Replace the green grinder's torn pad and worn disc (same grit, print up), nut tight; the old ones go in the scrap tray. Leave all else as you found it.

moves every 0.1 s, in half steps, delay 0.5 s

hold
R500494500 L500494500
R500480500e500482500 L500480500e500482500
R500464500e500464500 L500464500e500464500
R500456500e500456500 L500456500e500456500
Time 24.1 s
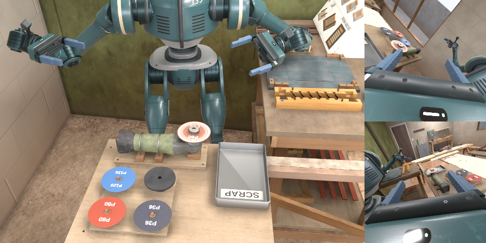C538 R409628510592507463462500407110e376668589 L541637509410507457459458581110e615664596

R500456500e500456500 L500456500e500456500
R500462500e502458502 L500462500e498458502
R500476500e504472502 L500476500e498472504
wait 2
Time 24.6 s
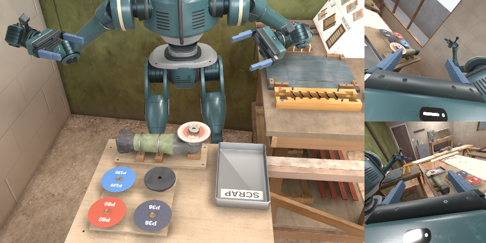C538 R409622510592507463462500407110e375664588 L541631509410507457459458581110e616660596

hold
hold
hold
B501499502
B502495508
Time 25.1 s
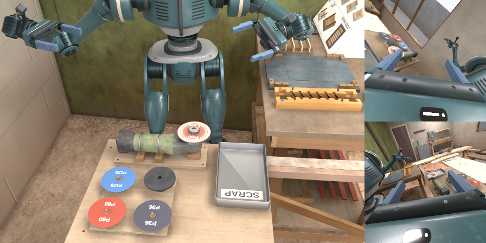C538 R409616510592507462462500407110e376656589 L541625509410507457459458581110e615651596

B505489518
B508482529
B511476538
B513472544
B515469550
B516467554
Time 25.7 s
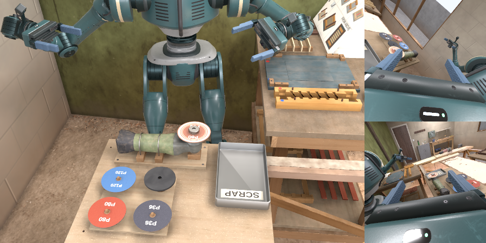C538 R409615508593507464464500407110e375656587 L542625509411507456457458580110e615651597

B517466556
B517466555
B516468553
B514471549
B512475542
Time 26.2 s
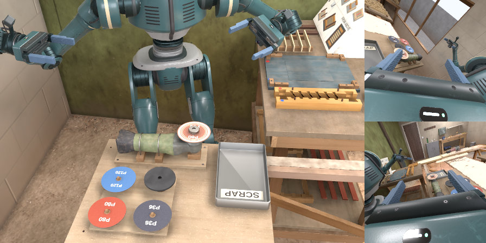C538 R410615488598507479479500402110e365656563 L541625510419507442445458572110e601651608

B510479535
B507484526
B504490516
hold
hold
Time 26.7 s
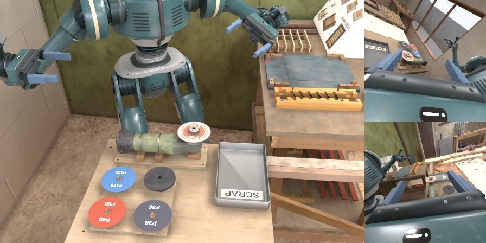C538 R417615464600507499499500400110e358656528 L541625512432507427432458560110e579651620

R504502500502500501500 L501502498 B500500500
R519514495508500510500 L497516482496506495500
R539528489517502519500 L493532461493512489500
R563544484525502532500 L483548439488520481500
R579556482534504541500 L472558425486526477500e525528400
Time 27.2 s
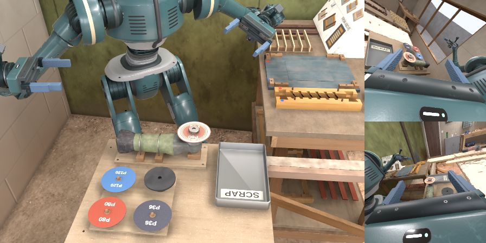C538 R420615456600507506506500400110e357656513 L540625512437507423428458555110e570651623

R577560481533510543500 L458552426487530476500e513534389
R570558481526516541500 L446542435488530477500
R561554483520518540500 L443534443491528476500
R544546484515518533500e485388463 L451526457493524480500
R530536485510518527500e497418470 L460518469494520483500
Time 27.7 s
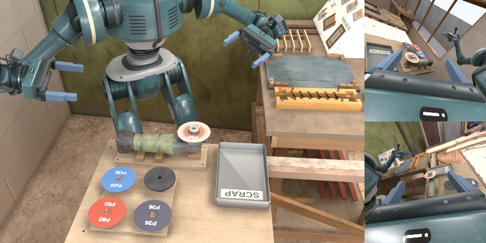C538 R431623454597524507504516401110e353650510 L538633502429509430431469566110e574653614

R522530487506516522500e508468475 L465514477496516484500
R519526488507516520500e518512474 L465514477496516484500
R519528488507516520500e526538471 L465514477495518485500
R520530486504518524500e537548466 L461514476496520484500
R521544473501534533500e546544458 L441524467493532468500
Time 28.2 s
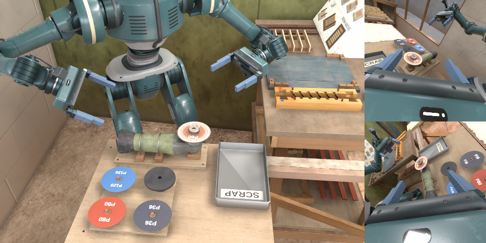C538 R447637449584555503481535408110e347623499 L525643487416518449447489584110e575659587

R517556456496556542500e555538451 L419534456489546449500
R500548442486568538500e551530458 L418536453487552436500
R481532435475572530500 L433530460487552432500
R469516439469570517500 L457522467488550430500
R463504445466562506500e509508496 L477516468489548428500
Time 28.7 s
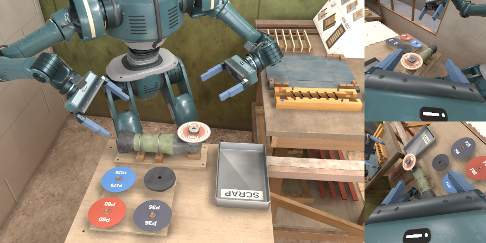C538 R452645446570571493459533415110e353626491 L514647481412531464462501592110e574659572

R467498457469546500500e499502502 L501510468491540425500
R476496470476532497500 L521508466491534422500
R486498485487518499500 L533512468491530425500
R494500494496506500500 L534518474493526433500e463428461
L525530482497516459500e479458480
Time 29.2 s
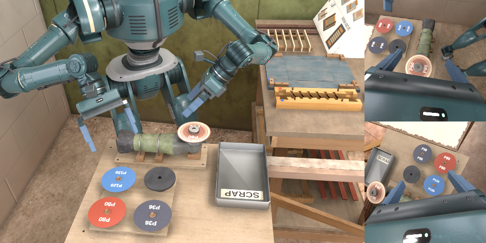C538 R448655429528578444409503459110e365634482 L497656469442581498523518596110e562639531

L512538488
L503530495498500499500
L500514500
hold
hold
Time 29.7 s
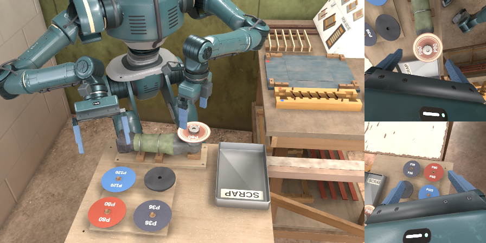C538 R445655425519571432404500473110e365635482 L503659462498600501552501585110e553621518

hold
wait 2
L498506503500508500460
L498512508500516500460
L497520512500524500460
L496526514500532500460
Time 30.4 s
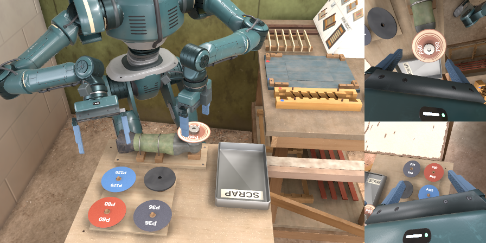C538 R445655425519571432404500473110e365635482 L504664461500600500553500585110e552621518

L496528511500534500462
L498528508500532500500
L500522504500524500500
L501516503500518500500
L500508500500510500500
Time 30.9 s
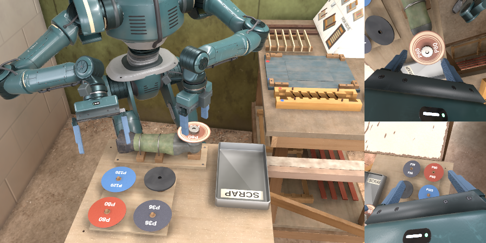C538 R445655425519571432404500473110e365635482 L504668463500600500564500577083e553622519

hold
hold
hold
L500500500500500500460
L500500500500500500460
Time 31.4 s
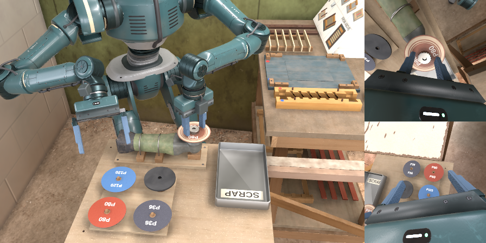C538 R445655425519571432404500473110e365635482 L503674464500600500581500559050e554624520

L500500500500500500460
L500500500500500500464
hold
hold
L501500503500474500500
L501500503500430500500
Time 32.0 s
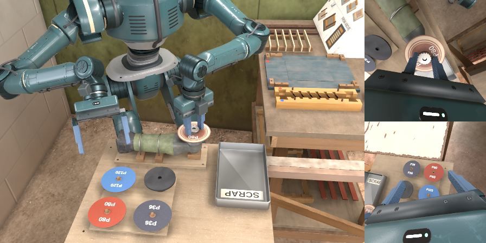C538 R445655425519571432404500473110e365635482 L503674464500600500581500559032e553624520

L501500503501400498500
L501500503502390501500e495518501
L502500501502388501500
L502500501502386501500
L502500501503388499500
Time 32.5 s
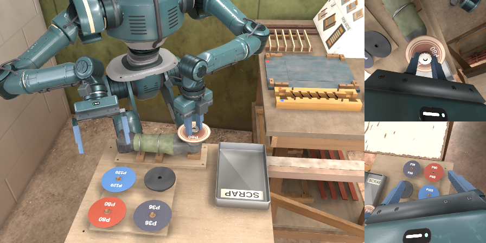C538 R445655425519571432404500473110e365635482 L503674464500600500572500569031e553625520

L502500501503388499500
L502500501503388499500
L502500501500388500500e498504499
L502500501502390501500
L502500501502388501500
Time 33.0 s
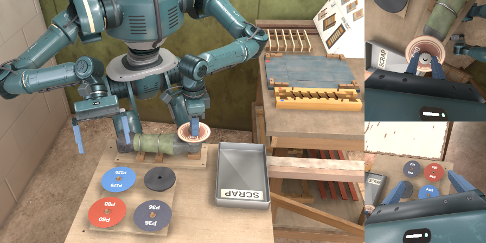C538 R445654425519571432404500473110e365635482 L503674464500600500478500597031e553628520

L503500499502388501500e501494498
L503500499502388501500
L503500499502388501500
L503500499500388500500e503494499
L504500500500388500500
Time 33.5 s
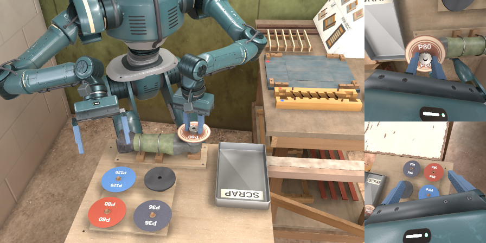C538 R445655425519571432404500473110e365635482 L503673464500600499405500531031e552631521

L504500500501388498500
L504500500503388499500e500500500
L504500500502388501500
L504500500501388498500
L506500501501388498500
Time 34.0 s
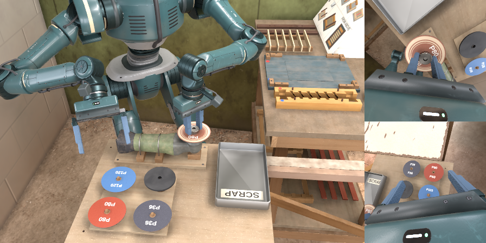C538 R445654425519571432404500473110e365635482 L503673464500600499425499434031e552630520

L506500501503414499500
L505500503503458499500
hold
L505500503501498498500
hold
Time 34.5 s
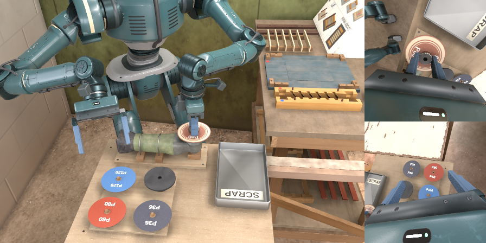C538 R445655425519571432404500473110e365635482 L502673464500600499520499402031e551632521

hold
L500500500500500500500
hold
hold
hold
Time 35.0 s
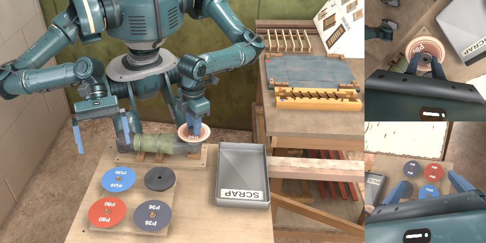C538 R445655425519571432404500473110e365635482 L502673464500600499548499412031e550634521

L503500502501550498512
L505500503501598498500
L505500503500616500500
L500500500500618500500
L498500499500618500500
L498500499500616500500
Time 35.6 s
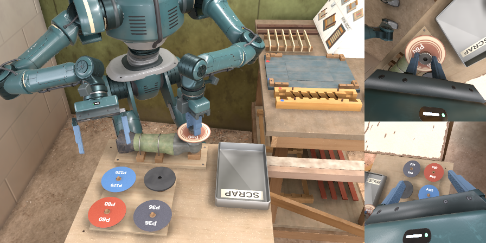C538 R445655425519571432404500473110e365635482 L502673464500600499544499410031e550634521

L500500500500616500500
L500500500500618500500
L500498500499618502500
L500498500499618502500
L500500500500618500500
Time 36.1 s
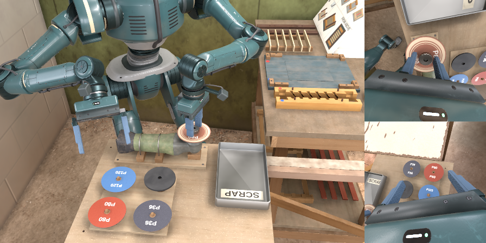C538 R445655425519571432404500473110e365635482 L503673464500600500442500419043e552628520

L500500500498616499500
L500500500499616502500
L501500498500618500500
L500500500500618500500
L497500501500618500500
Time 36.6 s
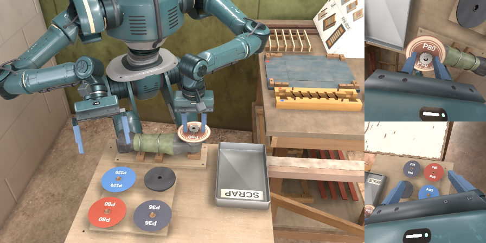C538 R445654425519571432404500473110e365635482 L503673464500600500401500515043e554624520

L500498500500618500500
L500500500500616500500
L500500500499616502500
L500500500499616502500
L500500500500616500500
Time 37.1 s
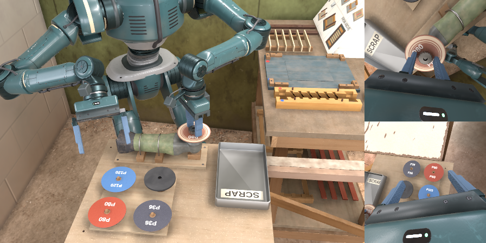C538 R445655425519571432404500473110e365635482 L503673465500600500468500595043e554621519

L498500499498618499500
L498500499500616500500
L500500500500616500500
L500500500500618500500
L500500500498610499500
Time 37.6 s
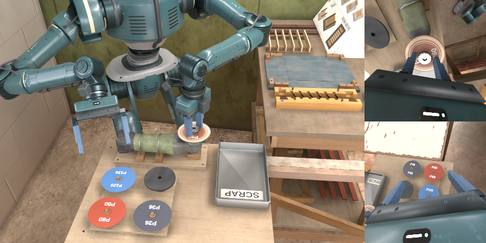C538 R445654425519571432404500473110e365635482 L503673464500600500569500572043e555618519

L500498500498570499500
L500498500500524500500
hold
L500502500
hold
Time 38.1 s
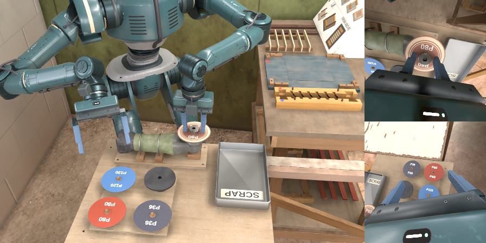C538 R445655425519571432404500473110e365635482 L503674464500600500596500472043e555616519

hold
L500500500500454500460
L500500500500410500460e501514503
L500498500500394500460
L503500499500392500500
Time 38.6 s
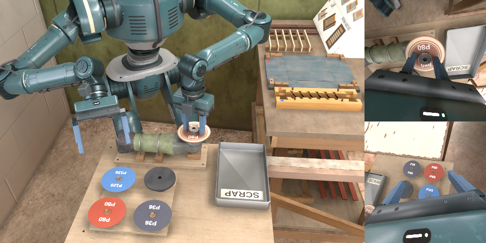C538 R445655425519571432404500473110e365635482 L503673464500600500588500453043e555616519

L503500499500392500500
L503500499502392501500
L503500499502392501500
L503500499500392500500
L503500499500392500500
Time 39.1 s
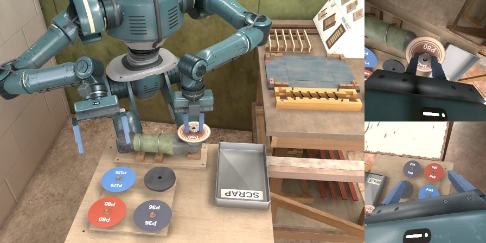C538 R445654425519571432404500473110e365635482 L503673464500600500599500514031e555618519

L503500499501392498500
L504500500501392498500
L504500500500392500500
L504500500502392501500
L503500502502390501500
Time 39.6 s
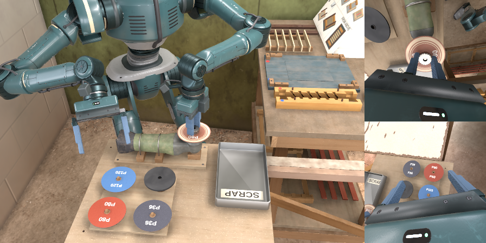C538 R445655425519571432404500473110e365635482 L503673464500600500540500591031e554619519

L503500502503392499500
L503500502503390499500
L503500502503390499500e496518502
L503500502502392501500
L503500502502392501500
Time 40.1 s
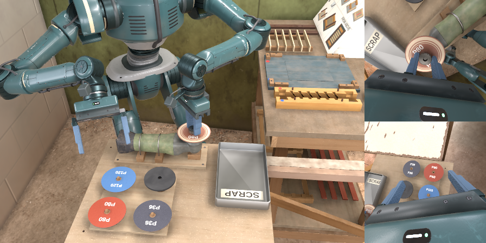C538 R445655425519571432404500473110e365635482 L503673464499600499436500577031e554622519

L503500502502392501500
L503500502502390501500
L503500502502392501500
L503500502502392501500
L503500502502392501500
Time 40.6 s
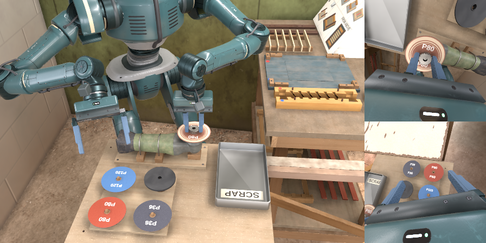C538 R445655425519571432404500473110e365635482 L503673464500600499400500497031e554624520

L502500501502392501500
L502502501500390500500
L502502501500392500500
L502502501500400500500e492522502
L502502501502436501500
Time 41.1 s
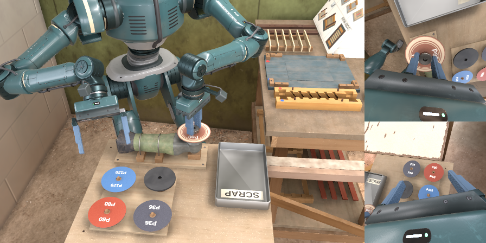C538 R445655425519571432404500473110e365635482 L503673464500600500450500414031e553627520

L502502501502476501500
hold
hold
L502502501501550498512
L502502501500598500500
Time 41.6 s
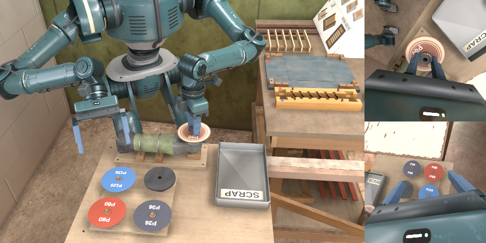C538 R445655425519571432404500473110e365635482 L503673464500600500543500410031e551633521

L500500500500614500500
L498498499500616500500
L498498499500616500500
L500498500499618502500
L500500500500616500500
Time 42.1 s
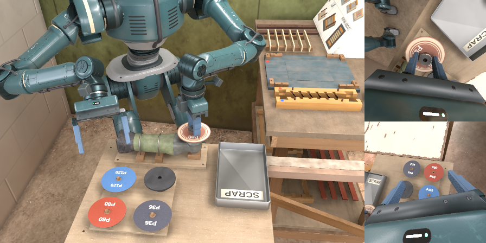C538 R445655425519571432404500473110e365635482 L503673464501600500522500402040e551632520

L500500500500616500500
L500500500500616500500
L500498500500616500500
L500500500500616500500
L500500500499616502500
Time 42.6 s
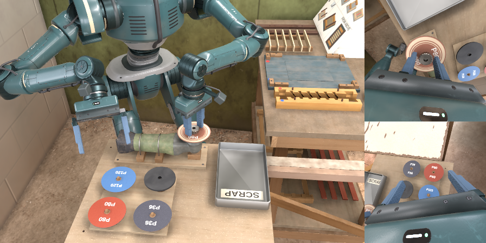C538 R445654425519571432404500473110e365635482 L503673464500600500417500444043e553626520

L500500500499616502500
L500500500500616500500
L500500500500616500500
L498498499500616500500
L500498500500616500500
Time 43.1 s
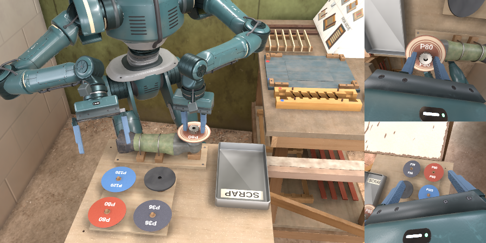C538 R445655425519571432404500473110e365635482 L503673464500600500412500547043e554622519

L500500500500618500500
L500500500499616502500
L500500500499616502500
L500500500500618500500
L500500500498616499500
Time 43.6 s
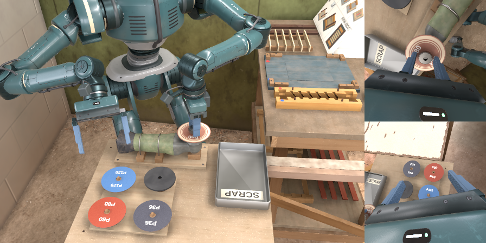C538 R445655425519571432404500473110e365635482 L503673464500600501501499600043e554619519

L498500499498618499500
L500500500500616500500
L500500500500616500500
L500500500500608500500
L500500500500568500500
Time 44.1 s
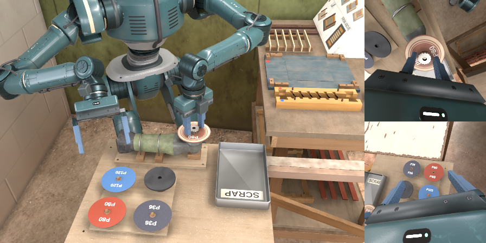C538 R445655425519571432404500473110e365635482 L503673464500600500589500545043e555617519

L500500500500524500500
hold
L500500500500500500500
hold
L500500500500492500460
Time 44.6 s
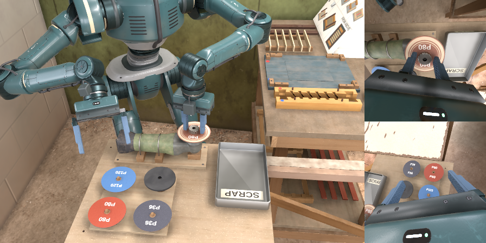C538 R445655425519571432404500473110e365635482 L503673464500600500590500457043e555616519

L500500500500454500460
L500500500500416500460
L501500498500396500500e501514503
L501500498500392500500
L503498499500392500500
L503498499500390500500
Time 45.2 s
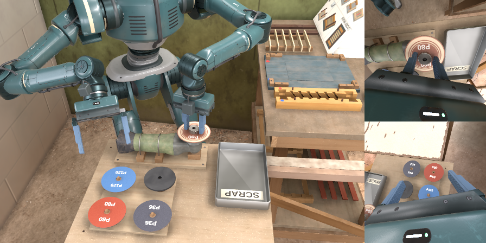C538 R445654425519571432404500473110e365635482 L503673465500600500594500466033e555616519

L503498499500390500500
L503498499502390501500
L503498499502390501500
L503498499500392500500
L504498500501392498500
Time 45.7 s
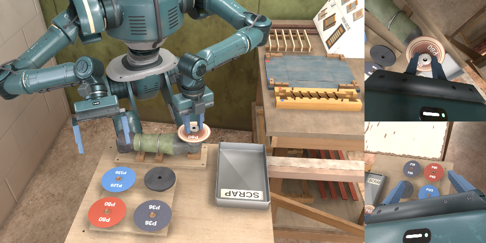C538 R445655425519571432404500473110e365635482 L503673464500600500580500560032e555618519

L504498500501392498500
L504498500503392499500
L503498502503392499500
L503498502503392499500
L503498502502392501500e499514502
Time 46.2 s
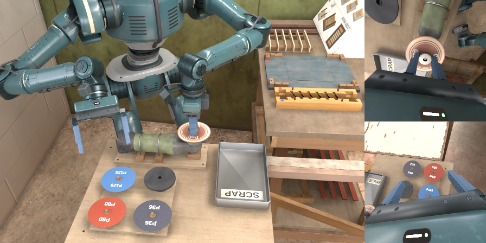C538 R445655425519571432404500473110e365635482 L503673464499600500501500600032e555620519

L503498502502390501500
L503498502502390501500
L503498502502392501500
L503498502502392501500
L502496504502392501500
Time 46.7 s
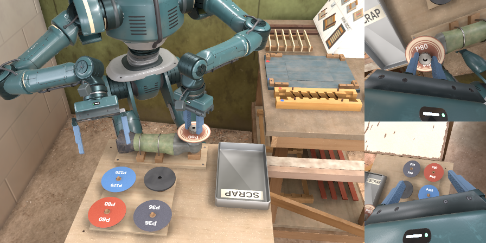C538 R445655425519571432404500473110e365635482 L503673464500600499416500555032e554621519

L502496504502392501500
L502496504502390501500
L501496503502392501500e493520503
L501496503502392501500
L502496501500392500500
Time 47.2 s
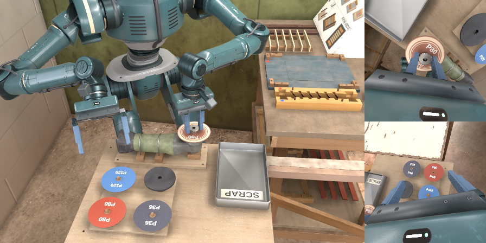C538 R445655425519571432404500473110e365635482 L503673464500600499414500449032e553625520

L502496501500392500500
L502496501502400501500
L502496501502436501500
hold
hold
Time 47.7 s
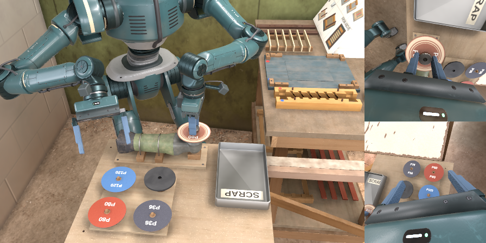C538 R445655425519571432404500473110e365635482 L503673464500600499498499400032e552630520

hold
L500500500500500500500
hold
hold
hold
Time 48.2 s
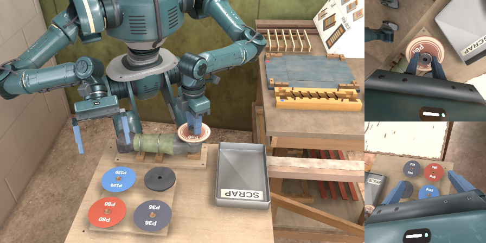C538 R445654425519571432404500473110e365635482 L503672464500600499545500411032e551632521

L502498501500550500511
L502498501500598500500
L500498500500614500500
L500500500500616500500
L500500500500616500500
L500500500500618500500
L500500500498618499500
L500500500500616500500
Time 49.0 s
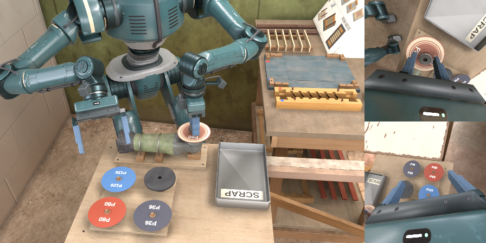C538 R445655425519571432404500473110e365635482 L503672464500600500501500400043e552630520

L500500500500616500500
L500500500499616502500
L500500500499618502500
L500500500500616500500
L498500499498616499500
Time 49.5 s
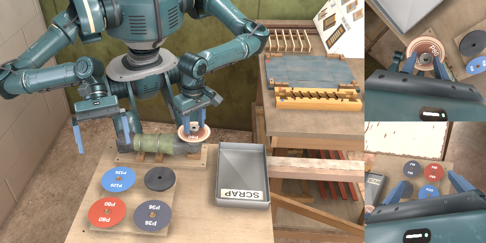C538 R445655425519571432404500473110e365635482 L503672464500600500412500453043e553625520

L498500499500616500500
L500500500500618500500
L500500500500618500500
L500500500500616500500
L500500500500616500500
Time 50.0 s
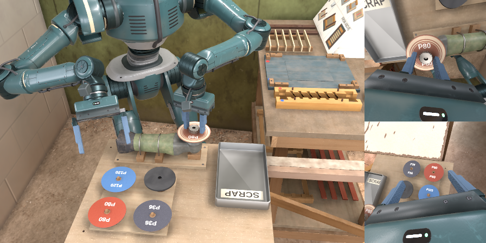C538 R445655425519571432404500473110e365635482 L503672464500600500417500556043e554621519

L500500500499616502500
L500500500500616500500
L500500500500618500500
L500500500500618500500
L500500500500616500500
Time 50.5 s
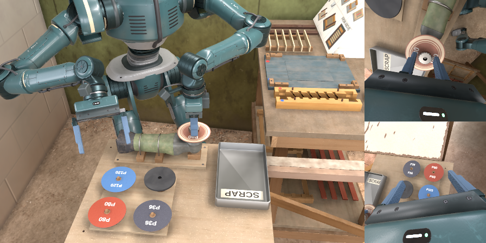C538 R445655425519571432404500473110e365635482 L503673464500600500512500599043e554619519

L500500500500616500500
L500500500500616500500
L500500500500608500500
L500500500500570500500
hold
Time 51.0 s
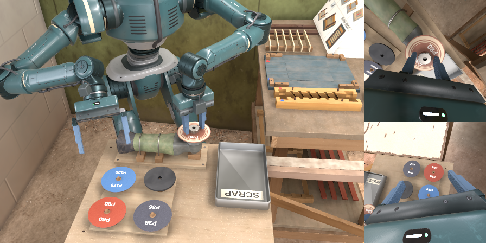C538 R445655425519571432404500473110e365635482 L503673464500600500594500535043e555616519

hold
hold
L500500500500456500460
L500500500500410500460
L500500500500392500462e501516503
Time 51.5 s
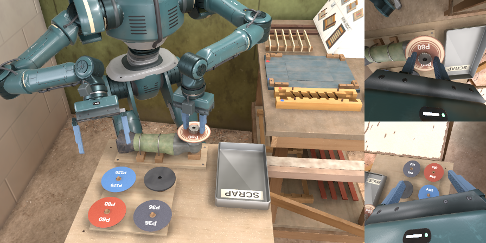C538 R445655425519571432404500473110e365635482 L503673464500600500588500453043e555615519

L501500498500392500500
L503500499500392500500
L503500499500390500500
L503500499500390500500
L503500499500392500500
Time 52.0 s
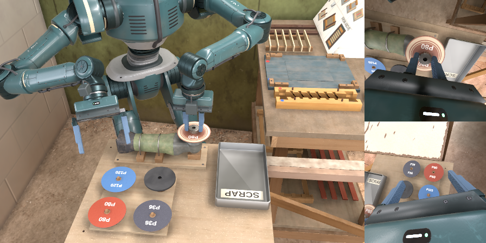C538 R445654425519571432404500473110e365635482 L503673464500600500600500503031e555617519

L503500499500392500500
L503500499500390500500
L503498499500392500500
L504498500501392498500
L504498500503392499500
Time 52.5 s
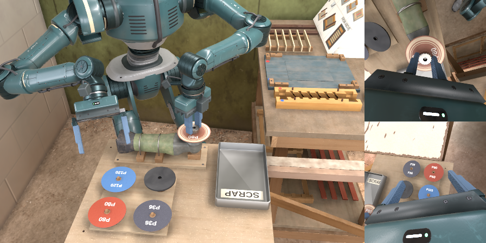C538 R445655425519571432404500473110e365635482 L503673464500600500559500581031e555618519

L504498500502390501500
L503498502500392500500
L503498502500392500500
L503498502503390499500
L503498502503390499500
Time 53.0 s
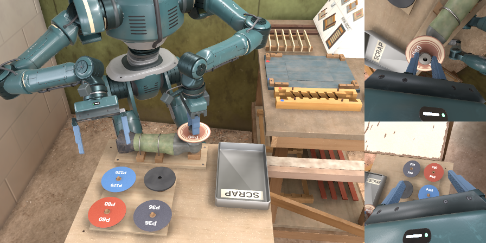C538 R445655425519571432404500473110e365635482 L503672464500600500462500593031e554620519

L503498502502392501500
L503498502500392500500e497514501
L503498502502392501500
L503498502502392501500
L502498501500392500500
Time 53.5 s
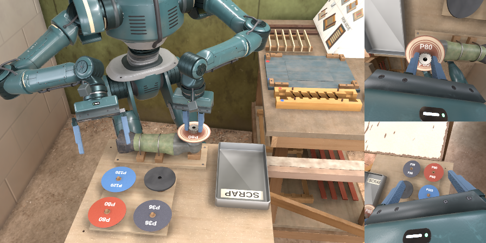C538 R445655425519571432404500473110e365635482 L503672464500600500401500517031e554622519

L502498501501392498500
L502498501503390499500
L502498501500390500500e493522503
L502498501501392498500
L502498501503400499500
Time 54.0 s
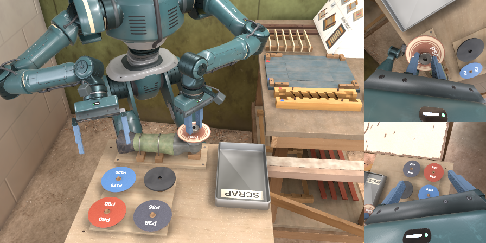C538 R445655425519571432404500473110e365635482 L503672464500600500433499426031e553625520

L502498501500436500500
L502498501500476500500
hold
hold
L500500500500500500500
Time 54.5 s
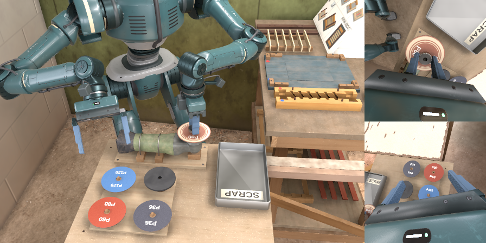C538 R445655425519571432404500473110e365635482 L503672464500600500527500404031e552630520

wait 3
L502498501500550500512
L502498501500598500500
L500498500500616500500
L500500500500616500500
L500500500500618500500
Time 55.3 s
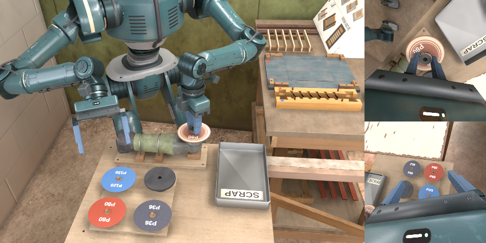C538 R445655425519571432404500473110e365635482 L503672464500600500546499411031e551631520

L500500500500618500500
L500500500500616500500
L500502500500616500500
L500500500499616502500
L500500500499616502500
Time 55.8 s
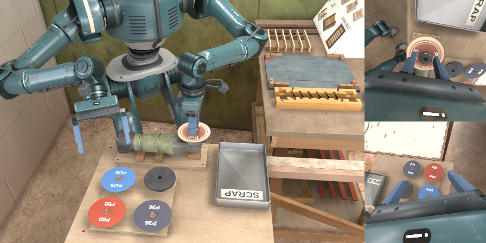C538 R445655425519571432404500473110e365635482 L503672464500600500469500405043e553627520

L500500500500618500500
L500500500500618500500
L498500499500618500500
L500500500500616500500
L500500500498616499500
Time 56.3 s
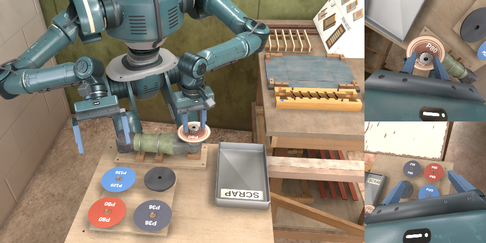C538 R445655425519571432404500473110e365635482 L503672464500600500401500484043e554623520

L500500500499618502500
L500500500500618500500
L500500500500616500500
L498500499500616500500
L500500500500618500500
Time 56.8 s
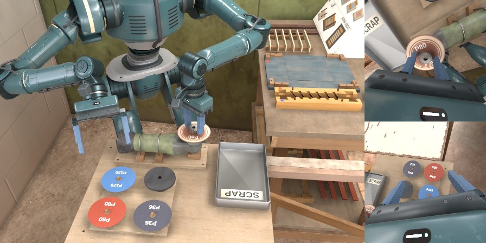C538 R445655425519571432404500473110e365635482 L503672464500600500449500586043e554619519

L500500500500616500500
L500500500500616500500
L500500500500618500500
L500500500500618500500
L500500500500618500500
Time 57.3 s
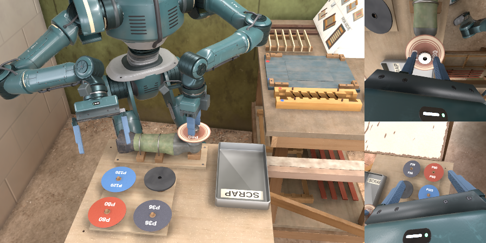C538 R445655425519571432404500473110e365635482 L503672464500600500544500590043e555617519

L500502500500608500500
L500502500500568500500
hold
L500500500500504500500
hold
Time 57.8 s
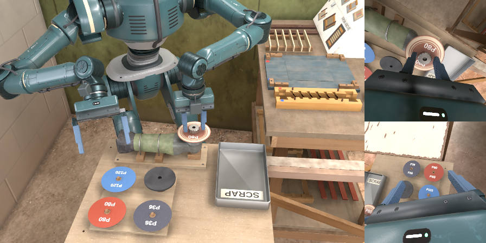C538 R445655425519571432404500473110e365635482 L503672464500600500600500502043e555616519

hold
L500498500500454500460
L500498500500408500460
L500500500500392500460e501514503
L500500500500394500466
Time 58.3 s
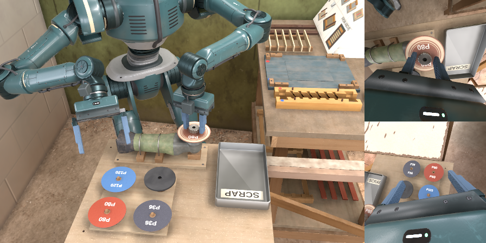C538 R445655425519571432404500473110e365635482 L503673464500600500588500452043e555615519

L503500499500392500500
L503500499500392500500
L503500499500392500500
L503500499500390500500
L503500499500390500500
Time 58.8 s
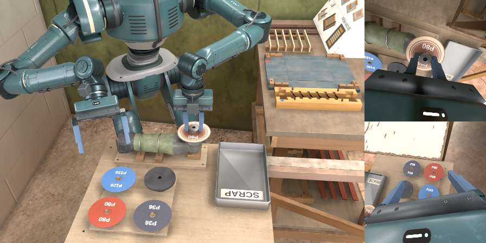C538 R445654425519571432404500473110e365635482 L503672464500600500600500503032e555616519

L503500499500390500500
L504500500502390501500
L504500500502392501500
L504498500500390500500
L503498502501390498500
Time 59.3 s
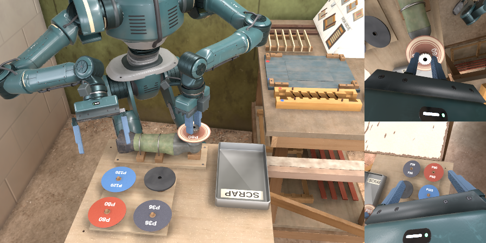C538 R445655425519571432404500473110e365635482 L503672464500600500551500586031e554618519

L503498502503392499500
L503498502502392501500
L503498502502392501500
L503498502502392501500e497516501
L503498502502390501500
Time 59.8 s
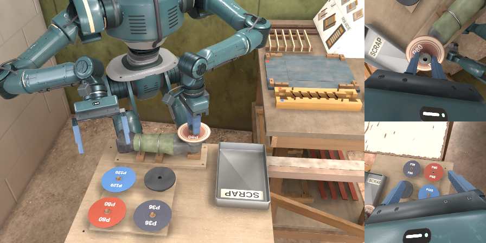C538 R445655425519571432404500473110e365635482 L503672464500600500453500588031e554620519

L503498502502390501500
L503498502502390501500
L503498502502392501500
L503498502502390501500
L502498501502390501500
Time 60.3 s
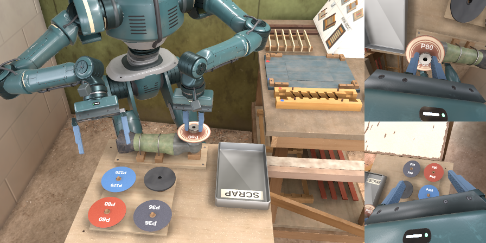C538 R445655425519571432404500473110e365635482 L503672464500600499400500507031e554622520

L502498501502392501500
L502498501500392500500
L502498501501392498500
L502498501501398498500e492520502
L502500501500438500500
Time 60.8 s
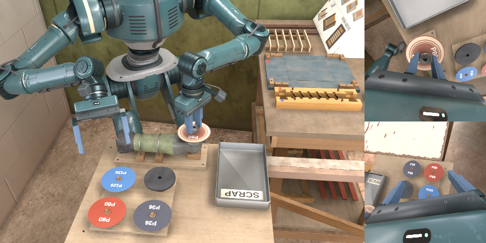C538 R445655425519571432404500473110e365635482 L503672464500600500442500419031e553626520

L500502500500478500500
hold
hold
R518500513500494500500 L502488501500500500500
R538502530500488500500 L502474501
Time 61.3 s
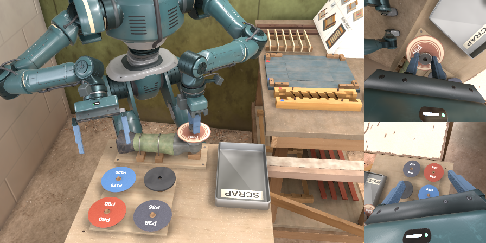C538 R445655425519571432404500473110e365635482 L503671464500600500536500407031e552629520

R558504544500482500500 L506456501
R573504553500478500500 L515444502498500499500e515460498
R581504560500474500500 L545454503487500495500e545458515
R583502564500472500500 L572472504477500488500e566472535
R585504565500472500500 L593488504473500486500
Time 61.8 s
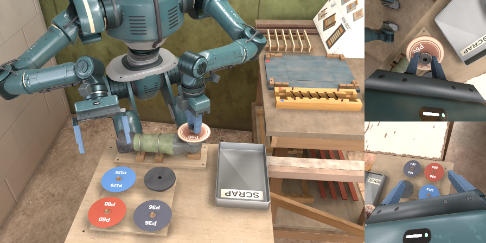C538 R447655427521571433405500470110e367637481 L503670464500600500545500411031e552629520

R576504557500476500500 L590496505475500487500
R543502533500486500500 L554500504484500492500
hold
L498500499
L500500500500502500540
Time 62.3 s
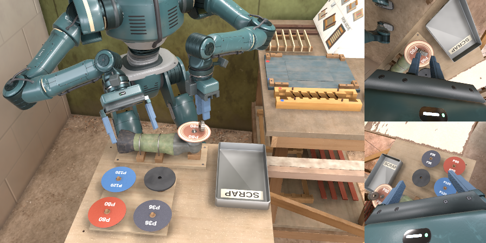C538 R465656441534571438412500452110e377643477 L512660465505599491545489411020e560622523

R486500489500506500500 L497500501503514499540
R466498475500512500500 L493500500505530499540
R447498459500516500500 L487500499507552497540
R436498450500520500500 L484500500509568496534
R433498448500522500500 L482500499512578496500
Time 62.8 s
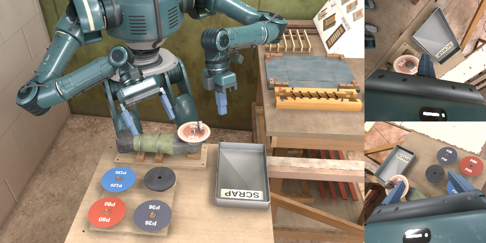C538 R475656448541571442418500442110e384646475 L524659466511597478544476413000e569622531

R431498447500522500500 L479502499513584494500
R431500447500522500500 L481502500513588494500
R434500451500522500500 L483502501512588496500
R445498460500518500500 L485502502512586496500
R458498468500514500500 L485502502513588494500
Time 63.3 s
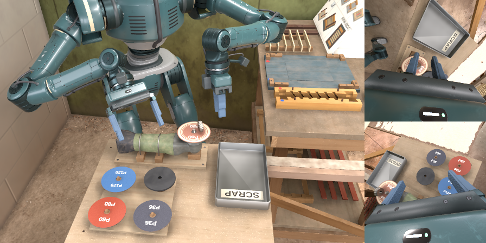C538 R464656439533571437411500454110e374642478 L522659466504598482503481402041e569620530

R478498482 L486502501513588494500
R491500495 L486502501513588494500
L483504501513586494500
L481504500516586493500
L481504500518586490500e463468476
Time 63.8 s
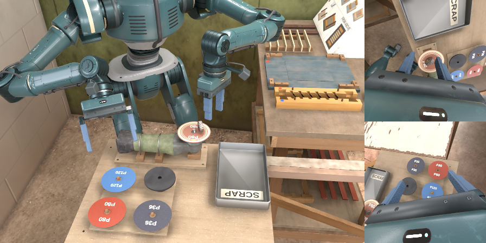C538 R448655427522571433405500470110e366637482 L517660466499600492436493424052e566618527

L484504500518586490500e460464474
L484504500517586491500e464466478
Re501498498 L487506499517586491500e465470481
L488506497515586490500
R500500500 L488508497517584491500
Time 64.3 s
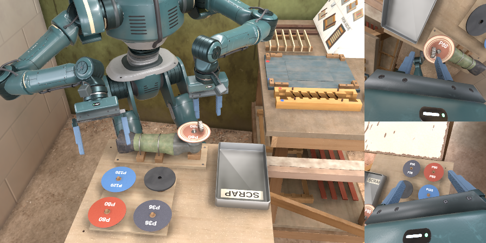C538 R445655425519571432404500473110e365636482 L513661466504600505400504495052e558615521

L489506496517580491500
L490506497514572492500
L494510499510552494500
L494514499507530497500
L497512498504514498500
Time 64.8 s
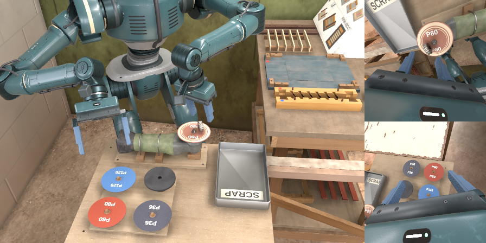C538 R445655425519571432404500473110e365636482 L509662466523597512434507575052e546606514

L498506499500504500500
L500502500
hold
L500500500500500500500
hold
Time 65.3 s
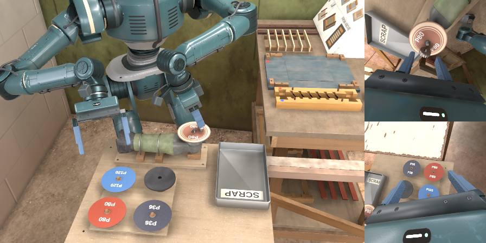C538 R445655425519571432404500473110e365636482 L507665465533594508477500597052e542606513

hold
L500516500
L501532498
L501534498
L501526498
L500514500
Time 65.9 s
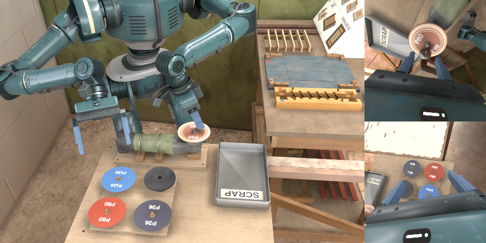C538 R445655425519571432404500473110e365636482 L507666465533594507478500598052e542606513

L500504500
L500500500
hold
L500500500500500500460
L500500500500500500460
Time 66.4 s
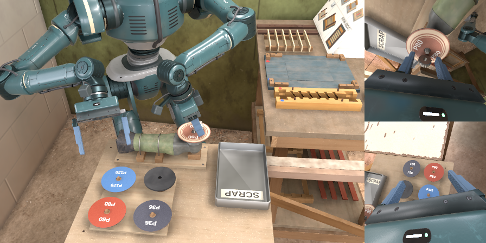C538 R445655425519571432404500473110e365636482 L507672465533594508478500598052e542609513

L500500500500500500460
L500500500500500500462
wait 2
L500498500
L500490500498500508500
L500482500497500517500
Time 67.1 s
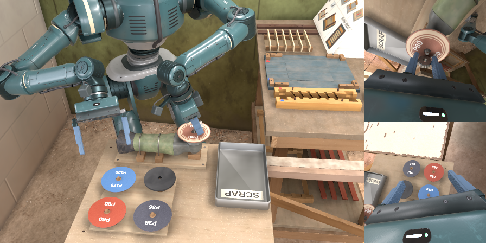C538 R445655425519571432404500473110e365636482 L507673465533594507478500598033e542610513

L500482500494500526500
L500488500492500533500
L502494501492500537500
L501496498492500537500
L500496500492500537500
L500496500492500537500
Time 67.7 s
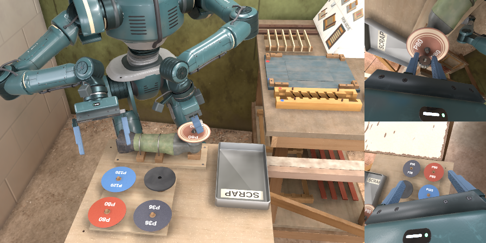C538 R445655425519571432404500473110e365636482 L507671465527596506478500598032e545609514

L502498501492500537500
L503498499492500537500
L503498499492500537500
L502498501492500537500
L502498501492500537500
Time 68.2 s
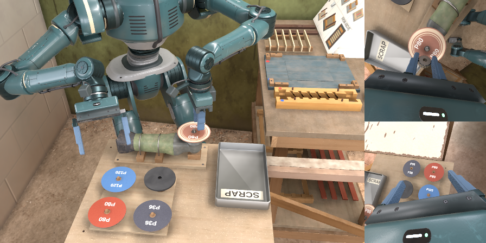C538 R445655425519571432404500473110e365636482 L507669465494600499478500598032e560613522

L500500500492500537500
L500502500490500536500
L503502499490500536500
L503502499492500537500
L502504501492500537500
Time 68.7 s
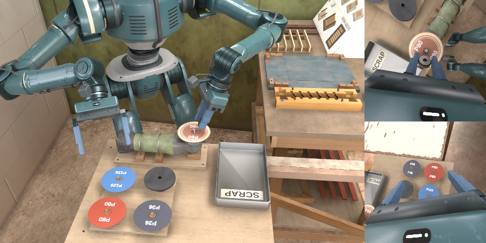C538 R445655425519571432404500473110e365636482 L507668465457590491478500598032e572625534

L502504501492500537500
L502506501492500537500
L502506501492500537500
L502506501491500534500
L502506501494500526500
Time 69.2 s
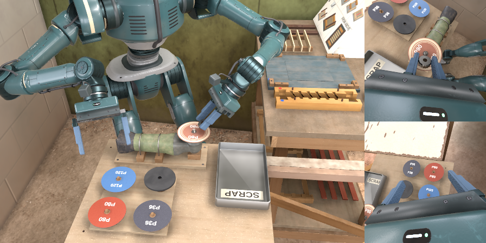C538 R445655425519571432404500473110e365636482 L507668465432571485478500598032e575634542

L500506500496500519500
L500502500498500511500
hold
hold
hold
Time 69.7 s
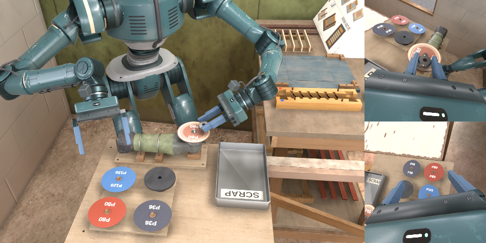C538 R445655425519571432404500473110e365636482 L508669465412543480478500598032e574646549

hold
L494502499
L491506499
L493508500
L496506500
L497504501
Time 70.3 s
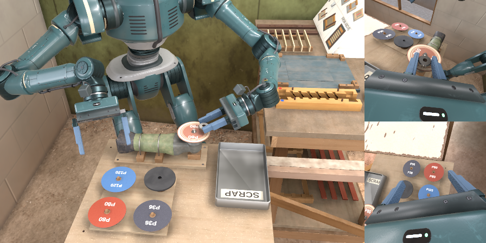C538 R445655425519571432404500473110e365636482 L508670465408534480478500598032e572650551

hold
hold
L500500500500500500518
hold
hold
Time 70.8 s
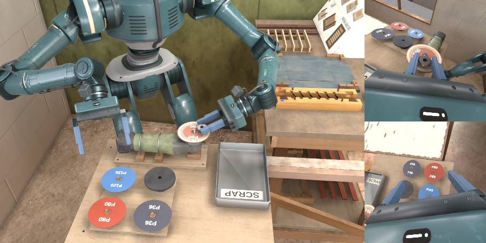C538 R445655425519571432404500473110e365636482 L506671465408534480478500598032e571650550

hold
hold
hold
hold
L500492500
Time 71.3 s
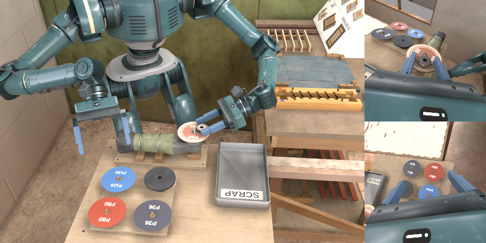C538 R445655425519571432404500473110e365636482 L506671465408534479478500598050e571651550

L500484500501500498500
L500480500506498482500
L500480500517494468500
L503480499539480465500
L504486500559462468500
L504490500567452470500
L504494500566446472500
L503496499560436478500
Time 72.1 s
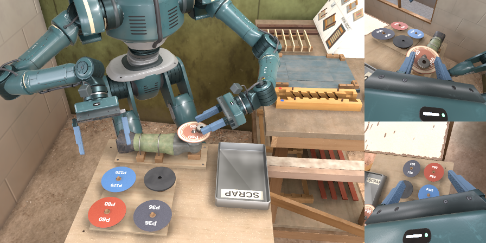C538 R445655425519571432404500473110e365636482 L506668465412542480477498597050e574645548

L501498498552428480500
L503498499548424482500
L502500501545422483500
L502502501545422483500
L502502501547422484500
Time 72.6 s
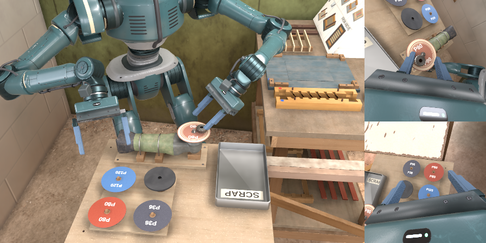C538 R445655425519571432404500473110e365636482 L507665465437576483438463569050e577626541

L502504501544422484500e465462461
L502504501540420484500
L502504501529416490500
L500506500519412492500
L503506499514410492500
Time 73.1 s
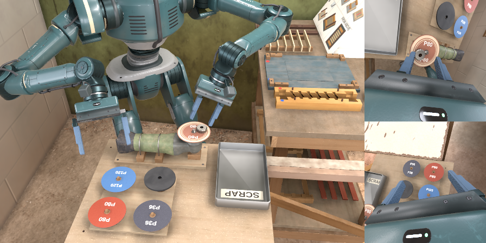C538 R445655425519571432404500473110e365636482 L508666465464592485407463493050e572615532

L502506501514410492500
L500506500514410492500
L500508500514410492500
L502508501514412492500
L502506501511418493500
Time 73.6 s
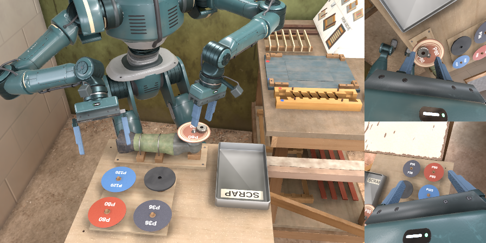C538 R445655425519571432404500473110e365636482 L508667465482598492434482427050e567609527

L502506501509434493500e480490486
L500504500507456497500
L500502500503476499500
L500502500503492499500
hold
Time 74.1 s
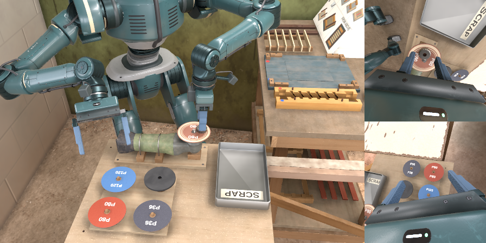C538 R445655425519571432404500473110e365635482 L509669466496600496510496401050e562607523

L500500500500500500500
hold
hold
hold
L500508500
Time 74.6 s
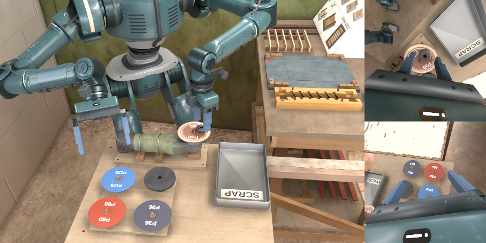C538 R445655425519571432404500473110e365635483 L509670466500600500545500411050e559605521

L500518500
L499522502
L499518502
L499510502
L500504500
hold
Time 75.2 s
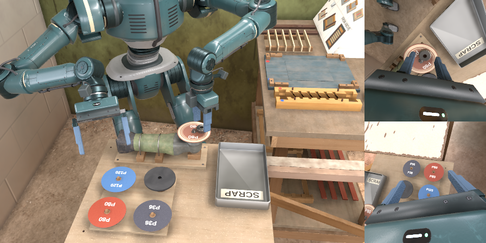C538 R445655425519571432404500473110e365635483 L509670466500600500545500411050e559606521

hold
L500500500500500500460
L500500500500500500460
L500500500500500500460
L500500500500500500460
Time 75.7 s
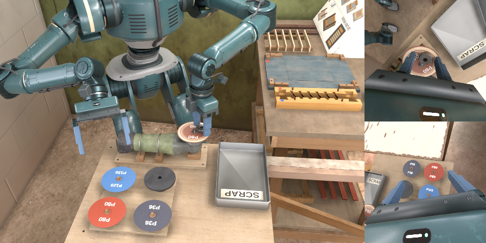C538 R445655425519571432404500473110e365635483 L509674466500600500545500411050e559608521

hold
hold
R503500502 L500498500
R518500513500496500500 L500488500
R536502526500488500500 L500474500
R557502541500482500500 L509454501
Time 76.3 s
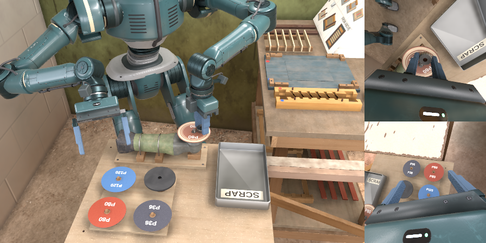C538 R445655425519571432404500473110e365635483 L509674466500600500545500411031e559608521

R573502553500478500500 L522440502497500498500
R581502560500474500500 L552450503484500492500
R581504563500472500500 L580470503473500486500
R583504564500472500500 L600486504468500483500
R583504564500474500500 L607494504466500482500
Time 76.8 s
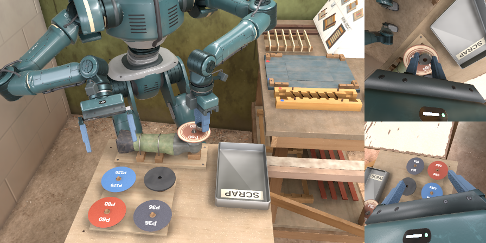C538 R450656429523571433406500467110e367636482 L509670466500600500545500411031e559606521

R583504564500474500500 L609498505465500484500
R583502564500472500500 L609496505465500484500
R580504564500472500500 L611496506465498481500e553500583
R580506562500474500500 L609494505466498482500
R573520549500478500500e556514496 L606492505468500483500
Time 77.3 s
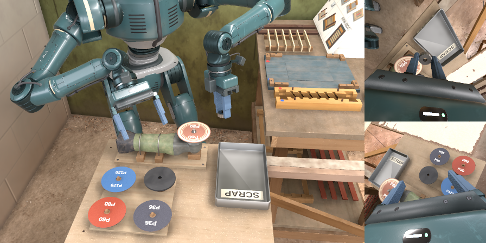C538 R472657445539571441416500445110e380644477 L528661467510597480544477413031e571599531

R564534534500482500500 L601494507468500483500
R541540513500490500500 L578496507475500487500
R522536499 L554496504483500490500
R508522495 L528496500490500494500
R501508498 L509500501
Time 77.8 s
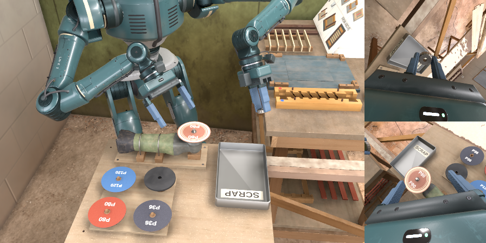C538 R494658462552571452432500427110e399651473 L558660468524583450538444426031e586600553

hold
hold
hold
R504514493
R509528489
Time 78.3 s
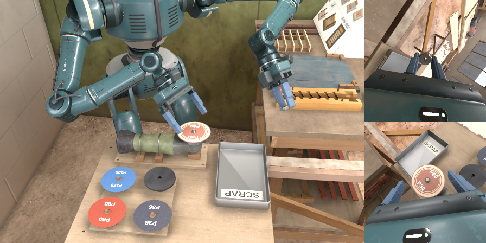C538 R503666465554571455437500422110e404654475 L573659469531571436532429437031e592604568

R509532489
R507528492
R503528495
R500524500
R498514499
hold
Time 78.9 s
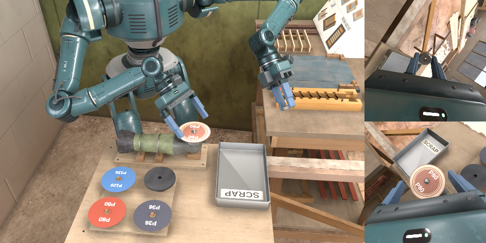C538 R504670463554571455437500423110e404655476 L573659469531571436532429437031e592604568

hold
hold
R500500500500500500487
hold
hold
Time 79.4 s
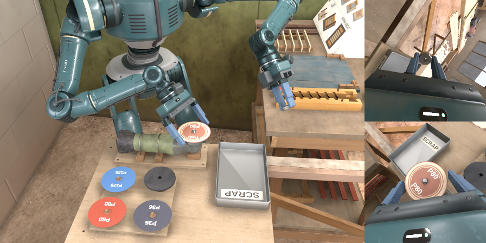C538 R504676462554571455437500423110e403657478 L573659469531571436532429437031e592604568

hold
R500496500
R502490501
R502482501
R500474500
R506470494
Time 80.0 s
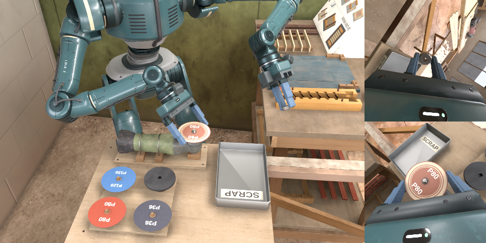C538 R504676462554571455437500423101e403657478 L573659469531571436532429437031e592604568

R520468486503498502500
R541480471505498508500
R564498455509496512500
R578512444511496513500
R582516442511496513500
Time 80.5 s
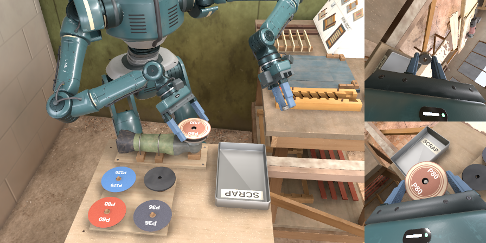C538 R504671462555571455437500423101e404656476 L573659469531571436532429437031e592604568

R581522443510494515500
R579528445510494515500
R569542451509496512500
R553562462507498509500
R533568476502498504500
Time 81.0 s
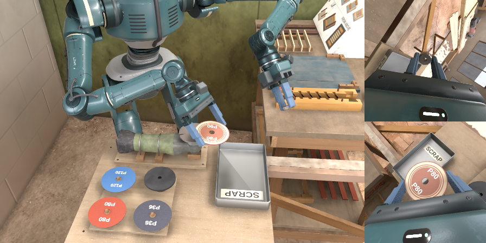C538 R519670451549579462439500421101e419651472 L573659469531571436532429437031e592604568

R514558488
R503540495
R499518497
R500506500
R499502502
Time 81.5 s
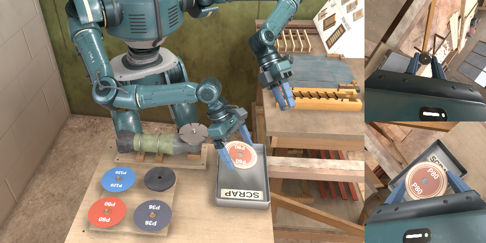C538 R537682439541587472442500418101e442643473 L573659469531571436532429437031e592604568

hold
hold
hold
R499516502
R495534504
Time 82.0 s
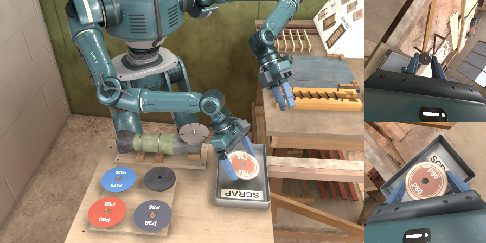C538 R538689438541587471443500418101e445645475 L573659469531571436532429437031e592604568

R498540503
R500534500
R500526500
R499518502
R500510500
hold
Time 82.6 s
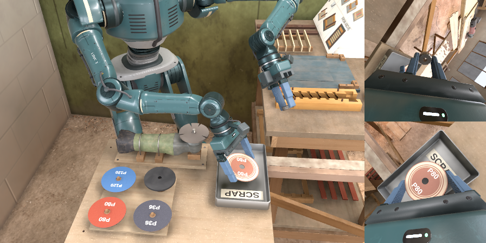C538 R538692439541587471443500418101e444646476 L573659469531571436532429437031e592604568

hold
hold
R500498500500500500510
hold
R500500500
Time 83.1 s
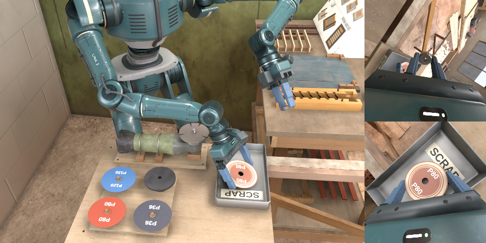C538 R538699439541587471442500418101e444648478 L573659469531571436532429437031e592604568

hold
R500494500
R500480500
R500464500
R500450500
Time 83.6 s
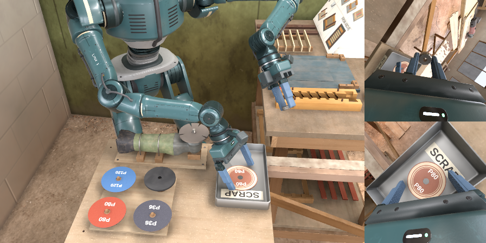C538 R538699438541587471442500418110e444648478 L573659469531571436532429437031e592604568

R495438504
R485428510
R469432521498502496500
R448448536495504492500
R432462548493504491500
R427470552493504491500
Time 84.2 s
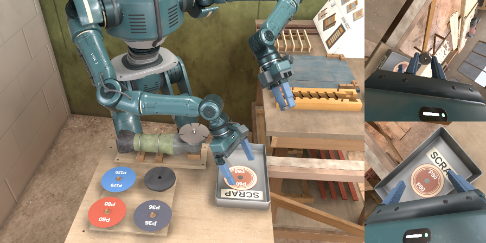C538 R538692439541586471442500418110e444646476 L573659469531571436532429437031e592604568

R426474554494504490500
R424476553494504490500e423526508
R428478550493504491500
R435484547493504491500
R452500534495504492500
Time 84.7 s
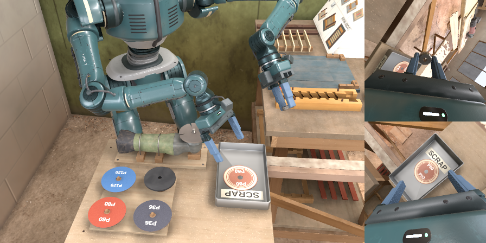C538 R527675446544583467441500419110e431646471 L573659469531571436532429437031e592604568

R473524519
R488540509
R498540503
R500530500
R500514500
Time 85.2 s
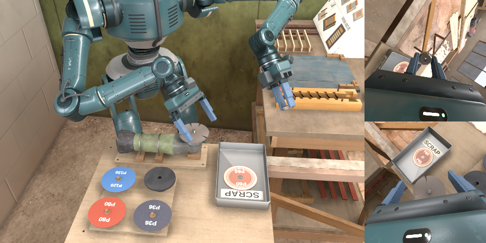C538 R508669460550577460438500422110e411652473 L573659469531571436532429437031e592604568

hold
R500500500
hold
hold
R500500500500500500476
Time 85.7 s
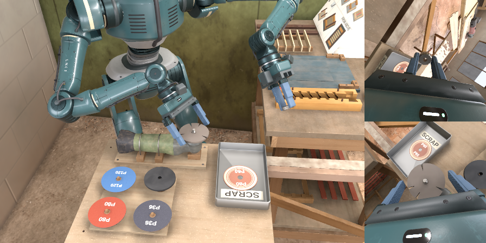C538 R504676462551576459437500422110e405656476 L573659469531571436532429437031e592604568

hold
hold
hold
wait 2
R500494500
R500482500
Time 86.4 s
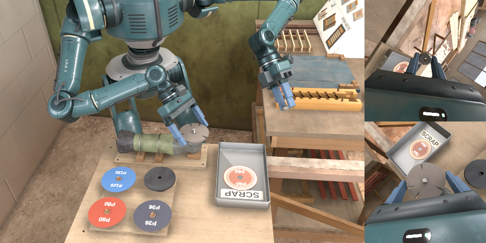C538 R504677462551576459437500422094e405656476 L573659469531571436532429437031e592604568

R500468500
R500454500
R515456495
R543470483501500503500
R569494474502500504500
R587520468502500504500
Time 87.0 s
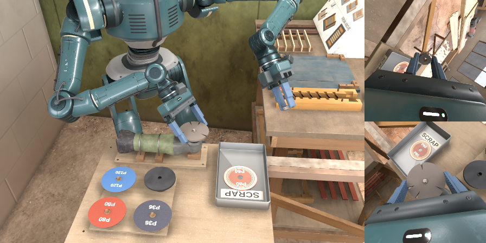C538 R504674462551576459437500422090e405655476 L573659469531571436532429437031e592604568

R593534465502500504500
R595538461
R590546466502500501500
R578558470503500502500
R556562477
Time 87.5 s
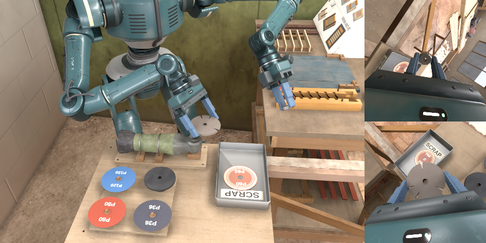C538 R515668458549577460437500422090e416651472 L573659469531571436532429437031e592604568

R528554489
R508540498
R501520498
hold
R500500500499500502500
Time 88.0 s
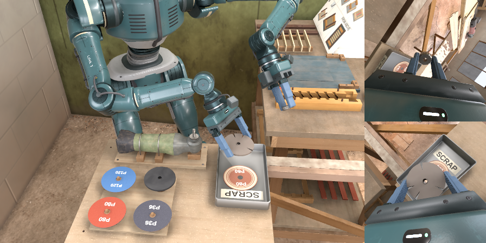C538 R538681449547580463437501422090e438649475 L573659469531571436532429437031e592604568

R499500502
hold
hold
hold
R500516500e498496496
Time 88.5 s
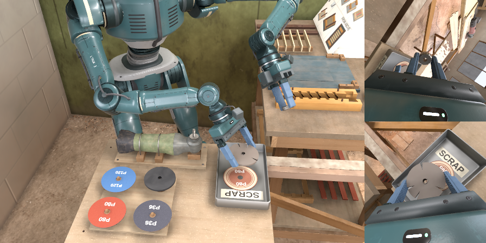C538 R540688448547580462437500422090e441651478 L573659469531571436532429437031e592604568

R500534500e497494493
R500538500e498500499
R500532500
R500526500
R500520500
hold
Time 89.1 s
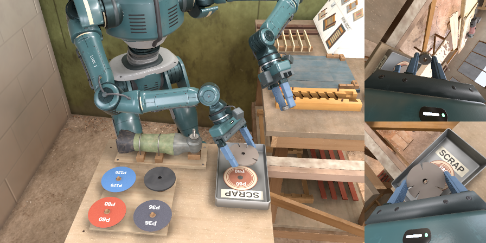C538 R540690448546580462437500422090e441650477 L573659469531571436532429437031e592604568

R500502500
hold
hold
R500500500500500500520
hold
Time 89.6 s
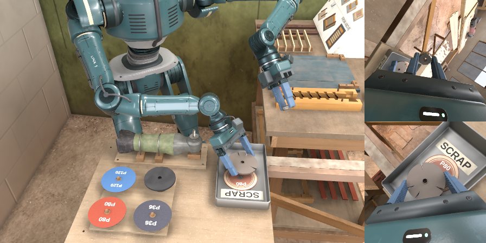C538 R540698448546580462437500422090e441652478 L573659469531571436532429437031e592604568

hold
hold
hold
hold
R500492500
R500480500
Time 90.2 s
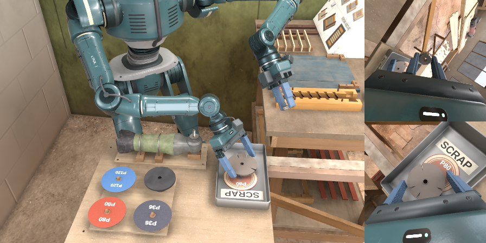C538 R540698448546580462437500422107e441652479 L573659469531571436532429437031e592604568

R500464500
R500452500
R490438497
R474428494500504500500
R448438485498508499500
R420468478499514497500
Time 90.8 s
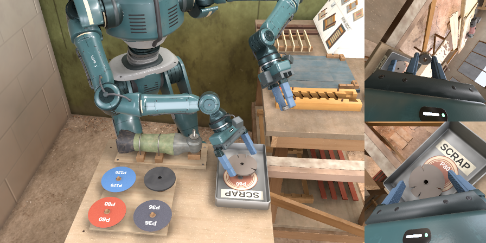C538 R540695448546580462437500423110e441651478 L573659469531571436532429437031e592604568

R399492470499516497500
R395500470498516499500
R396502471497518498500
R396504471497518498500
R393504469498516499500
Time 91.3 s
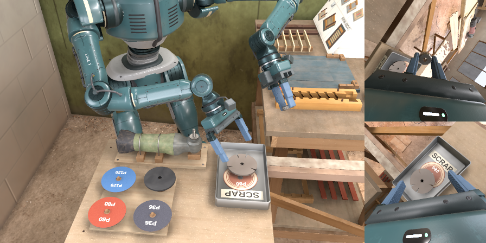C538 R530679445545579458432500426110e431647472 L573659469531571436532429437031e592604568

R393502469499516497500
R396502471499518497500
R403504472498516499500
R421512476498512499500
R450526486498508499500
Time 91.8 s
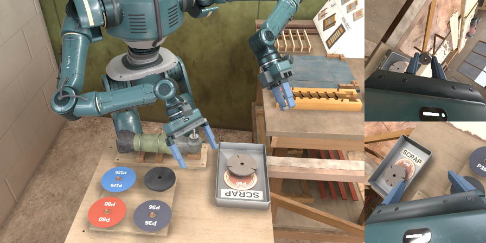C538 R504679438540577450423500437110e411649471 L573659469531571436532429437031e592604568

R478526494
R494516499
hold
hold
hold
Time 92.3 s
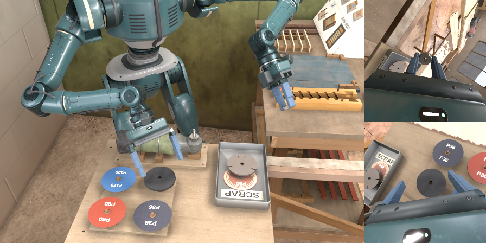C538 R479680431535576444415500448110e388647475 L573659469531571436532429437031e592604568

hold
R502514497
R503528495
R504532498
R501528498
R501526498
R500522500
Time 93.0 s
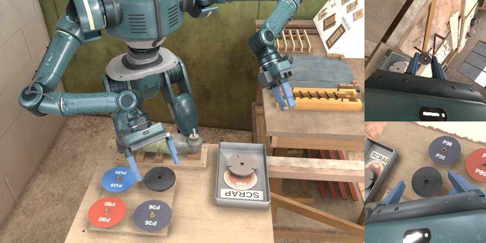C538 R477683431534575444414500448110e385648476 L573659469531571436532429437031e592604568

R502512501
hold
hold
hold
R500500500500500500477
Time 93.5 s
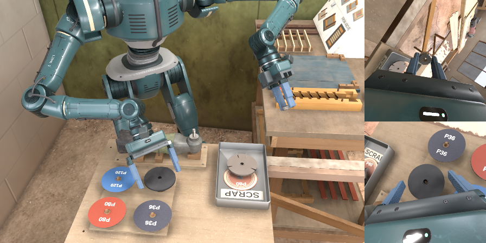C538 R478691430534575444414500449110e386651478 L573659469531571436532429437031e592604568

hold
hold
hold
hold
hold
R500496500
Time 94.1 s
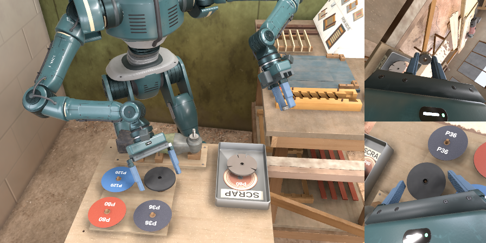C538 R478692430534575444414500448105e387651478 L573659469531571436532429437031e592604568

R500488500
R498478499
R500470500e497484489
R501458503
R503448507
R515438518500496500500
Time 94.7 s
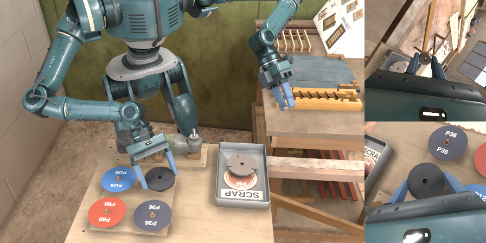C538 R478692430534576444414500448088e387651478 L573659469531571436532429437031e592604568

R531436537500488500500
R546442555500482500500
R554452565500478500500
R558458570500478500500
R557458572500478500500
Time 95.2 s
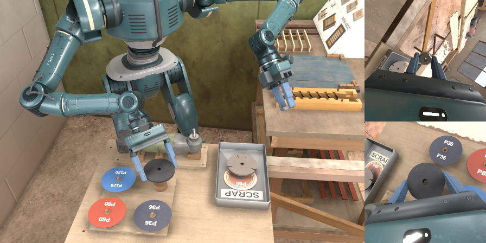C538 R478683430534575444414500448088e386648476 L573659469531571436532429437031e592604568

R556462571500478500500
R553470567500478500500
R544486554500482500500
R532510540500488500500
R517528522500494500500
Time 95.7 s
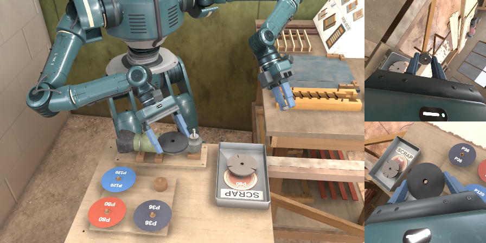C538 R490668445543575450424500435088e395646471 L573659469531571436532429437031e592604568

R508536510
R502528504
R500514500
hold
hold
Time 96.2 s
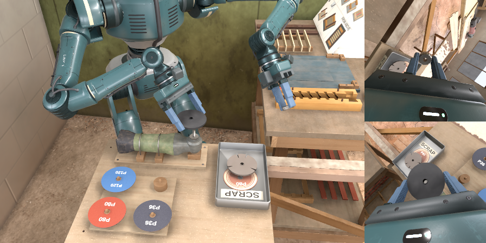C538 R503663461550575458436500423088e407647470 L573659469531571436532429437031e592604568

R500500500
hold
hold
R500500500
R500502500
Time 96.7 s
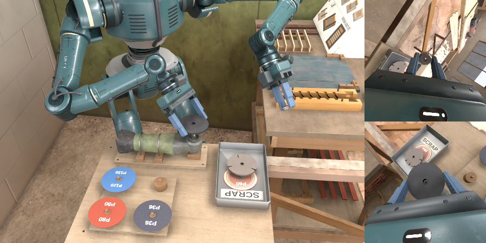C538 R504669462551575458437500423088e406650471 L573659469531571436532429437031e592604568

R500506500e499494497
R500508500
R500510500
R500512500
R499512502
R499512502
R500510500
R500510500
R500510500
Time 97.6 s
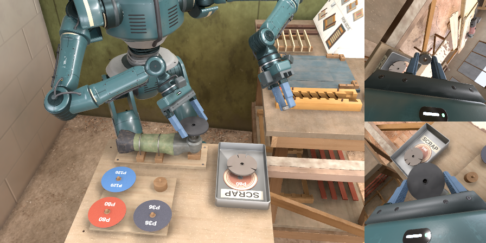C538 R504670462551575458437500423088e406649471 L573659469531571436532429437031e592604568

R500512500
R500512500
R500512500500500500497
R500512500
R500510500
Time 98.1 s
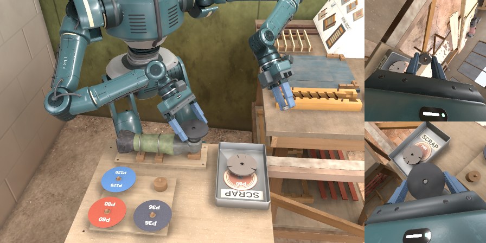C538 R504674462551575458437500423089e405651472 L573659469531571436532429437031e592604568

R500506500
R500500500
hold
hold
hold
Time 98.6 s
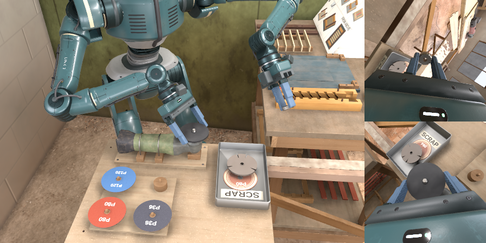C538 R504677462551575458437500423090e404652473 L573659469531571436532429437031e592604568

hold
hold
R500500500500500500520
hold
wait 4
R500496500
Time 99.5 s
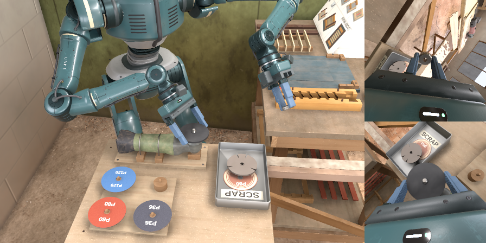C538 R504677462551575458437500423091e404652473 L573659469531571436532429437031e592604568

R500488500
R500476500
R500464500
R497454498
R488442488500502500500
R473450472500508500500
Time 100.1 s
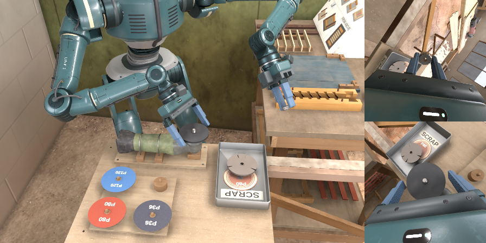C538 R504677462551575458437500423110e404652473 L573659469531571436532429437031e592604568

R449480449498516499500
R430508430498524499500
R423522426498526499500
R423528426498526499500
R425530427498526499500
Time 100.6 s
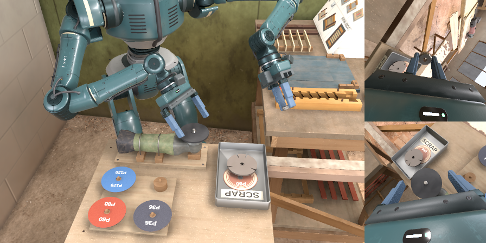C538 R503666461551575458436500423110e406648470 L573659469531571436532429437031e592604568

R424528424497526498500
R425528427497526498500e449484516
R425528427498524499500
R423528426498524499500
R422530428498526499500
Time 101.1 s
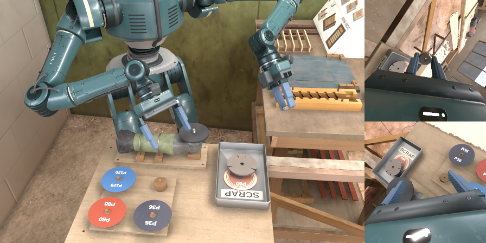C538 R486667444542574448422500437110e390645472 L573659469531571436532429437031e592604568

R422528428498526499500
R425528430498524499500
R429528432497524498500
R441532443496520500500
R463534464497512501500
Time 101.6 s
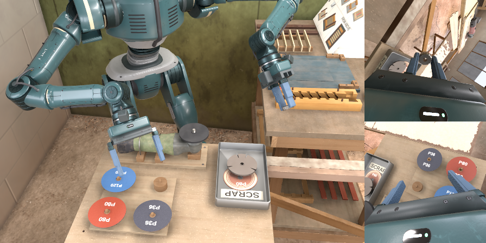C538 R465675424529573438410500457110e377642477 L573659469531571436532429437031e592604568

R483532485500506500500
R495518497
hold
hold
hold
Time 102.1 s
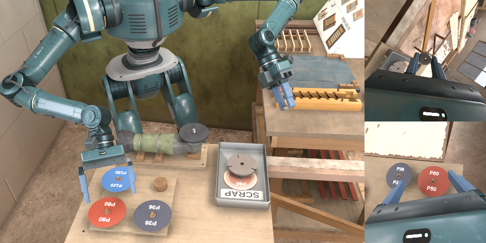C538 R444684405515571431402500479110e372642480 L573659469531571436532429437031e592604568

hold
R500518500
R500536500
R498542499
R498532499
R500518500
R502506501
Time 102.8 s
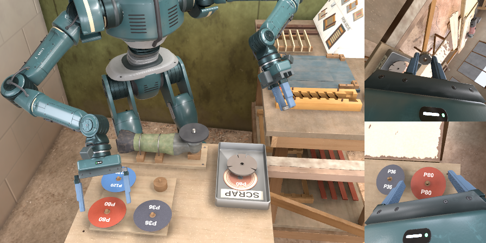C538 R443687404514571431402500481110e372643481 L573659469531571436532429437031e592604568

hold
hold
R500500500500500500487
hold
hold
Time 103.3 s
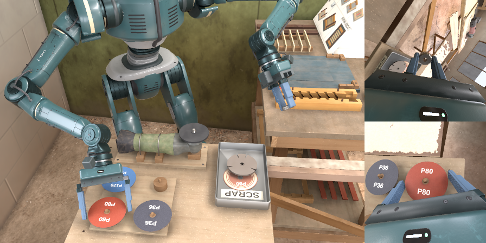C538 R443695404514571431402500481110e373646482 L573659469531571436532429437031e592604568

hold
R500498500
R500492500
R498484499
R500476500e494484494
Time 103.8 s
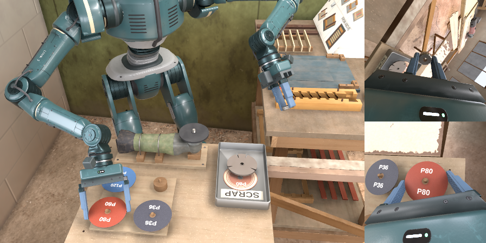C538 R443695404514571431402500481102e373646482 L573659469531571436532429437031e592604568

R502468501
R504454505
R512442512500498500500
R534444532500490500500
R557452553500480500500
R569462567500476500500
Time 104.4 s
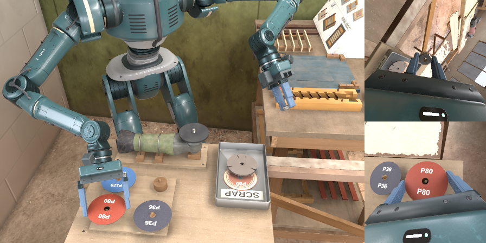C538 R443690404514571431402500481102e372643481 L573659469531571436532429437031e592604568

R575472573500474500500
R578476572500474500500
R578476572500474500500e531508483
R579476575500474500500e536508482
R577476574500474500500e543512483
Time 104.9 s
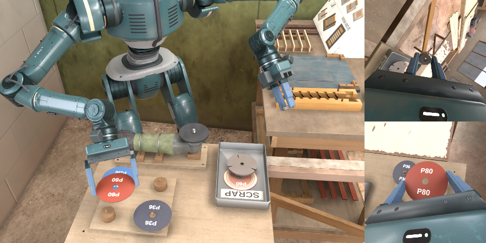C538 R454677414522571433405500469102e373641479 L573659469531571436532429437031e592604568

R577476574500474500500e547514484
R579478575500474500500e554512483
R577476574500476500500
R577476574500474500500
R574482572500474500500
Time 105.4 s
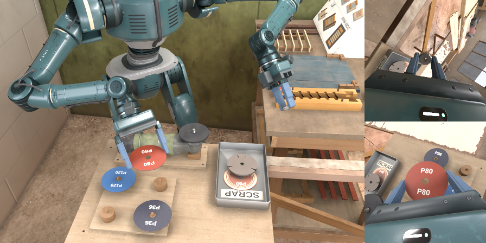C538 R473671432536571439414500449102e379643476 L573659469531571436532429437031e592604568

R567490568502476501500
R551508551500482500500
R533528531501490498500
R515538514
R506536506500498500500
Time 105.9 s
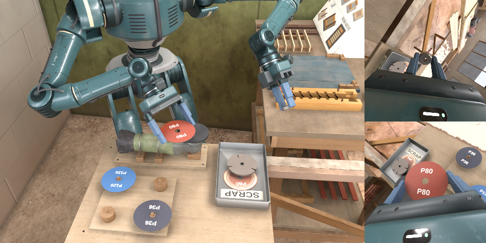C538 R494665452549571449429500430102e394646472 L573659469531571436532429437031e592604568

R501524503
hold
hold
R500500500
hold
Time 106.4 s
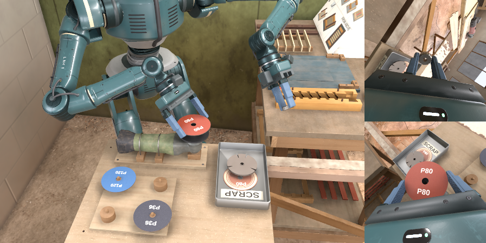C538 R504670462555571456437500422102e404651473 L573659469531571436532429437031e592604568

hold
R501504498
R499508497
R500512500
R500516500
R500514500
R498510499
R500506500
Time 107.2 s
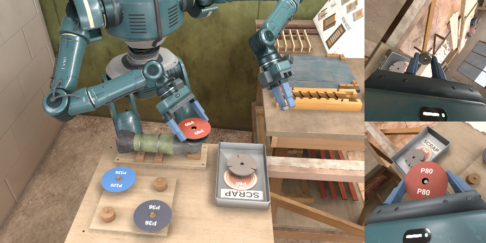C538 R504673462555571456437500422102e403652474 L573659469531571436532429437031e592604568

R500504500
hold
hold
R500502500500500500510
hold
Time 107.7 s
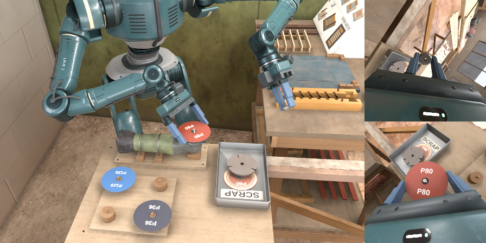C538 R504676462555571456437500422102e402653475 L573659469531571436532429437031e592604568

hold
hold
R500494500
R500484500
R500472500 L487500499503500502500
R500462500 L463502496510500506500
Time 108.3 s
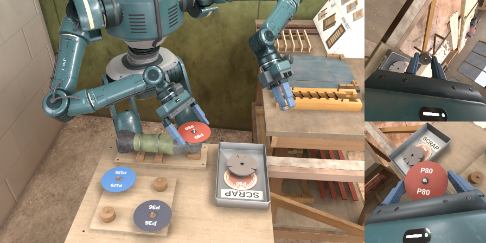C538 R504676462555571456437500422110e402653475 L573659469531571436532429437031e592604568

R491452495500504500500e504476481 L434504493518500509500
R474444485500508500500 L409506492526500511500
R450452467500514500500 L395506493530500516500e462480415
R427470451500522500500 L389506492532500517500e455478412
R411484442500526500500 L387506493532502517500
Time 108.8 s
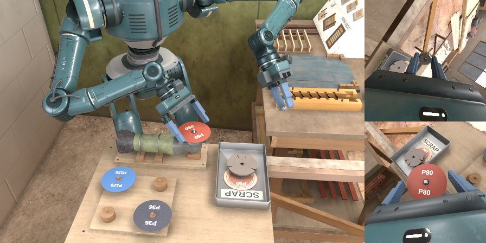C538 R504672462555571456437500422110e403652474 L571659469530572438533431436031e592604567

R406488439500528500500 L387506493532502517500
R407488442500528500500 L387504493532500517500
R405490441500530500500 L386504492533500515500
R405490441500528500500 L390504493532500517500
R405488441500528500500 L392506494532500517500
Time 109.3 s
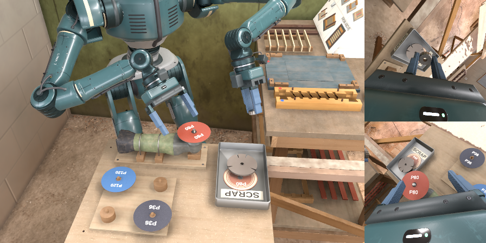C538 R492661454549571449428500431110e397646471 L545661467520589459541454421031e584600548

R407488442500528500500 L410512495527500514500
R410490444502528501500 L438524498515500509500
R424490452500524500500 L466534498509500505500
R444494464500518500500 L485538498
R464496478500510500500 L495532497
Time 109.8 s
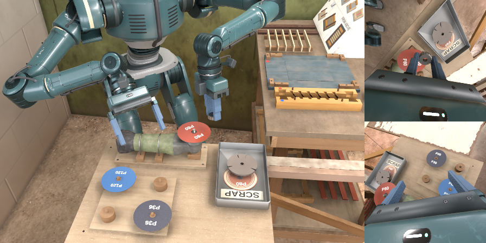C538 R466657438534571438412500452110e377639475 L515662465506599488545487412031e566601527

R485498491 L500516500
L502504501
hold
hold
hold
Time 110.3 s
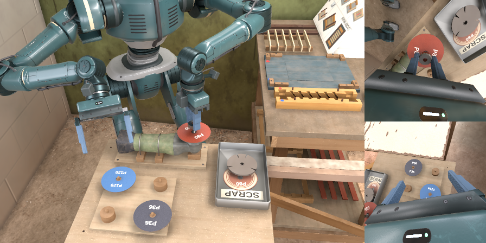C538 R446655425520571432404500472110e364631481 L503670464500600500545500411031e554606518

L502500501
L502502501
L502506501
L500508500
L500510500
L500508500
L500504500
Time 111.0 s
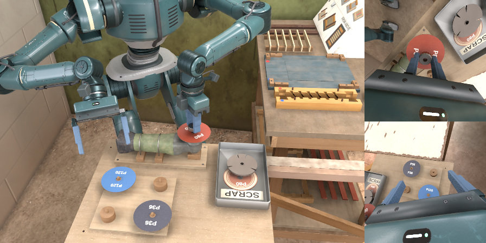C538 R445655425520571432404500472110e363630482 L503671464500600500545500411031e554608518

hold
hold
R511496504507496492460e496492500 L500488500
R523494512516490484460e496488500 L500476500499500502500
R536490517523484477460e496490500 L497456498494500515500
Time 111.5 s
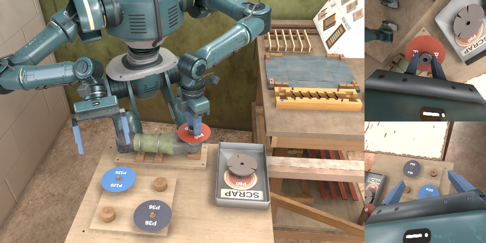C538 R445655425520571432404500472110e363630482 L503673464500600500545500411031e554609518

R547488523529480471460 L495444497486500527500
R552484526534478467464 L496448495481500535500
R554480527535476465500 L494460494479500543500
R552480526533476464500 L493468491477500547500
R551480528533478464500 L493470491477500547500e554534553
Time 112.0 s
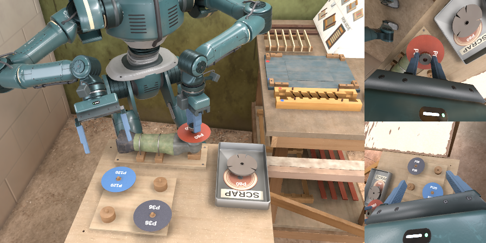C538 R448654427529574439406510468097e363629482 L503670464499600499545500411031e555608519

R550480530535478465500 L494472494477502547500
R551478528534476467500 L496472495475502546500
R549476527533476464500 L499470495475500546500
R548474529533476464500 L499468495477500547500
R545474529535478465500 L499468495477500547500
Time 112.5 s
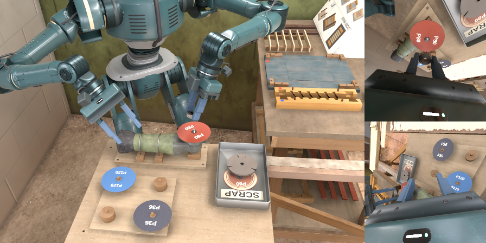C538 R463648434565572476426554459057e364630481 L501657462458588479546500411031e572612532

R547476530535478465500 L500468496477500547500
R548478533533476464500 L499466497477500547500
R549480539532476466500 L499466497477500547500
R550482544533478468500 L502468497476500544500
R550484544530480469500 L504470498478500541500
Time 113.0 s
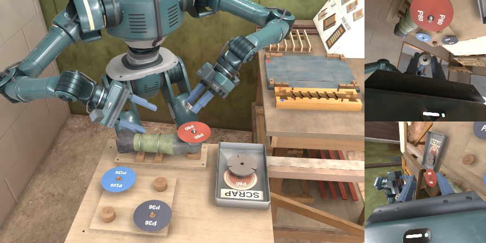C538 R476642442587548512457585469057e372639478 L500648461426556463545500411031e580627545

R540488538524484475500 L504476500483500532500
R527494528517488482500 L503484499488500523500
R514498515508494491500 L500492500493500512500
R504498505502498497500
R500500500 L499498502
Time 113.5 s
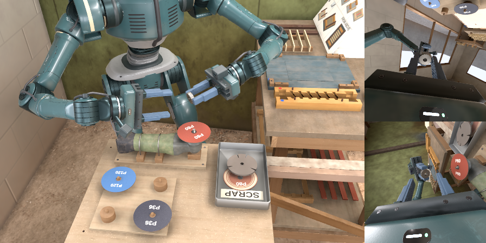C538 R489637451591515538489599490057e384649478 L500640460412516455545500411031e577642553

hold
hold
R500500500
hold
hold
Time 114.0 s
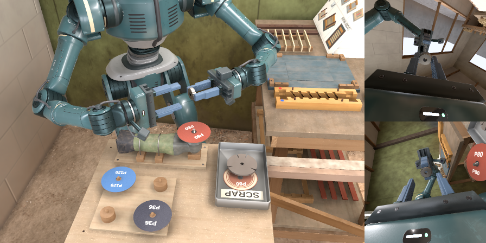C538 R494636456589499545501600500057e392655480 L501637460411500455545500411031e573651555

R513502505
R529502510
R532502512
R528500512
R522500511
R518500509
R513500505
hold
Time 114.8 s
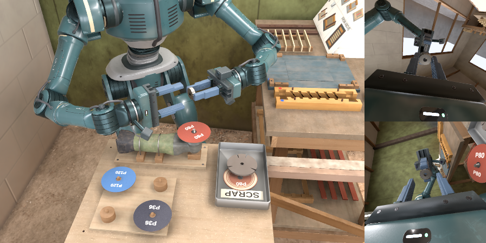C538 R497636457589500545500600500057e394656479 L500637460411500455545500411031e573651555

hold
hold
hold
R500502500500500500460
R500502500500500500460
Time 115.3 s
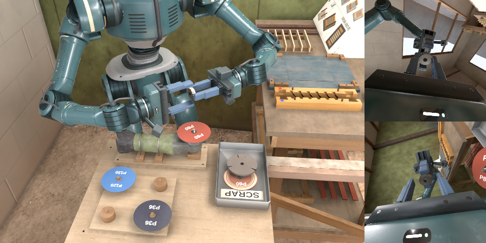C538 R502636459589500545500600500057e397657479 L500637460411500455545500411031e573651555

R500500500500500500460
R500500500500500500460
R500500500500500500462
hold
hold
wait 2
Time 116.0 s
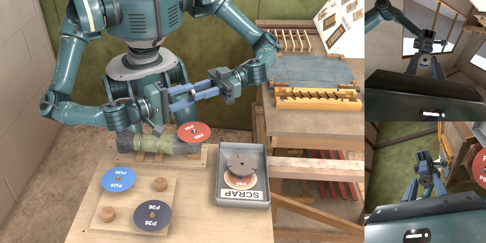C538 R503636459589500545500600500034e397657479 L500637460411500455545500411031e573651555

hold
L500500500500500500529
hold
hold
hold
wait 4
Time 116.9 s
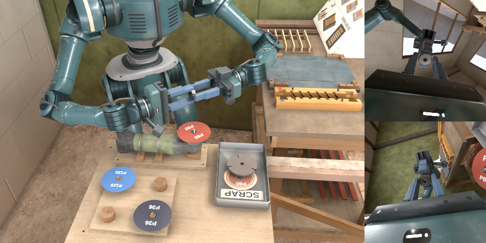C538 R503637459589500545500600500031e397657479 L500637460411500455545500411042e573651555

L513500505
L538500518
R500500500490498501500 L563506526500496493500
R497502501474494501500 L575514526502492478500
R496504500454490503500 L579520519504486463500
R494506499437488504500 L577528508505480449500
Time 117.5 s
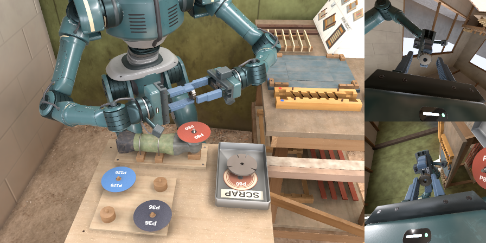C538 R503637459589500545500600500031e397657479 L501637461411500455545500411060e573651555

R494508499426486507500 L575532503504478442500
R494510499421484507500 L578532502505478440500e534436525
R496512500422478502500 L581532502505476440500
R497514501426468500500 L581534502506476439500
R499514502431458498500 L581530504506476439500
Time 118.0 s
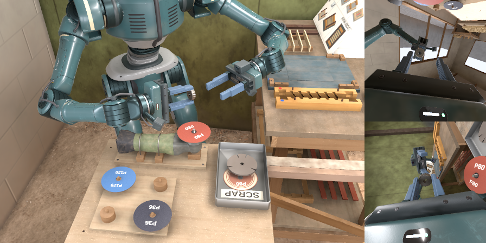C538 R502637459587513548500597475031e398654476 L519641466417519448552491415060e582644566

R501516503437452497500 L583530505505476440500
R502518504437448497500 L586528505504476439500
R504518505437448497500 L586526505504476439500
R504518505437448497500 L585522506505476440500
R504520505437446497500 L582520507505478440500
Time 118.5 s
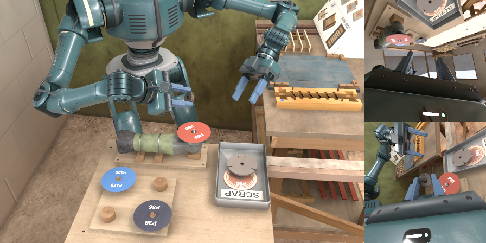C538 R501640459575549544511556418031e399644469 L540650467453560435556464426060e591627572

R503522502438446498500 L570516504505480449500
R503522502438446498500 L554512504502484462500
R502522504445442498500 L533506503503490476500
R502520504458432500500 L513502501502496489500
R502520504469426505500
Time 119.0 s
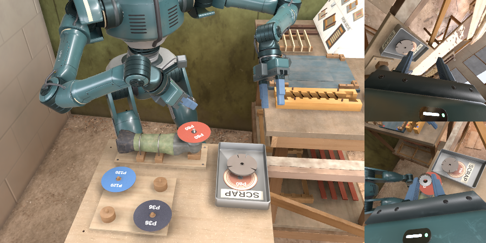C538 R502645461556573538554503416031e408637465 L563657468506574433543438435060e592621573

R502522504471422506500 L500502500
R501522505471422506500
R501524503469424505500
R499524502469424505500
R499524502471424506500
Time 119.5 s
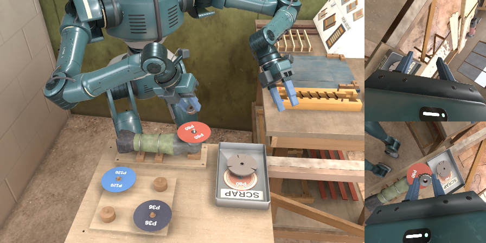C538 R503651461539588526589470466031e413632463 L573659469531570436532429437060e591622570

R501522503471422506500
R501522503469422505500e514476497
R499526502473424507500e511478497
R499532502479426508500e514486499
R502532501488436509500
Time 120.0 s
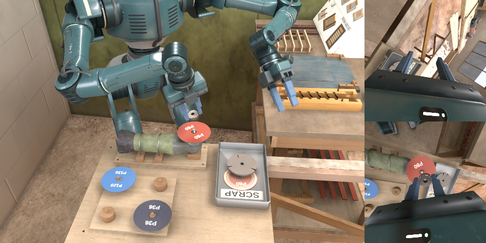C538 R503658462517597519588476542031e422628462 L573659469531571436532429437060e591622570

R500524500493452508500
R500514500497470505500
R500506500
R500502500
R500502500500500500500
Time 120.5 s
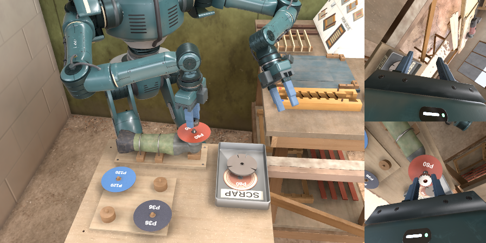C538 R503666463503600502539497592031e427623461 L573659469531571436532429437060e591622570

hold
hold
hold
hold
hold
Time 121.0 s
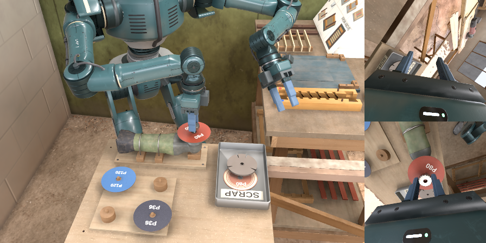C538 R503669463500600500521500598031e429623461 L573659469531571436532429437060e591622570

R501500503
R500504504
R501508503
R500512500
R500512500
R500510500
R501508498
R500500500
hold
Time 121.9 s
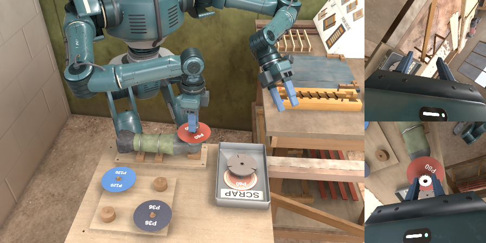C538 R503670464500600500521500598031e429623462 L573659469531571436532429437060e591622570

hold
hold
hold
hold
R503500499498544499500
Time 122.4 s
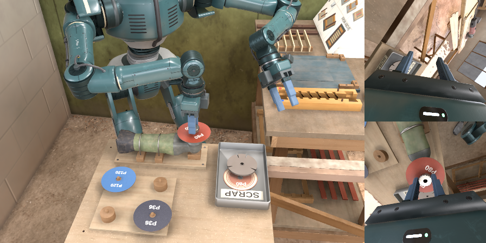C538 R503671464500600500521500598031e429624462 L573659469531571436532429437060e591622570

R503500499498590499500
R503500499498608499500
R503500499498610499500
R503500499497610498500
R503500499497610498500e506518506
R503500499498610499500e502502501
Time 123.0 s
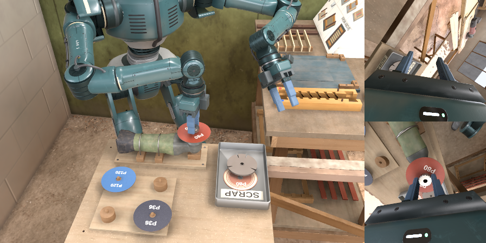C538 R503671464500600500542500591031e429624462 L573659469531571436532429437060e591622570

R503500499498610499500
R503500499498610499500
R503500499498608499500
R501500498498608499500e501494498
R501500498498608499500
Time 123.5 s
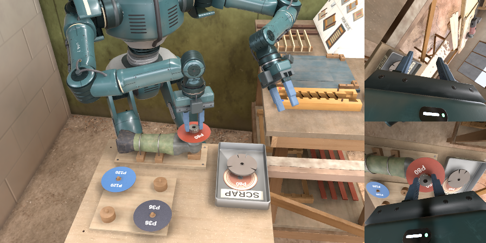C538 R503671464500600500599500512031e430628463 L573659469531571436532429437060e591622570

R501500498498608499500
R501500498497608498500
R501500498497608498500e499492497
R501500498497608498500
R500500500496610500500
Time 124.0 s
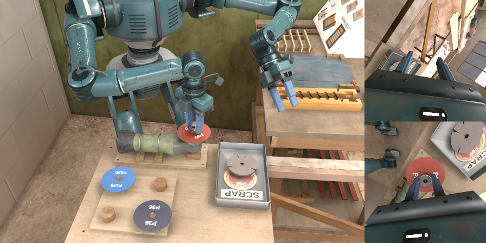C538 R504672464499600501562501422031e430628463 L573659469531571436532429437060e591622570

R500500500497610501500
R500502500498608499500e499492497
R500502500498610499500
R500502500498610499500
R500502500498608499500
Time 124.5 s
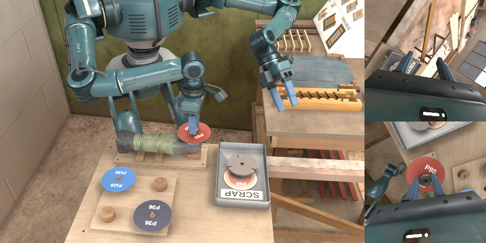C538 R504672464500600501466501406031e430628463 L573659469531571436532429437060e591622570

R500502500498608499500e499492497
R500502500498610499500
R502502501499610497500
R502502501499610497500
R502502501499610497500
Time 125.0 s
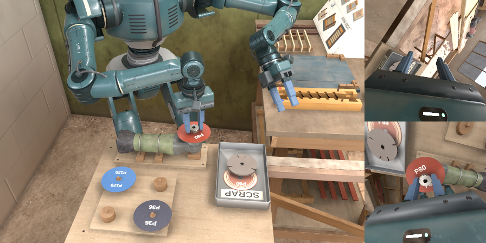C538 R503672463500600500401500489031e430630463 L573659469531571436532429437060e591622570

R502502501498600496500
R502502501498564496500
hold
R503502499498504499500
hold
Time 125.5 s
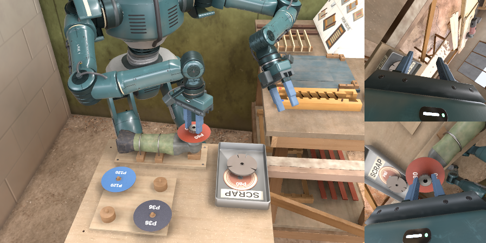C538 R503672463500600500439500579031e430631464 L573659469531571436532429437060e591622570

R500500500
hold
hold
hold
R502500501500450500512
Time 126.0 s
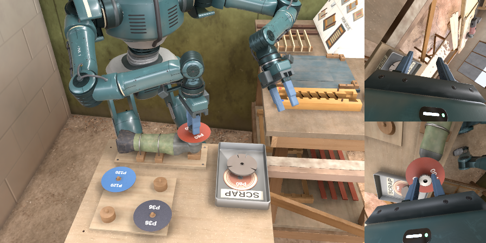C538 R503672464500600500464500593031e430632464 L573659469531571436532429437060e591622570

R503502499502402501500
R503502499500384500500
R500500500500384500500
R498498499500384500500
R498500499502384501500
R500500500502384501500
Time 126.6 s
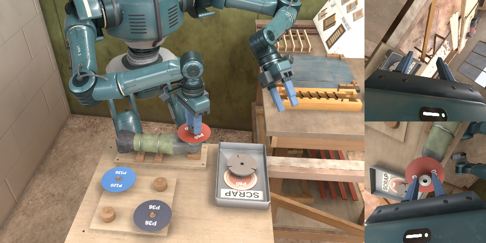C538 R503672464500600500442500582038e430632464 L573659469531571436532429437060e591622570

R500500500500382500500
R498500499500382500500
R500500500502384501500
R500500500501384503500
R500498500500382500500
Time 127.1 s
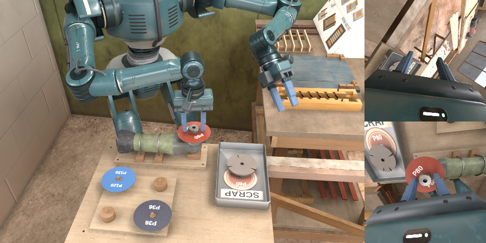C538 R503672464500600501403501476043e429626462 L573659469531571436532429437060e591622570

R500500500500382500500
R500500500502382501500
R500500500502384501500
R500500500502384501500
R498500499500384500500
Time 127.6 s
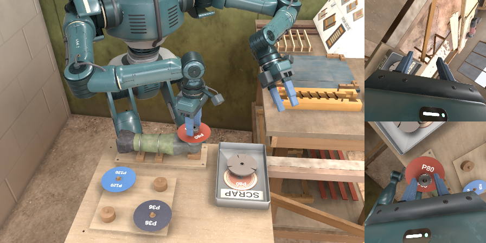C538 R503672464499600501466500406043e429623461 L573659469531571436532429437060e591622570

R501500498500382500500
R501500498502382501500
R500500500501382503500
R500500500502382501500
R500498500502384501500
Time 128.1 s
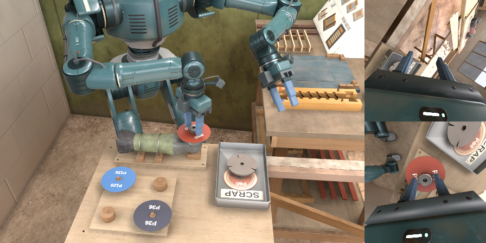C538 R503672464499600500568501427043e429620461 L573659469531571436532429437060e591622570

R498500499500384500500
R500500500500382500500
R500500500501384503500
R500500500501392503500
R500500500500432500500
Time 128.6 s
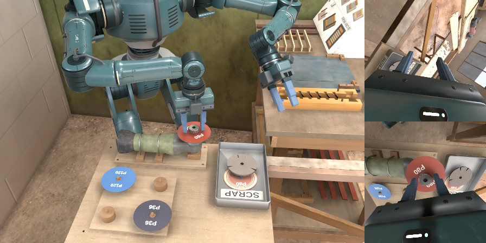C538 R503672463500600500596500527043e429617461 L573659469531571436532429437060e591622570

R500500500500476500500
R501500498500496500500
hold
R500500500
R499500502500508500460
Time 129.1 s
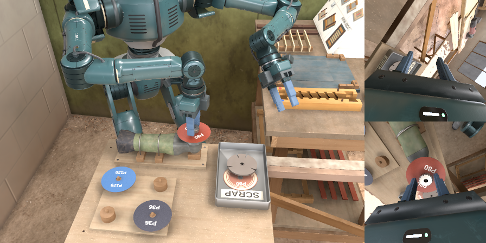C538 R503672463500600500527500596043e429615460 L573659469531571436532429437060e591622570

R500500500500546500460
R500500500500586500460
R499500497498604499465
R499500497498608499500
R499500497498610499500
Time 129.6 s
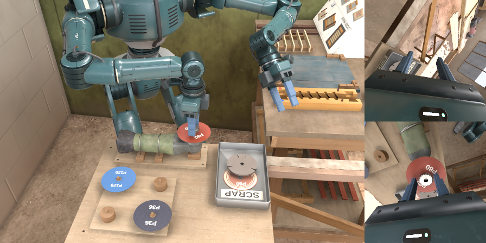C538 R503672463500600500523500597043e428615460 L573659469531571436532429437060e591622570

R499500497498610499500
R499500497498608499500
R498500496497608501500
R498500496497610501500
R498500496498610499500
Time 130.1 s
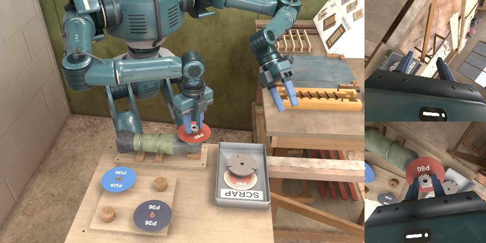C538 R503672464500600500587500550032e429616460 L573659469531571436532429437060e591622570

R498500496498610499500e499514502
R499500497497610501500
R499500497497610501500
R499500497498608499500
R499500497497608498500
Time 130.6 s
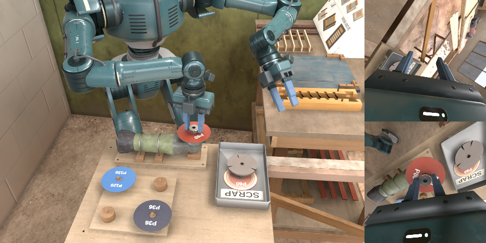C538 R503672464500600501588501453032e429618461 L573659469531571436533429437060e591622570

R499500497496608500500
R499500497497608501500
R499500497497608501500
R499500497497608501500
R499500497497608501500
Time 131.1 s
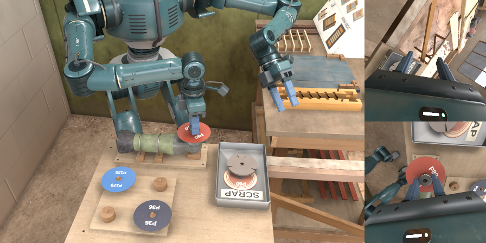C538 R503672464500600502506502400032e429621461 L573659469531571436532429437060e591622570

R499500497497608501500
R499500497497610501500
R499500497497608501500
R499500497497610501500e506518506
R501500498497608501500
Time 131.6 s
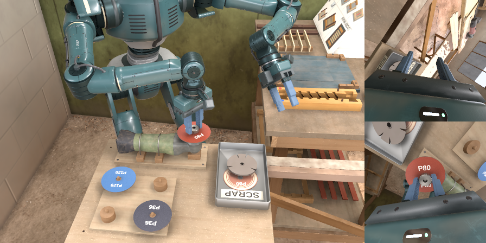C538 R503672464501600502419501442032e429624462 L573659469531571436532429437060e591622570

R501500498497608501500
R501498498498608499500
R501498498498602499500
R501498498498564499500
hold
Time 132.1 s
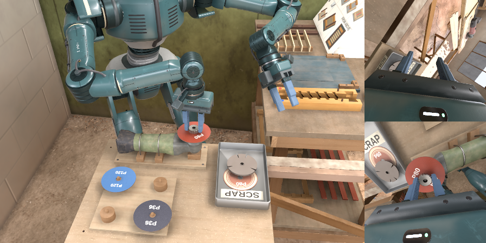C538 R503672464501600501412500548032e429629463 L573659469531571436532429437060e591622570

hold
hold
R501498498500452500511
R501498498500404500500
R501498498500384500500
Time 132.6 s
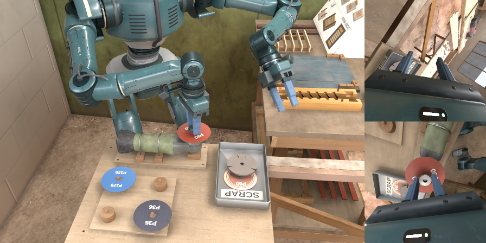C538 R503672464500600500462500593032e430632464 L573659469531571436532429437060e591622570

R500500500500382500500
R500502500502384501500
R500500500502384501500
R500500500500384500500
R497500501500382500500
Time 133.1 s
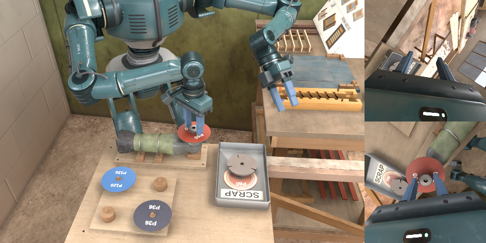C538 R503672463500600500425500567043e430630464 L573659469531571436532429437060e591622570

R499500502502382501500
R500500500502384501500
R501500498500384500500
R500500500500382500500
R500500500502382501500
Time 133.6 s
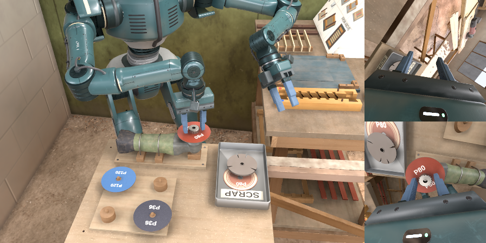C538 R503672463500600500407500464043e429626462 L573659469531571436532429437060e591622570

R500500500501384503500
R500500500502384501500
R500500500502384501500
R500500500500384500500
R500500500500384500500
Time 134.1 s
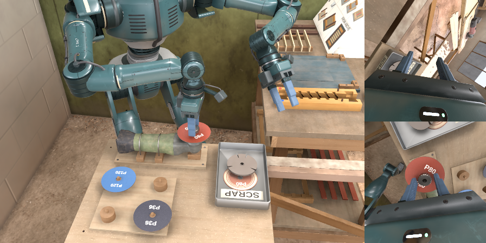C538 R503672463500600501489501401043e429622461 L573659469531571436532429437060e591622570

R500500500502384501500
R500500500502384501500
R500500500502384501500
R498500499501382503500
R500500500500382500500
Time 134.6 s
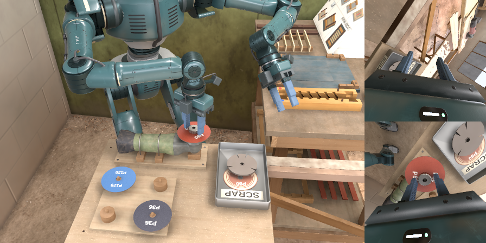C538 R503672463500600500588500453043e429618461 L573659469531571436532429437060e591622570

R500500500500384500500
R500500500502386501500
R500500500501392503500
R501500498500432500500
R500500500500474500500
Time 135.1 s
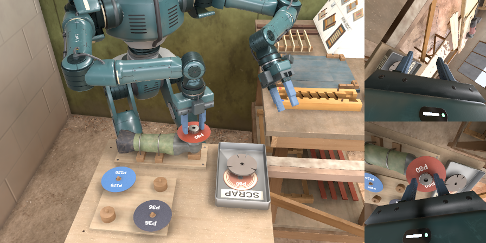C538 R503672463499600500588501548043e429616460 L573659469531571436532429437060e591622570

hold
R500500500
R500498500500508500460
R500500500500546500460
R500500500498586499460
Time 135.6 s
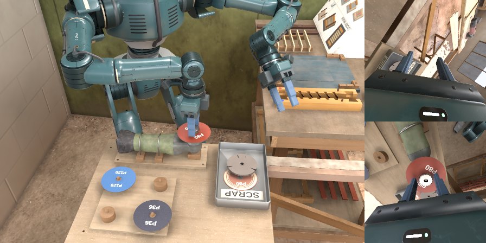C538 R503672463500600500522500598043e428615460 L573659469531571436532429437060e591622570

R500500496498606499500
R499500497498610499500
R499500497498610499500
R499500497498608499500
R498500496498610499500
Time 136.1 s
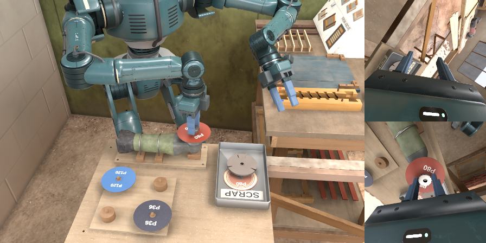C538 R503672464500600500543500590032e429615460 L573659469531571436532429437060e591622570

R498500496498610499500
R498500496498608499500
R498500496498608499500e499514502
R499500497498610499500
R499500497498610499500
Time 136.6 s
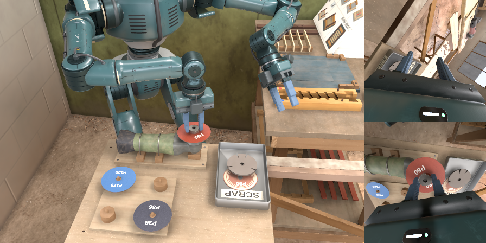C538 R503672464500600500599500511032e429617460 L573659469531571436532429437060e591622570

R499500497498610499500
R499500497497608501500
R499500497497608501500
R499500497498608499500
R499500497498608499500
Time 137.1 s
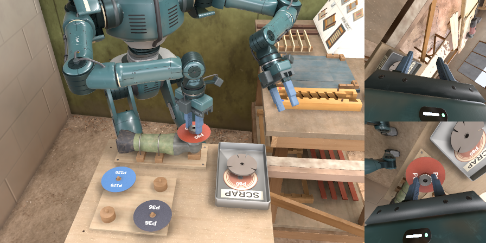C538 R503672464500600501562501421032e429620461 L573659469531571436532429437060e591622570

R499500497497610501500
R499500497497610501500
R499500497497608501500
R499500497497608501500
R499500497497608501500
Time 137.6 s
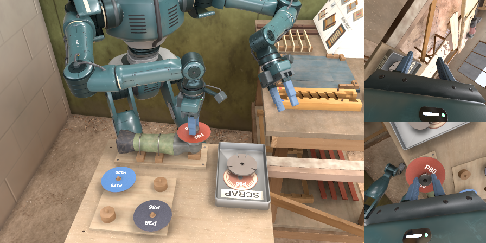C538 R503672464500600502467502406032e429622461 L573659469531571436532429437060e591622570

R499500497498608499500
R499500497498608499500
R501500498498608499500
R501500498498610499500
R501500498498610499500e505522508
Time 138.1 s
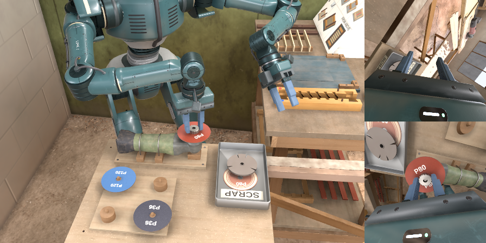C538 R503672464501600501401501489032e429626462 L573659469531571436532429437060e591622570

R501500498498602499500
R501500498498564499500
hold
R501500498498504499500
hold
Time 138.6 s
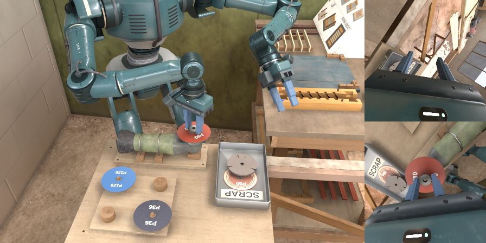C538 R503672464500600501430500572032e429629463 L573659469531571436532429437060e591622570

hold
R501500498498450499512
R501500498498402499500
R501500498500384500500
R500500500499382502500
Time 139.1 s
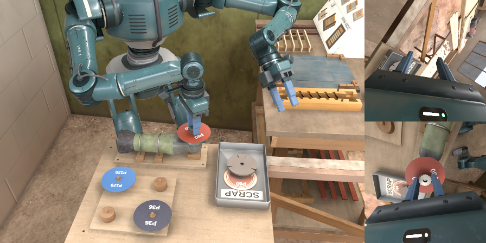C538 R503672464500600501463499593032e430632464 L573659469531571436532429437060e591622570

R499500502499382502500
R500500500500384500500
R498500499502384501500
R498500499502384501500
R500500500502384501500
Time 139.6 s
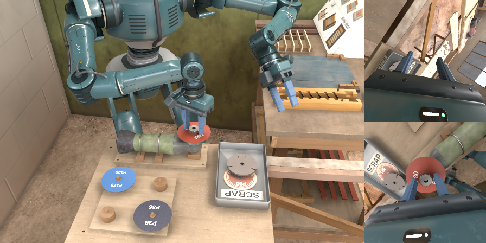C538 R503672463501600501413500549044e429629463 L573659469531571436532429437060e591622570

R500500500502384501500
R500500500500384500500
R500500500500384500500
R500500500502382501500
R500500500502382501500
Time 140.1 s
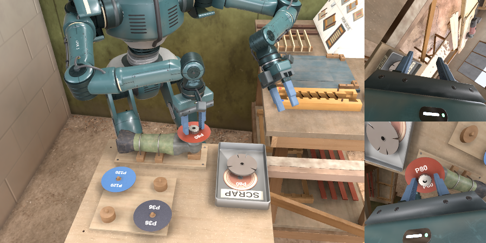C538 R503672463500600501416501445044e429625462 L573659469531571436532429437060e591622570

R500500500500384500500
R500500500500384500500
R500500500502382501500
R500500500501384503500
R500500500502384501500
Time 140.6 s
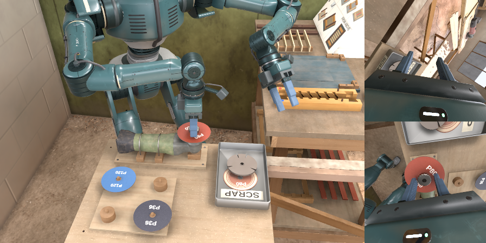C538 R503672463500600501510501401044e429621461 L573659469531571436532429437060e591622570

R500500500502384501500
R500500500500384500500
R500500500500382500500
R500500500502382501500
R500500500501384503500
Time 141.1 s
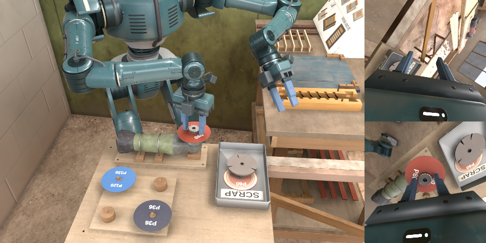C538 R503672463499600500593501463044e429618461 L573659469531571436532429437060e591622570

R500500500501384503500
R500500500502392501500
R500498500500432500500
hold
hold
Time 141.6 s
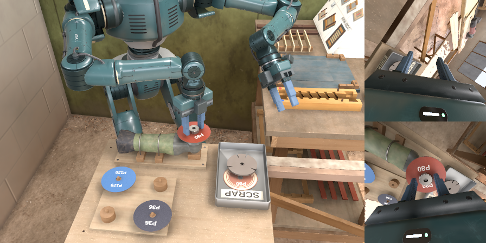C538 R503672463500600500575500566044e428616460 L573659469531571436532429437060e591622570

hold
R501502498500546500460
R500502500500590500460
R500500500498606499462
R498500496498608499500
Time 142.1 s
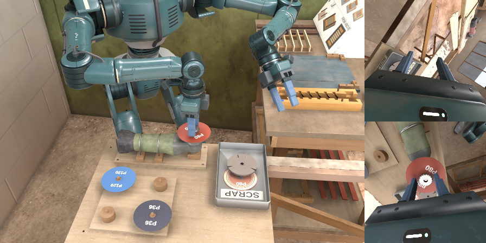C538 R503672464500600499522501598044e428615460 L573659469531571436532429437060e591622570

R499500497498608499500
R499500497498608499500
R499500497498610499500
R499500497498608499500
R499500497498608499500
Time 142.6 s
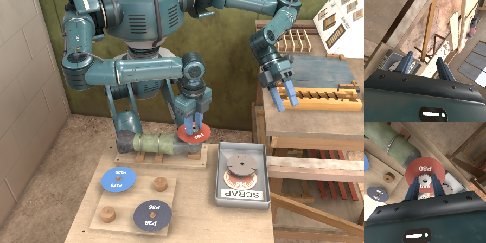C538 R503672464500600500575500566032e429616460 L573659469531571436532429437060e591622570

R498500496497608498500
R499500497496610500500
R499500497497608501500e501516503
R499500497498608499500
R499500497498610499500
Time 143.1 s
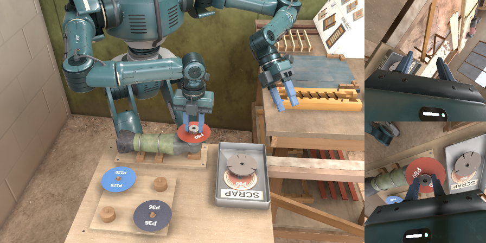C538 R503672464499600501596501472031e429618461 L573659469531571436532429437060e591622570

R499500497497608498500
R499500497497608498500
R499500497497610501500
R499500497497608501500
R499500497497608501500
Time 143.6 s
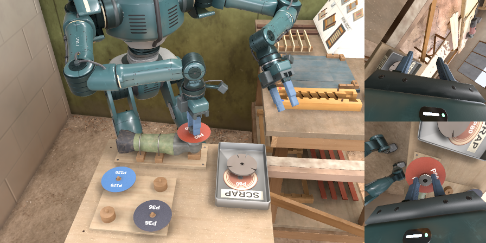C538 R503673464499600502527502404031e429621461 L573659469531571436532429437060e591622570

R499498497497608501500
R499498497497608501500
R499498497497608501500
R499498497497608501500
R499498497497610501500
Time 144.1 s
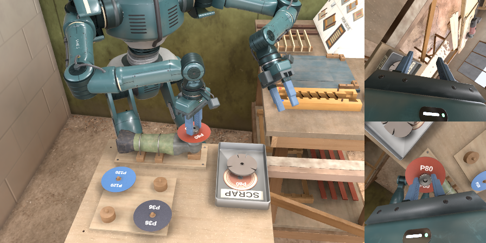C538 R503673464500600502432502427031e429624462 L573659469531571436532429437060e591622570

R499498497497608501500
R501498498497608501500
R501498498497608501500
R501498498498602499500
R501498498498564499500
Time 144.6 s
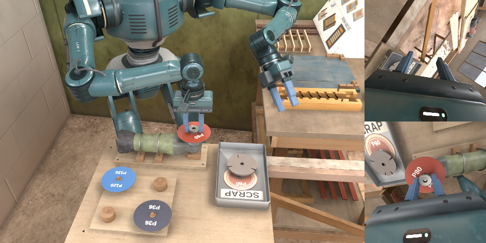C538 R503673464501600501404501528031e429628463 L573659469531571436532429437060e591622570

R501498498498524499500
hold
hold
R501498498498450499512
R501498498500402500500
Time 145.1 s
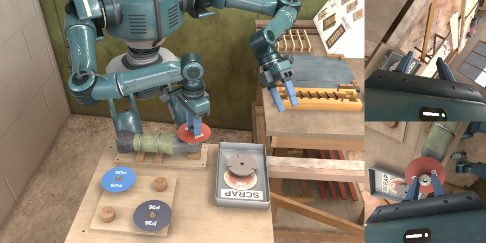C538 R503673464500600501458500591031e430631464 L573659469531571436532429437060e591622570

R501498498500384500500
R499498497500382500500
R499500497500382500500
R499500497500382500500
R500500500501382503500
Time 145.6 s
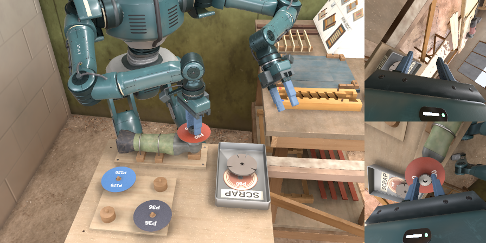C538 R503673464500600501441500581031e430631464 L573659469531571436532429437060e591622570

R500498500502382501500
R501500503502384501500
R500500500500384500500
R500500500500384500500
R500500500502382501500
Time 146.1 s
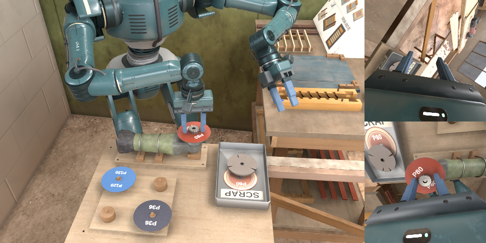C538 R503673463501600500401501485043e429626462 L573659469531571436532429437060e591622570

R499500502502382501500
R500500500502384501500
R500500500500384500500
R500500500500384500500
R498500499502384501500
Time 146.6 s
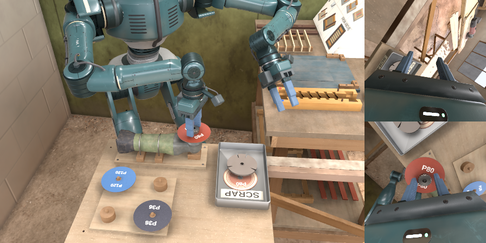C538 R503673463500600501468501405043e429622461 L573659469531571436532429437060e591622570

R500500500502384501500
R500500500502382501500
R500500500500382500500
R500500500500384500500
R500500500501384503500
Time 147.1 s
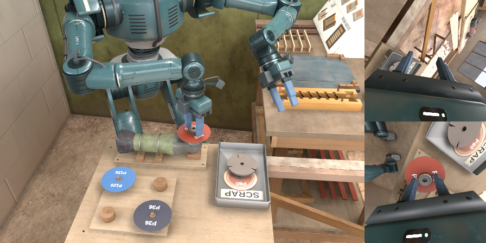C538 R503673463500600500569500428043e429619461 L573659469531571436532429437060e591622570

R500500500501384503500
R500500500502384501500
R500500500502384501500
R499500497500390500500
R501500498500432500500
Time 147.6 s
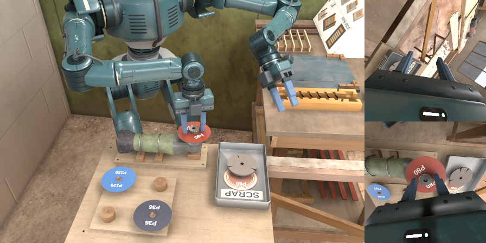C538 R503673463500600500596500528043e428617460 L573659469531571436532429437060e591622570

R500500500500476500500
hold
hold
R500500500500546500460
R500500500500590500460
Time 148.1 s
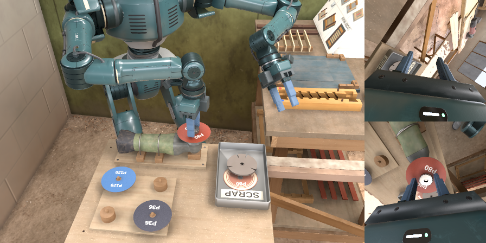C538 R503673463500600500526500597043e428615460 L573659469531571436532429437060e591622570

R500500500498608499460
R499500497498610499467
R499500497498610499500
R499500497498608499500
R498500496498608499500
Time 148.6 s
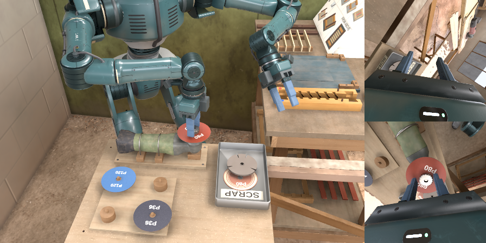C538 R503673463500600500543500590038e428615460 L573659469531571436532429437060e591622570

R498500496498610499500
R498500496498608499500
R499500497498610499500
R499500497498610499500
R499500497498608499500
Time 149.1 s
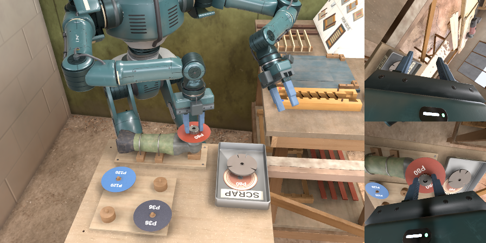C538 R503673464500600500599500512032e429617461 L573659469531571436533429437060e591622570

R498500496496608500500e501516503
R498500496496610500500
R499500497497610501500
R499500497498608499500
R499500497496608500500
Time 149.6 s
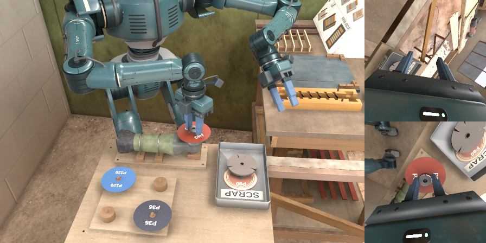C538 R503673464500600502554502416032e429619461 L573659469531571436532429437060e591622570

R499500497497610501500
R499500497497608501500
R499500497497608501500
R499500497497608501500
R499500497497608501500
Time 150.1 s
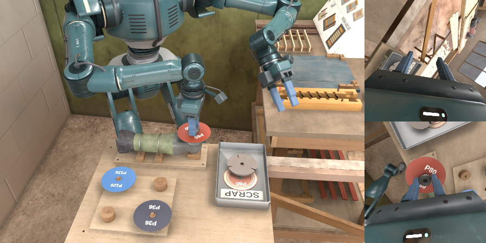C538 R503673464500600502466502406032e429623461 L573659469531571436532429437060e591622570

R499500497497610501500
R500500500500486500500
hold
hold
hold
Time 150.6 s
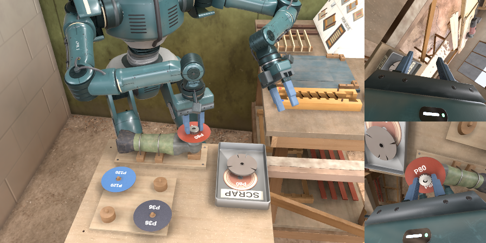C538 R503673464501600501403501477033e429626462 L573659469531571436532429437060e591622570

hold
R499500502500520500500
R499500502500538500500
R501500503501546498500
R501500503501548498500
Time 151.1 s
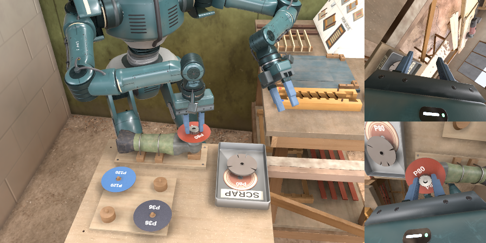C538 R503673463501600501402501481032e429626462 L573659469531571436532429437060e591622570

R502500501502550501500
R500500500500498500500
hold
hold
hold
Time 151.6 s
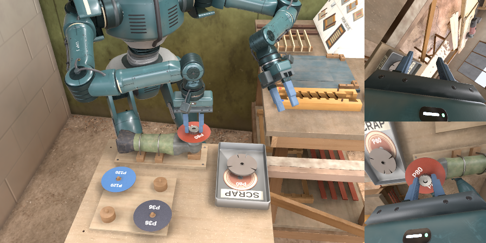C538 R503673463501600500400501507032e429627462 L573659469531571436532429437060e591622570

hold
R500500500500500500529
hold
hold
hold
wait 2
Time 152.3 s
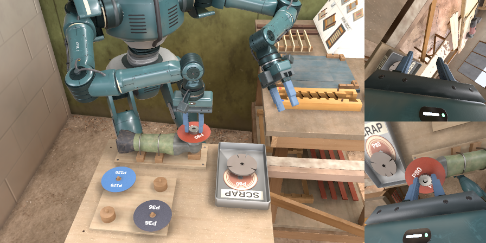C538 R503673464501600501401501510032e429627462 L573659469531571436532429437060e591622570

hold
R500492500
R500480500
R501466498495500497500
R500458496487498490500
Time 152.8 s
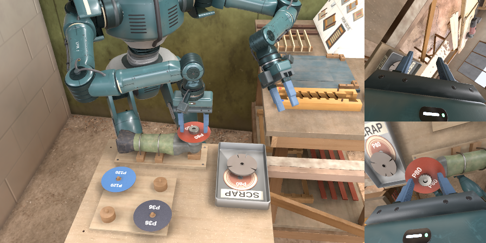C538 R503673464501600501401501510061e429627462 L573659469531571436532429437060e591622570

R494450490481498484500
R484444484478500482500
R472446476475500480500
R460454469475500480500
R452460464475500480500
R448462462475500480500
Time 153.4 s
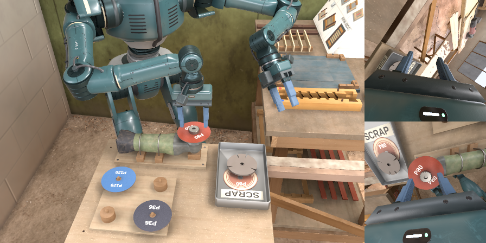C538 R503667463504600496401505510061e427624462 L573659469531571436532429437060e591622570

R448464462476500481500
R452466464478500482500
R461472472482500487500
R470480480487500490500
R484490488491500495500
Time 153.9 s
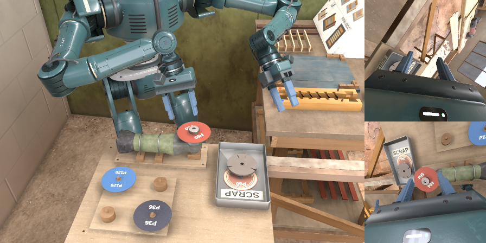C538 R495653456522594473403525506061e411620459 L573659469531571436532429437060e591622570

R494496494497500498500
hold
hold
hold
hold
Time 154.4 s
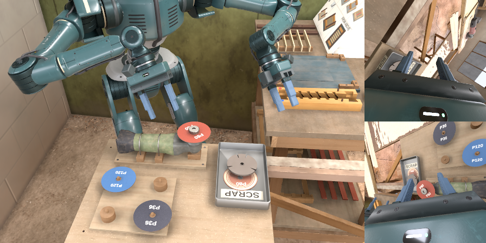C538 R483644447536582456408540500061e391618463 L573659469531571436532429437060e591622570

hold
hold
hold
hold
hold
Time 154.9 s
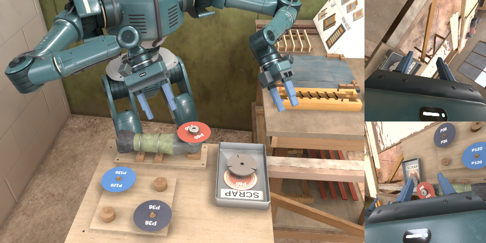C538 R482644447536582455408540500061e391618463 L573659469531571436532429437060e591622570

hold
hold
hold
hold
hold
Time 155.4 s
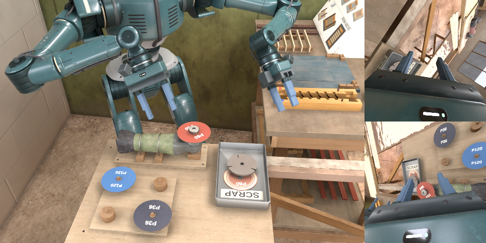C538 R482644447536582455408540500061e391618463 L573659469531571436532429437060e591622570

done
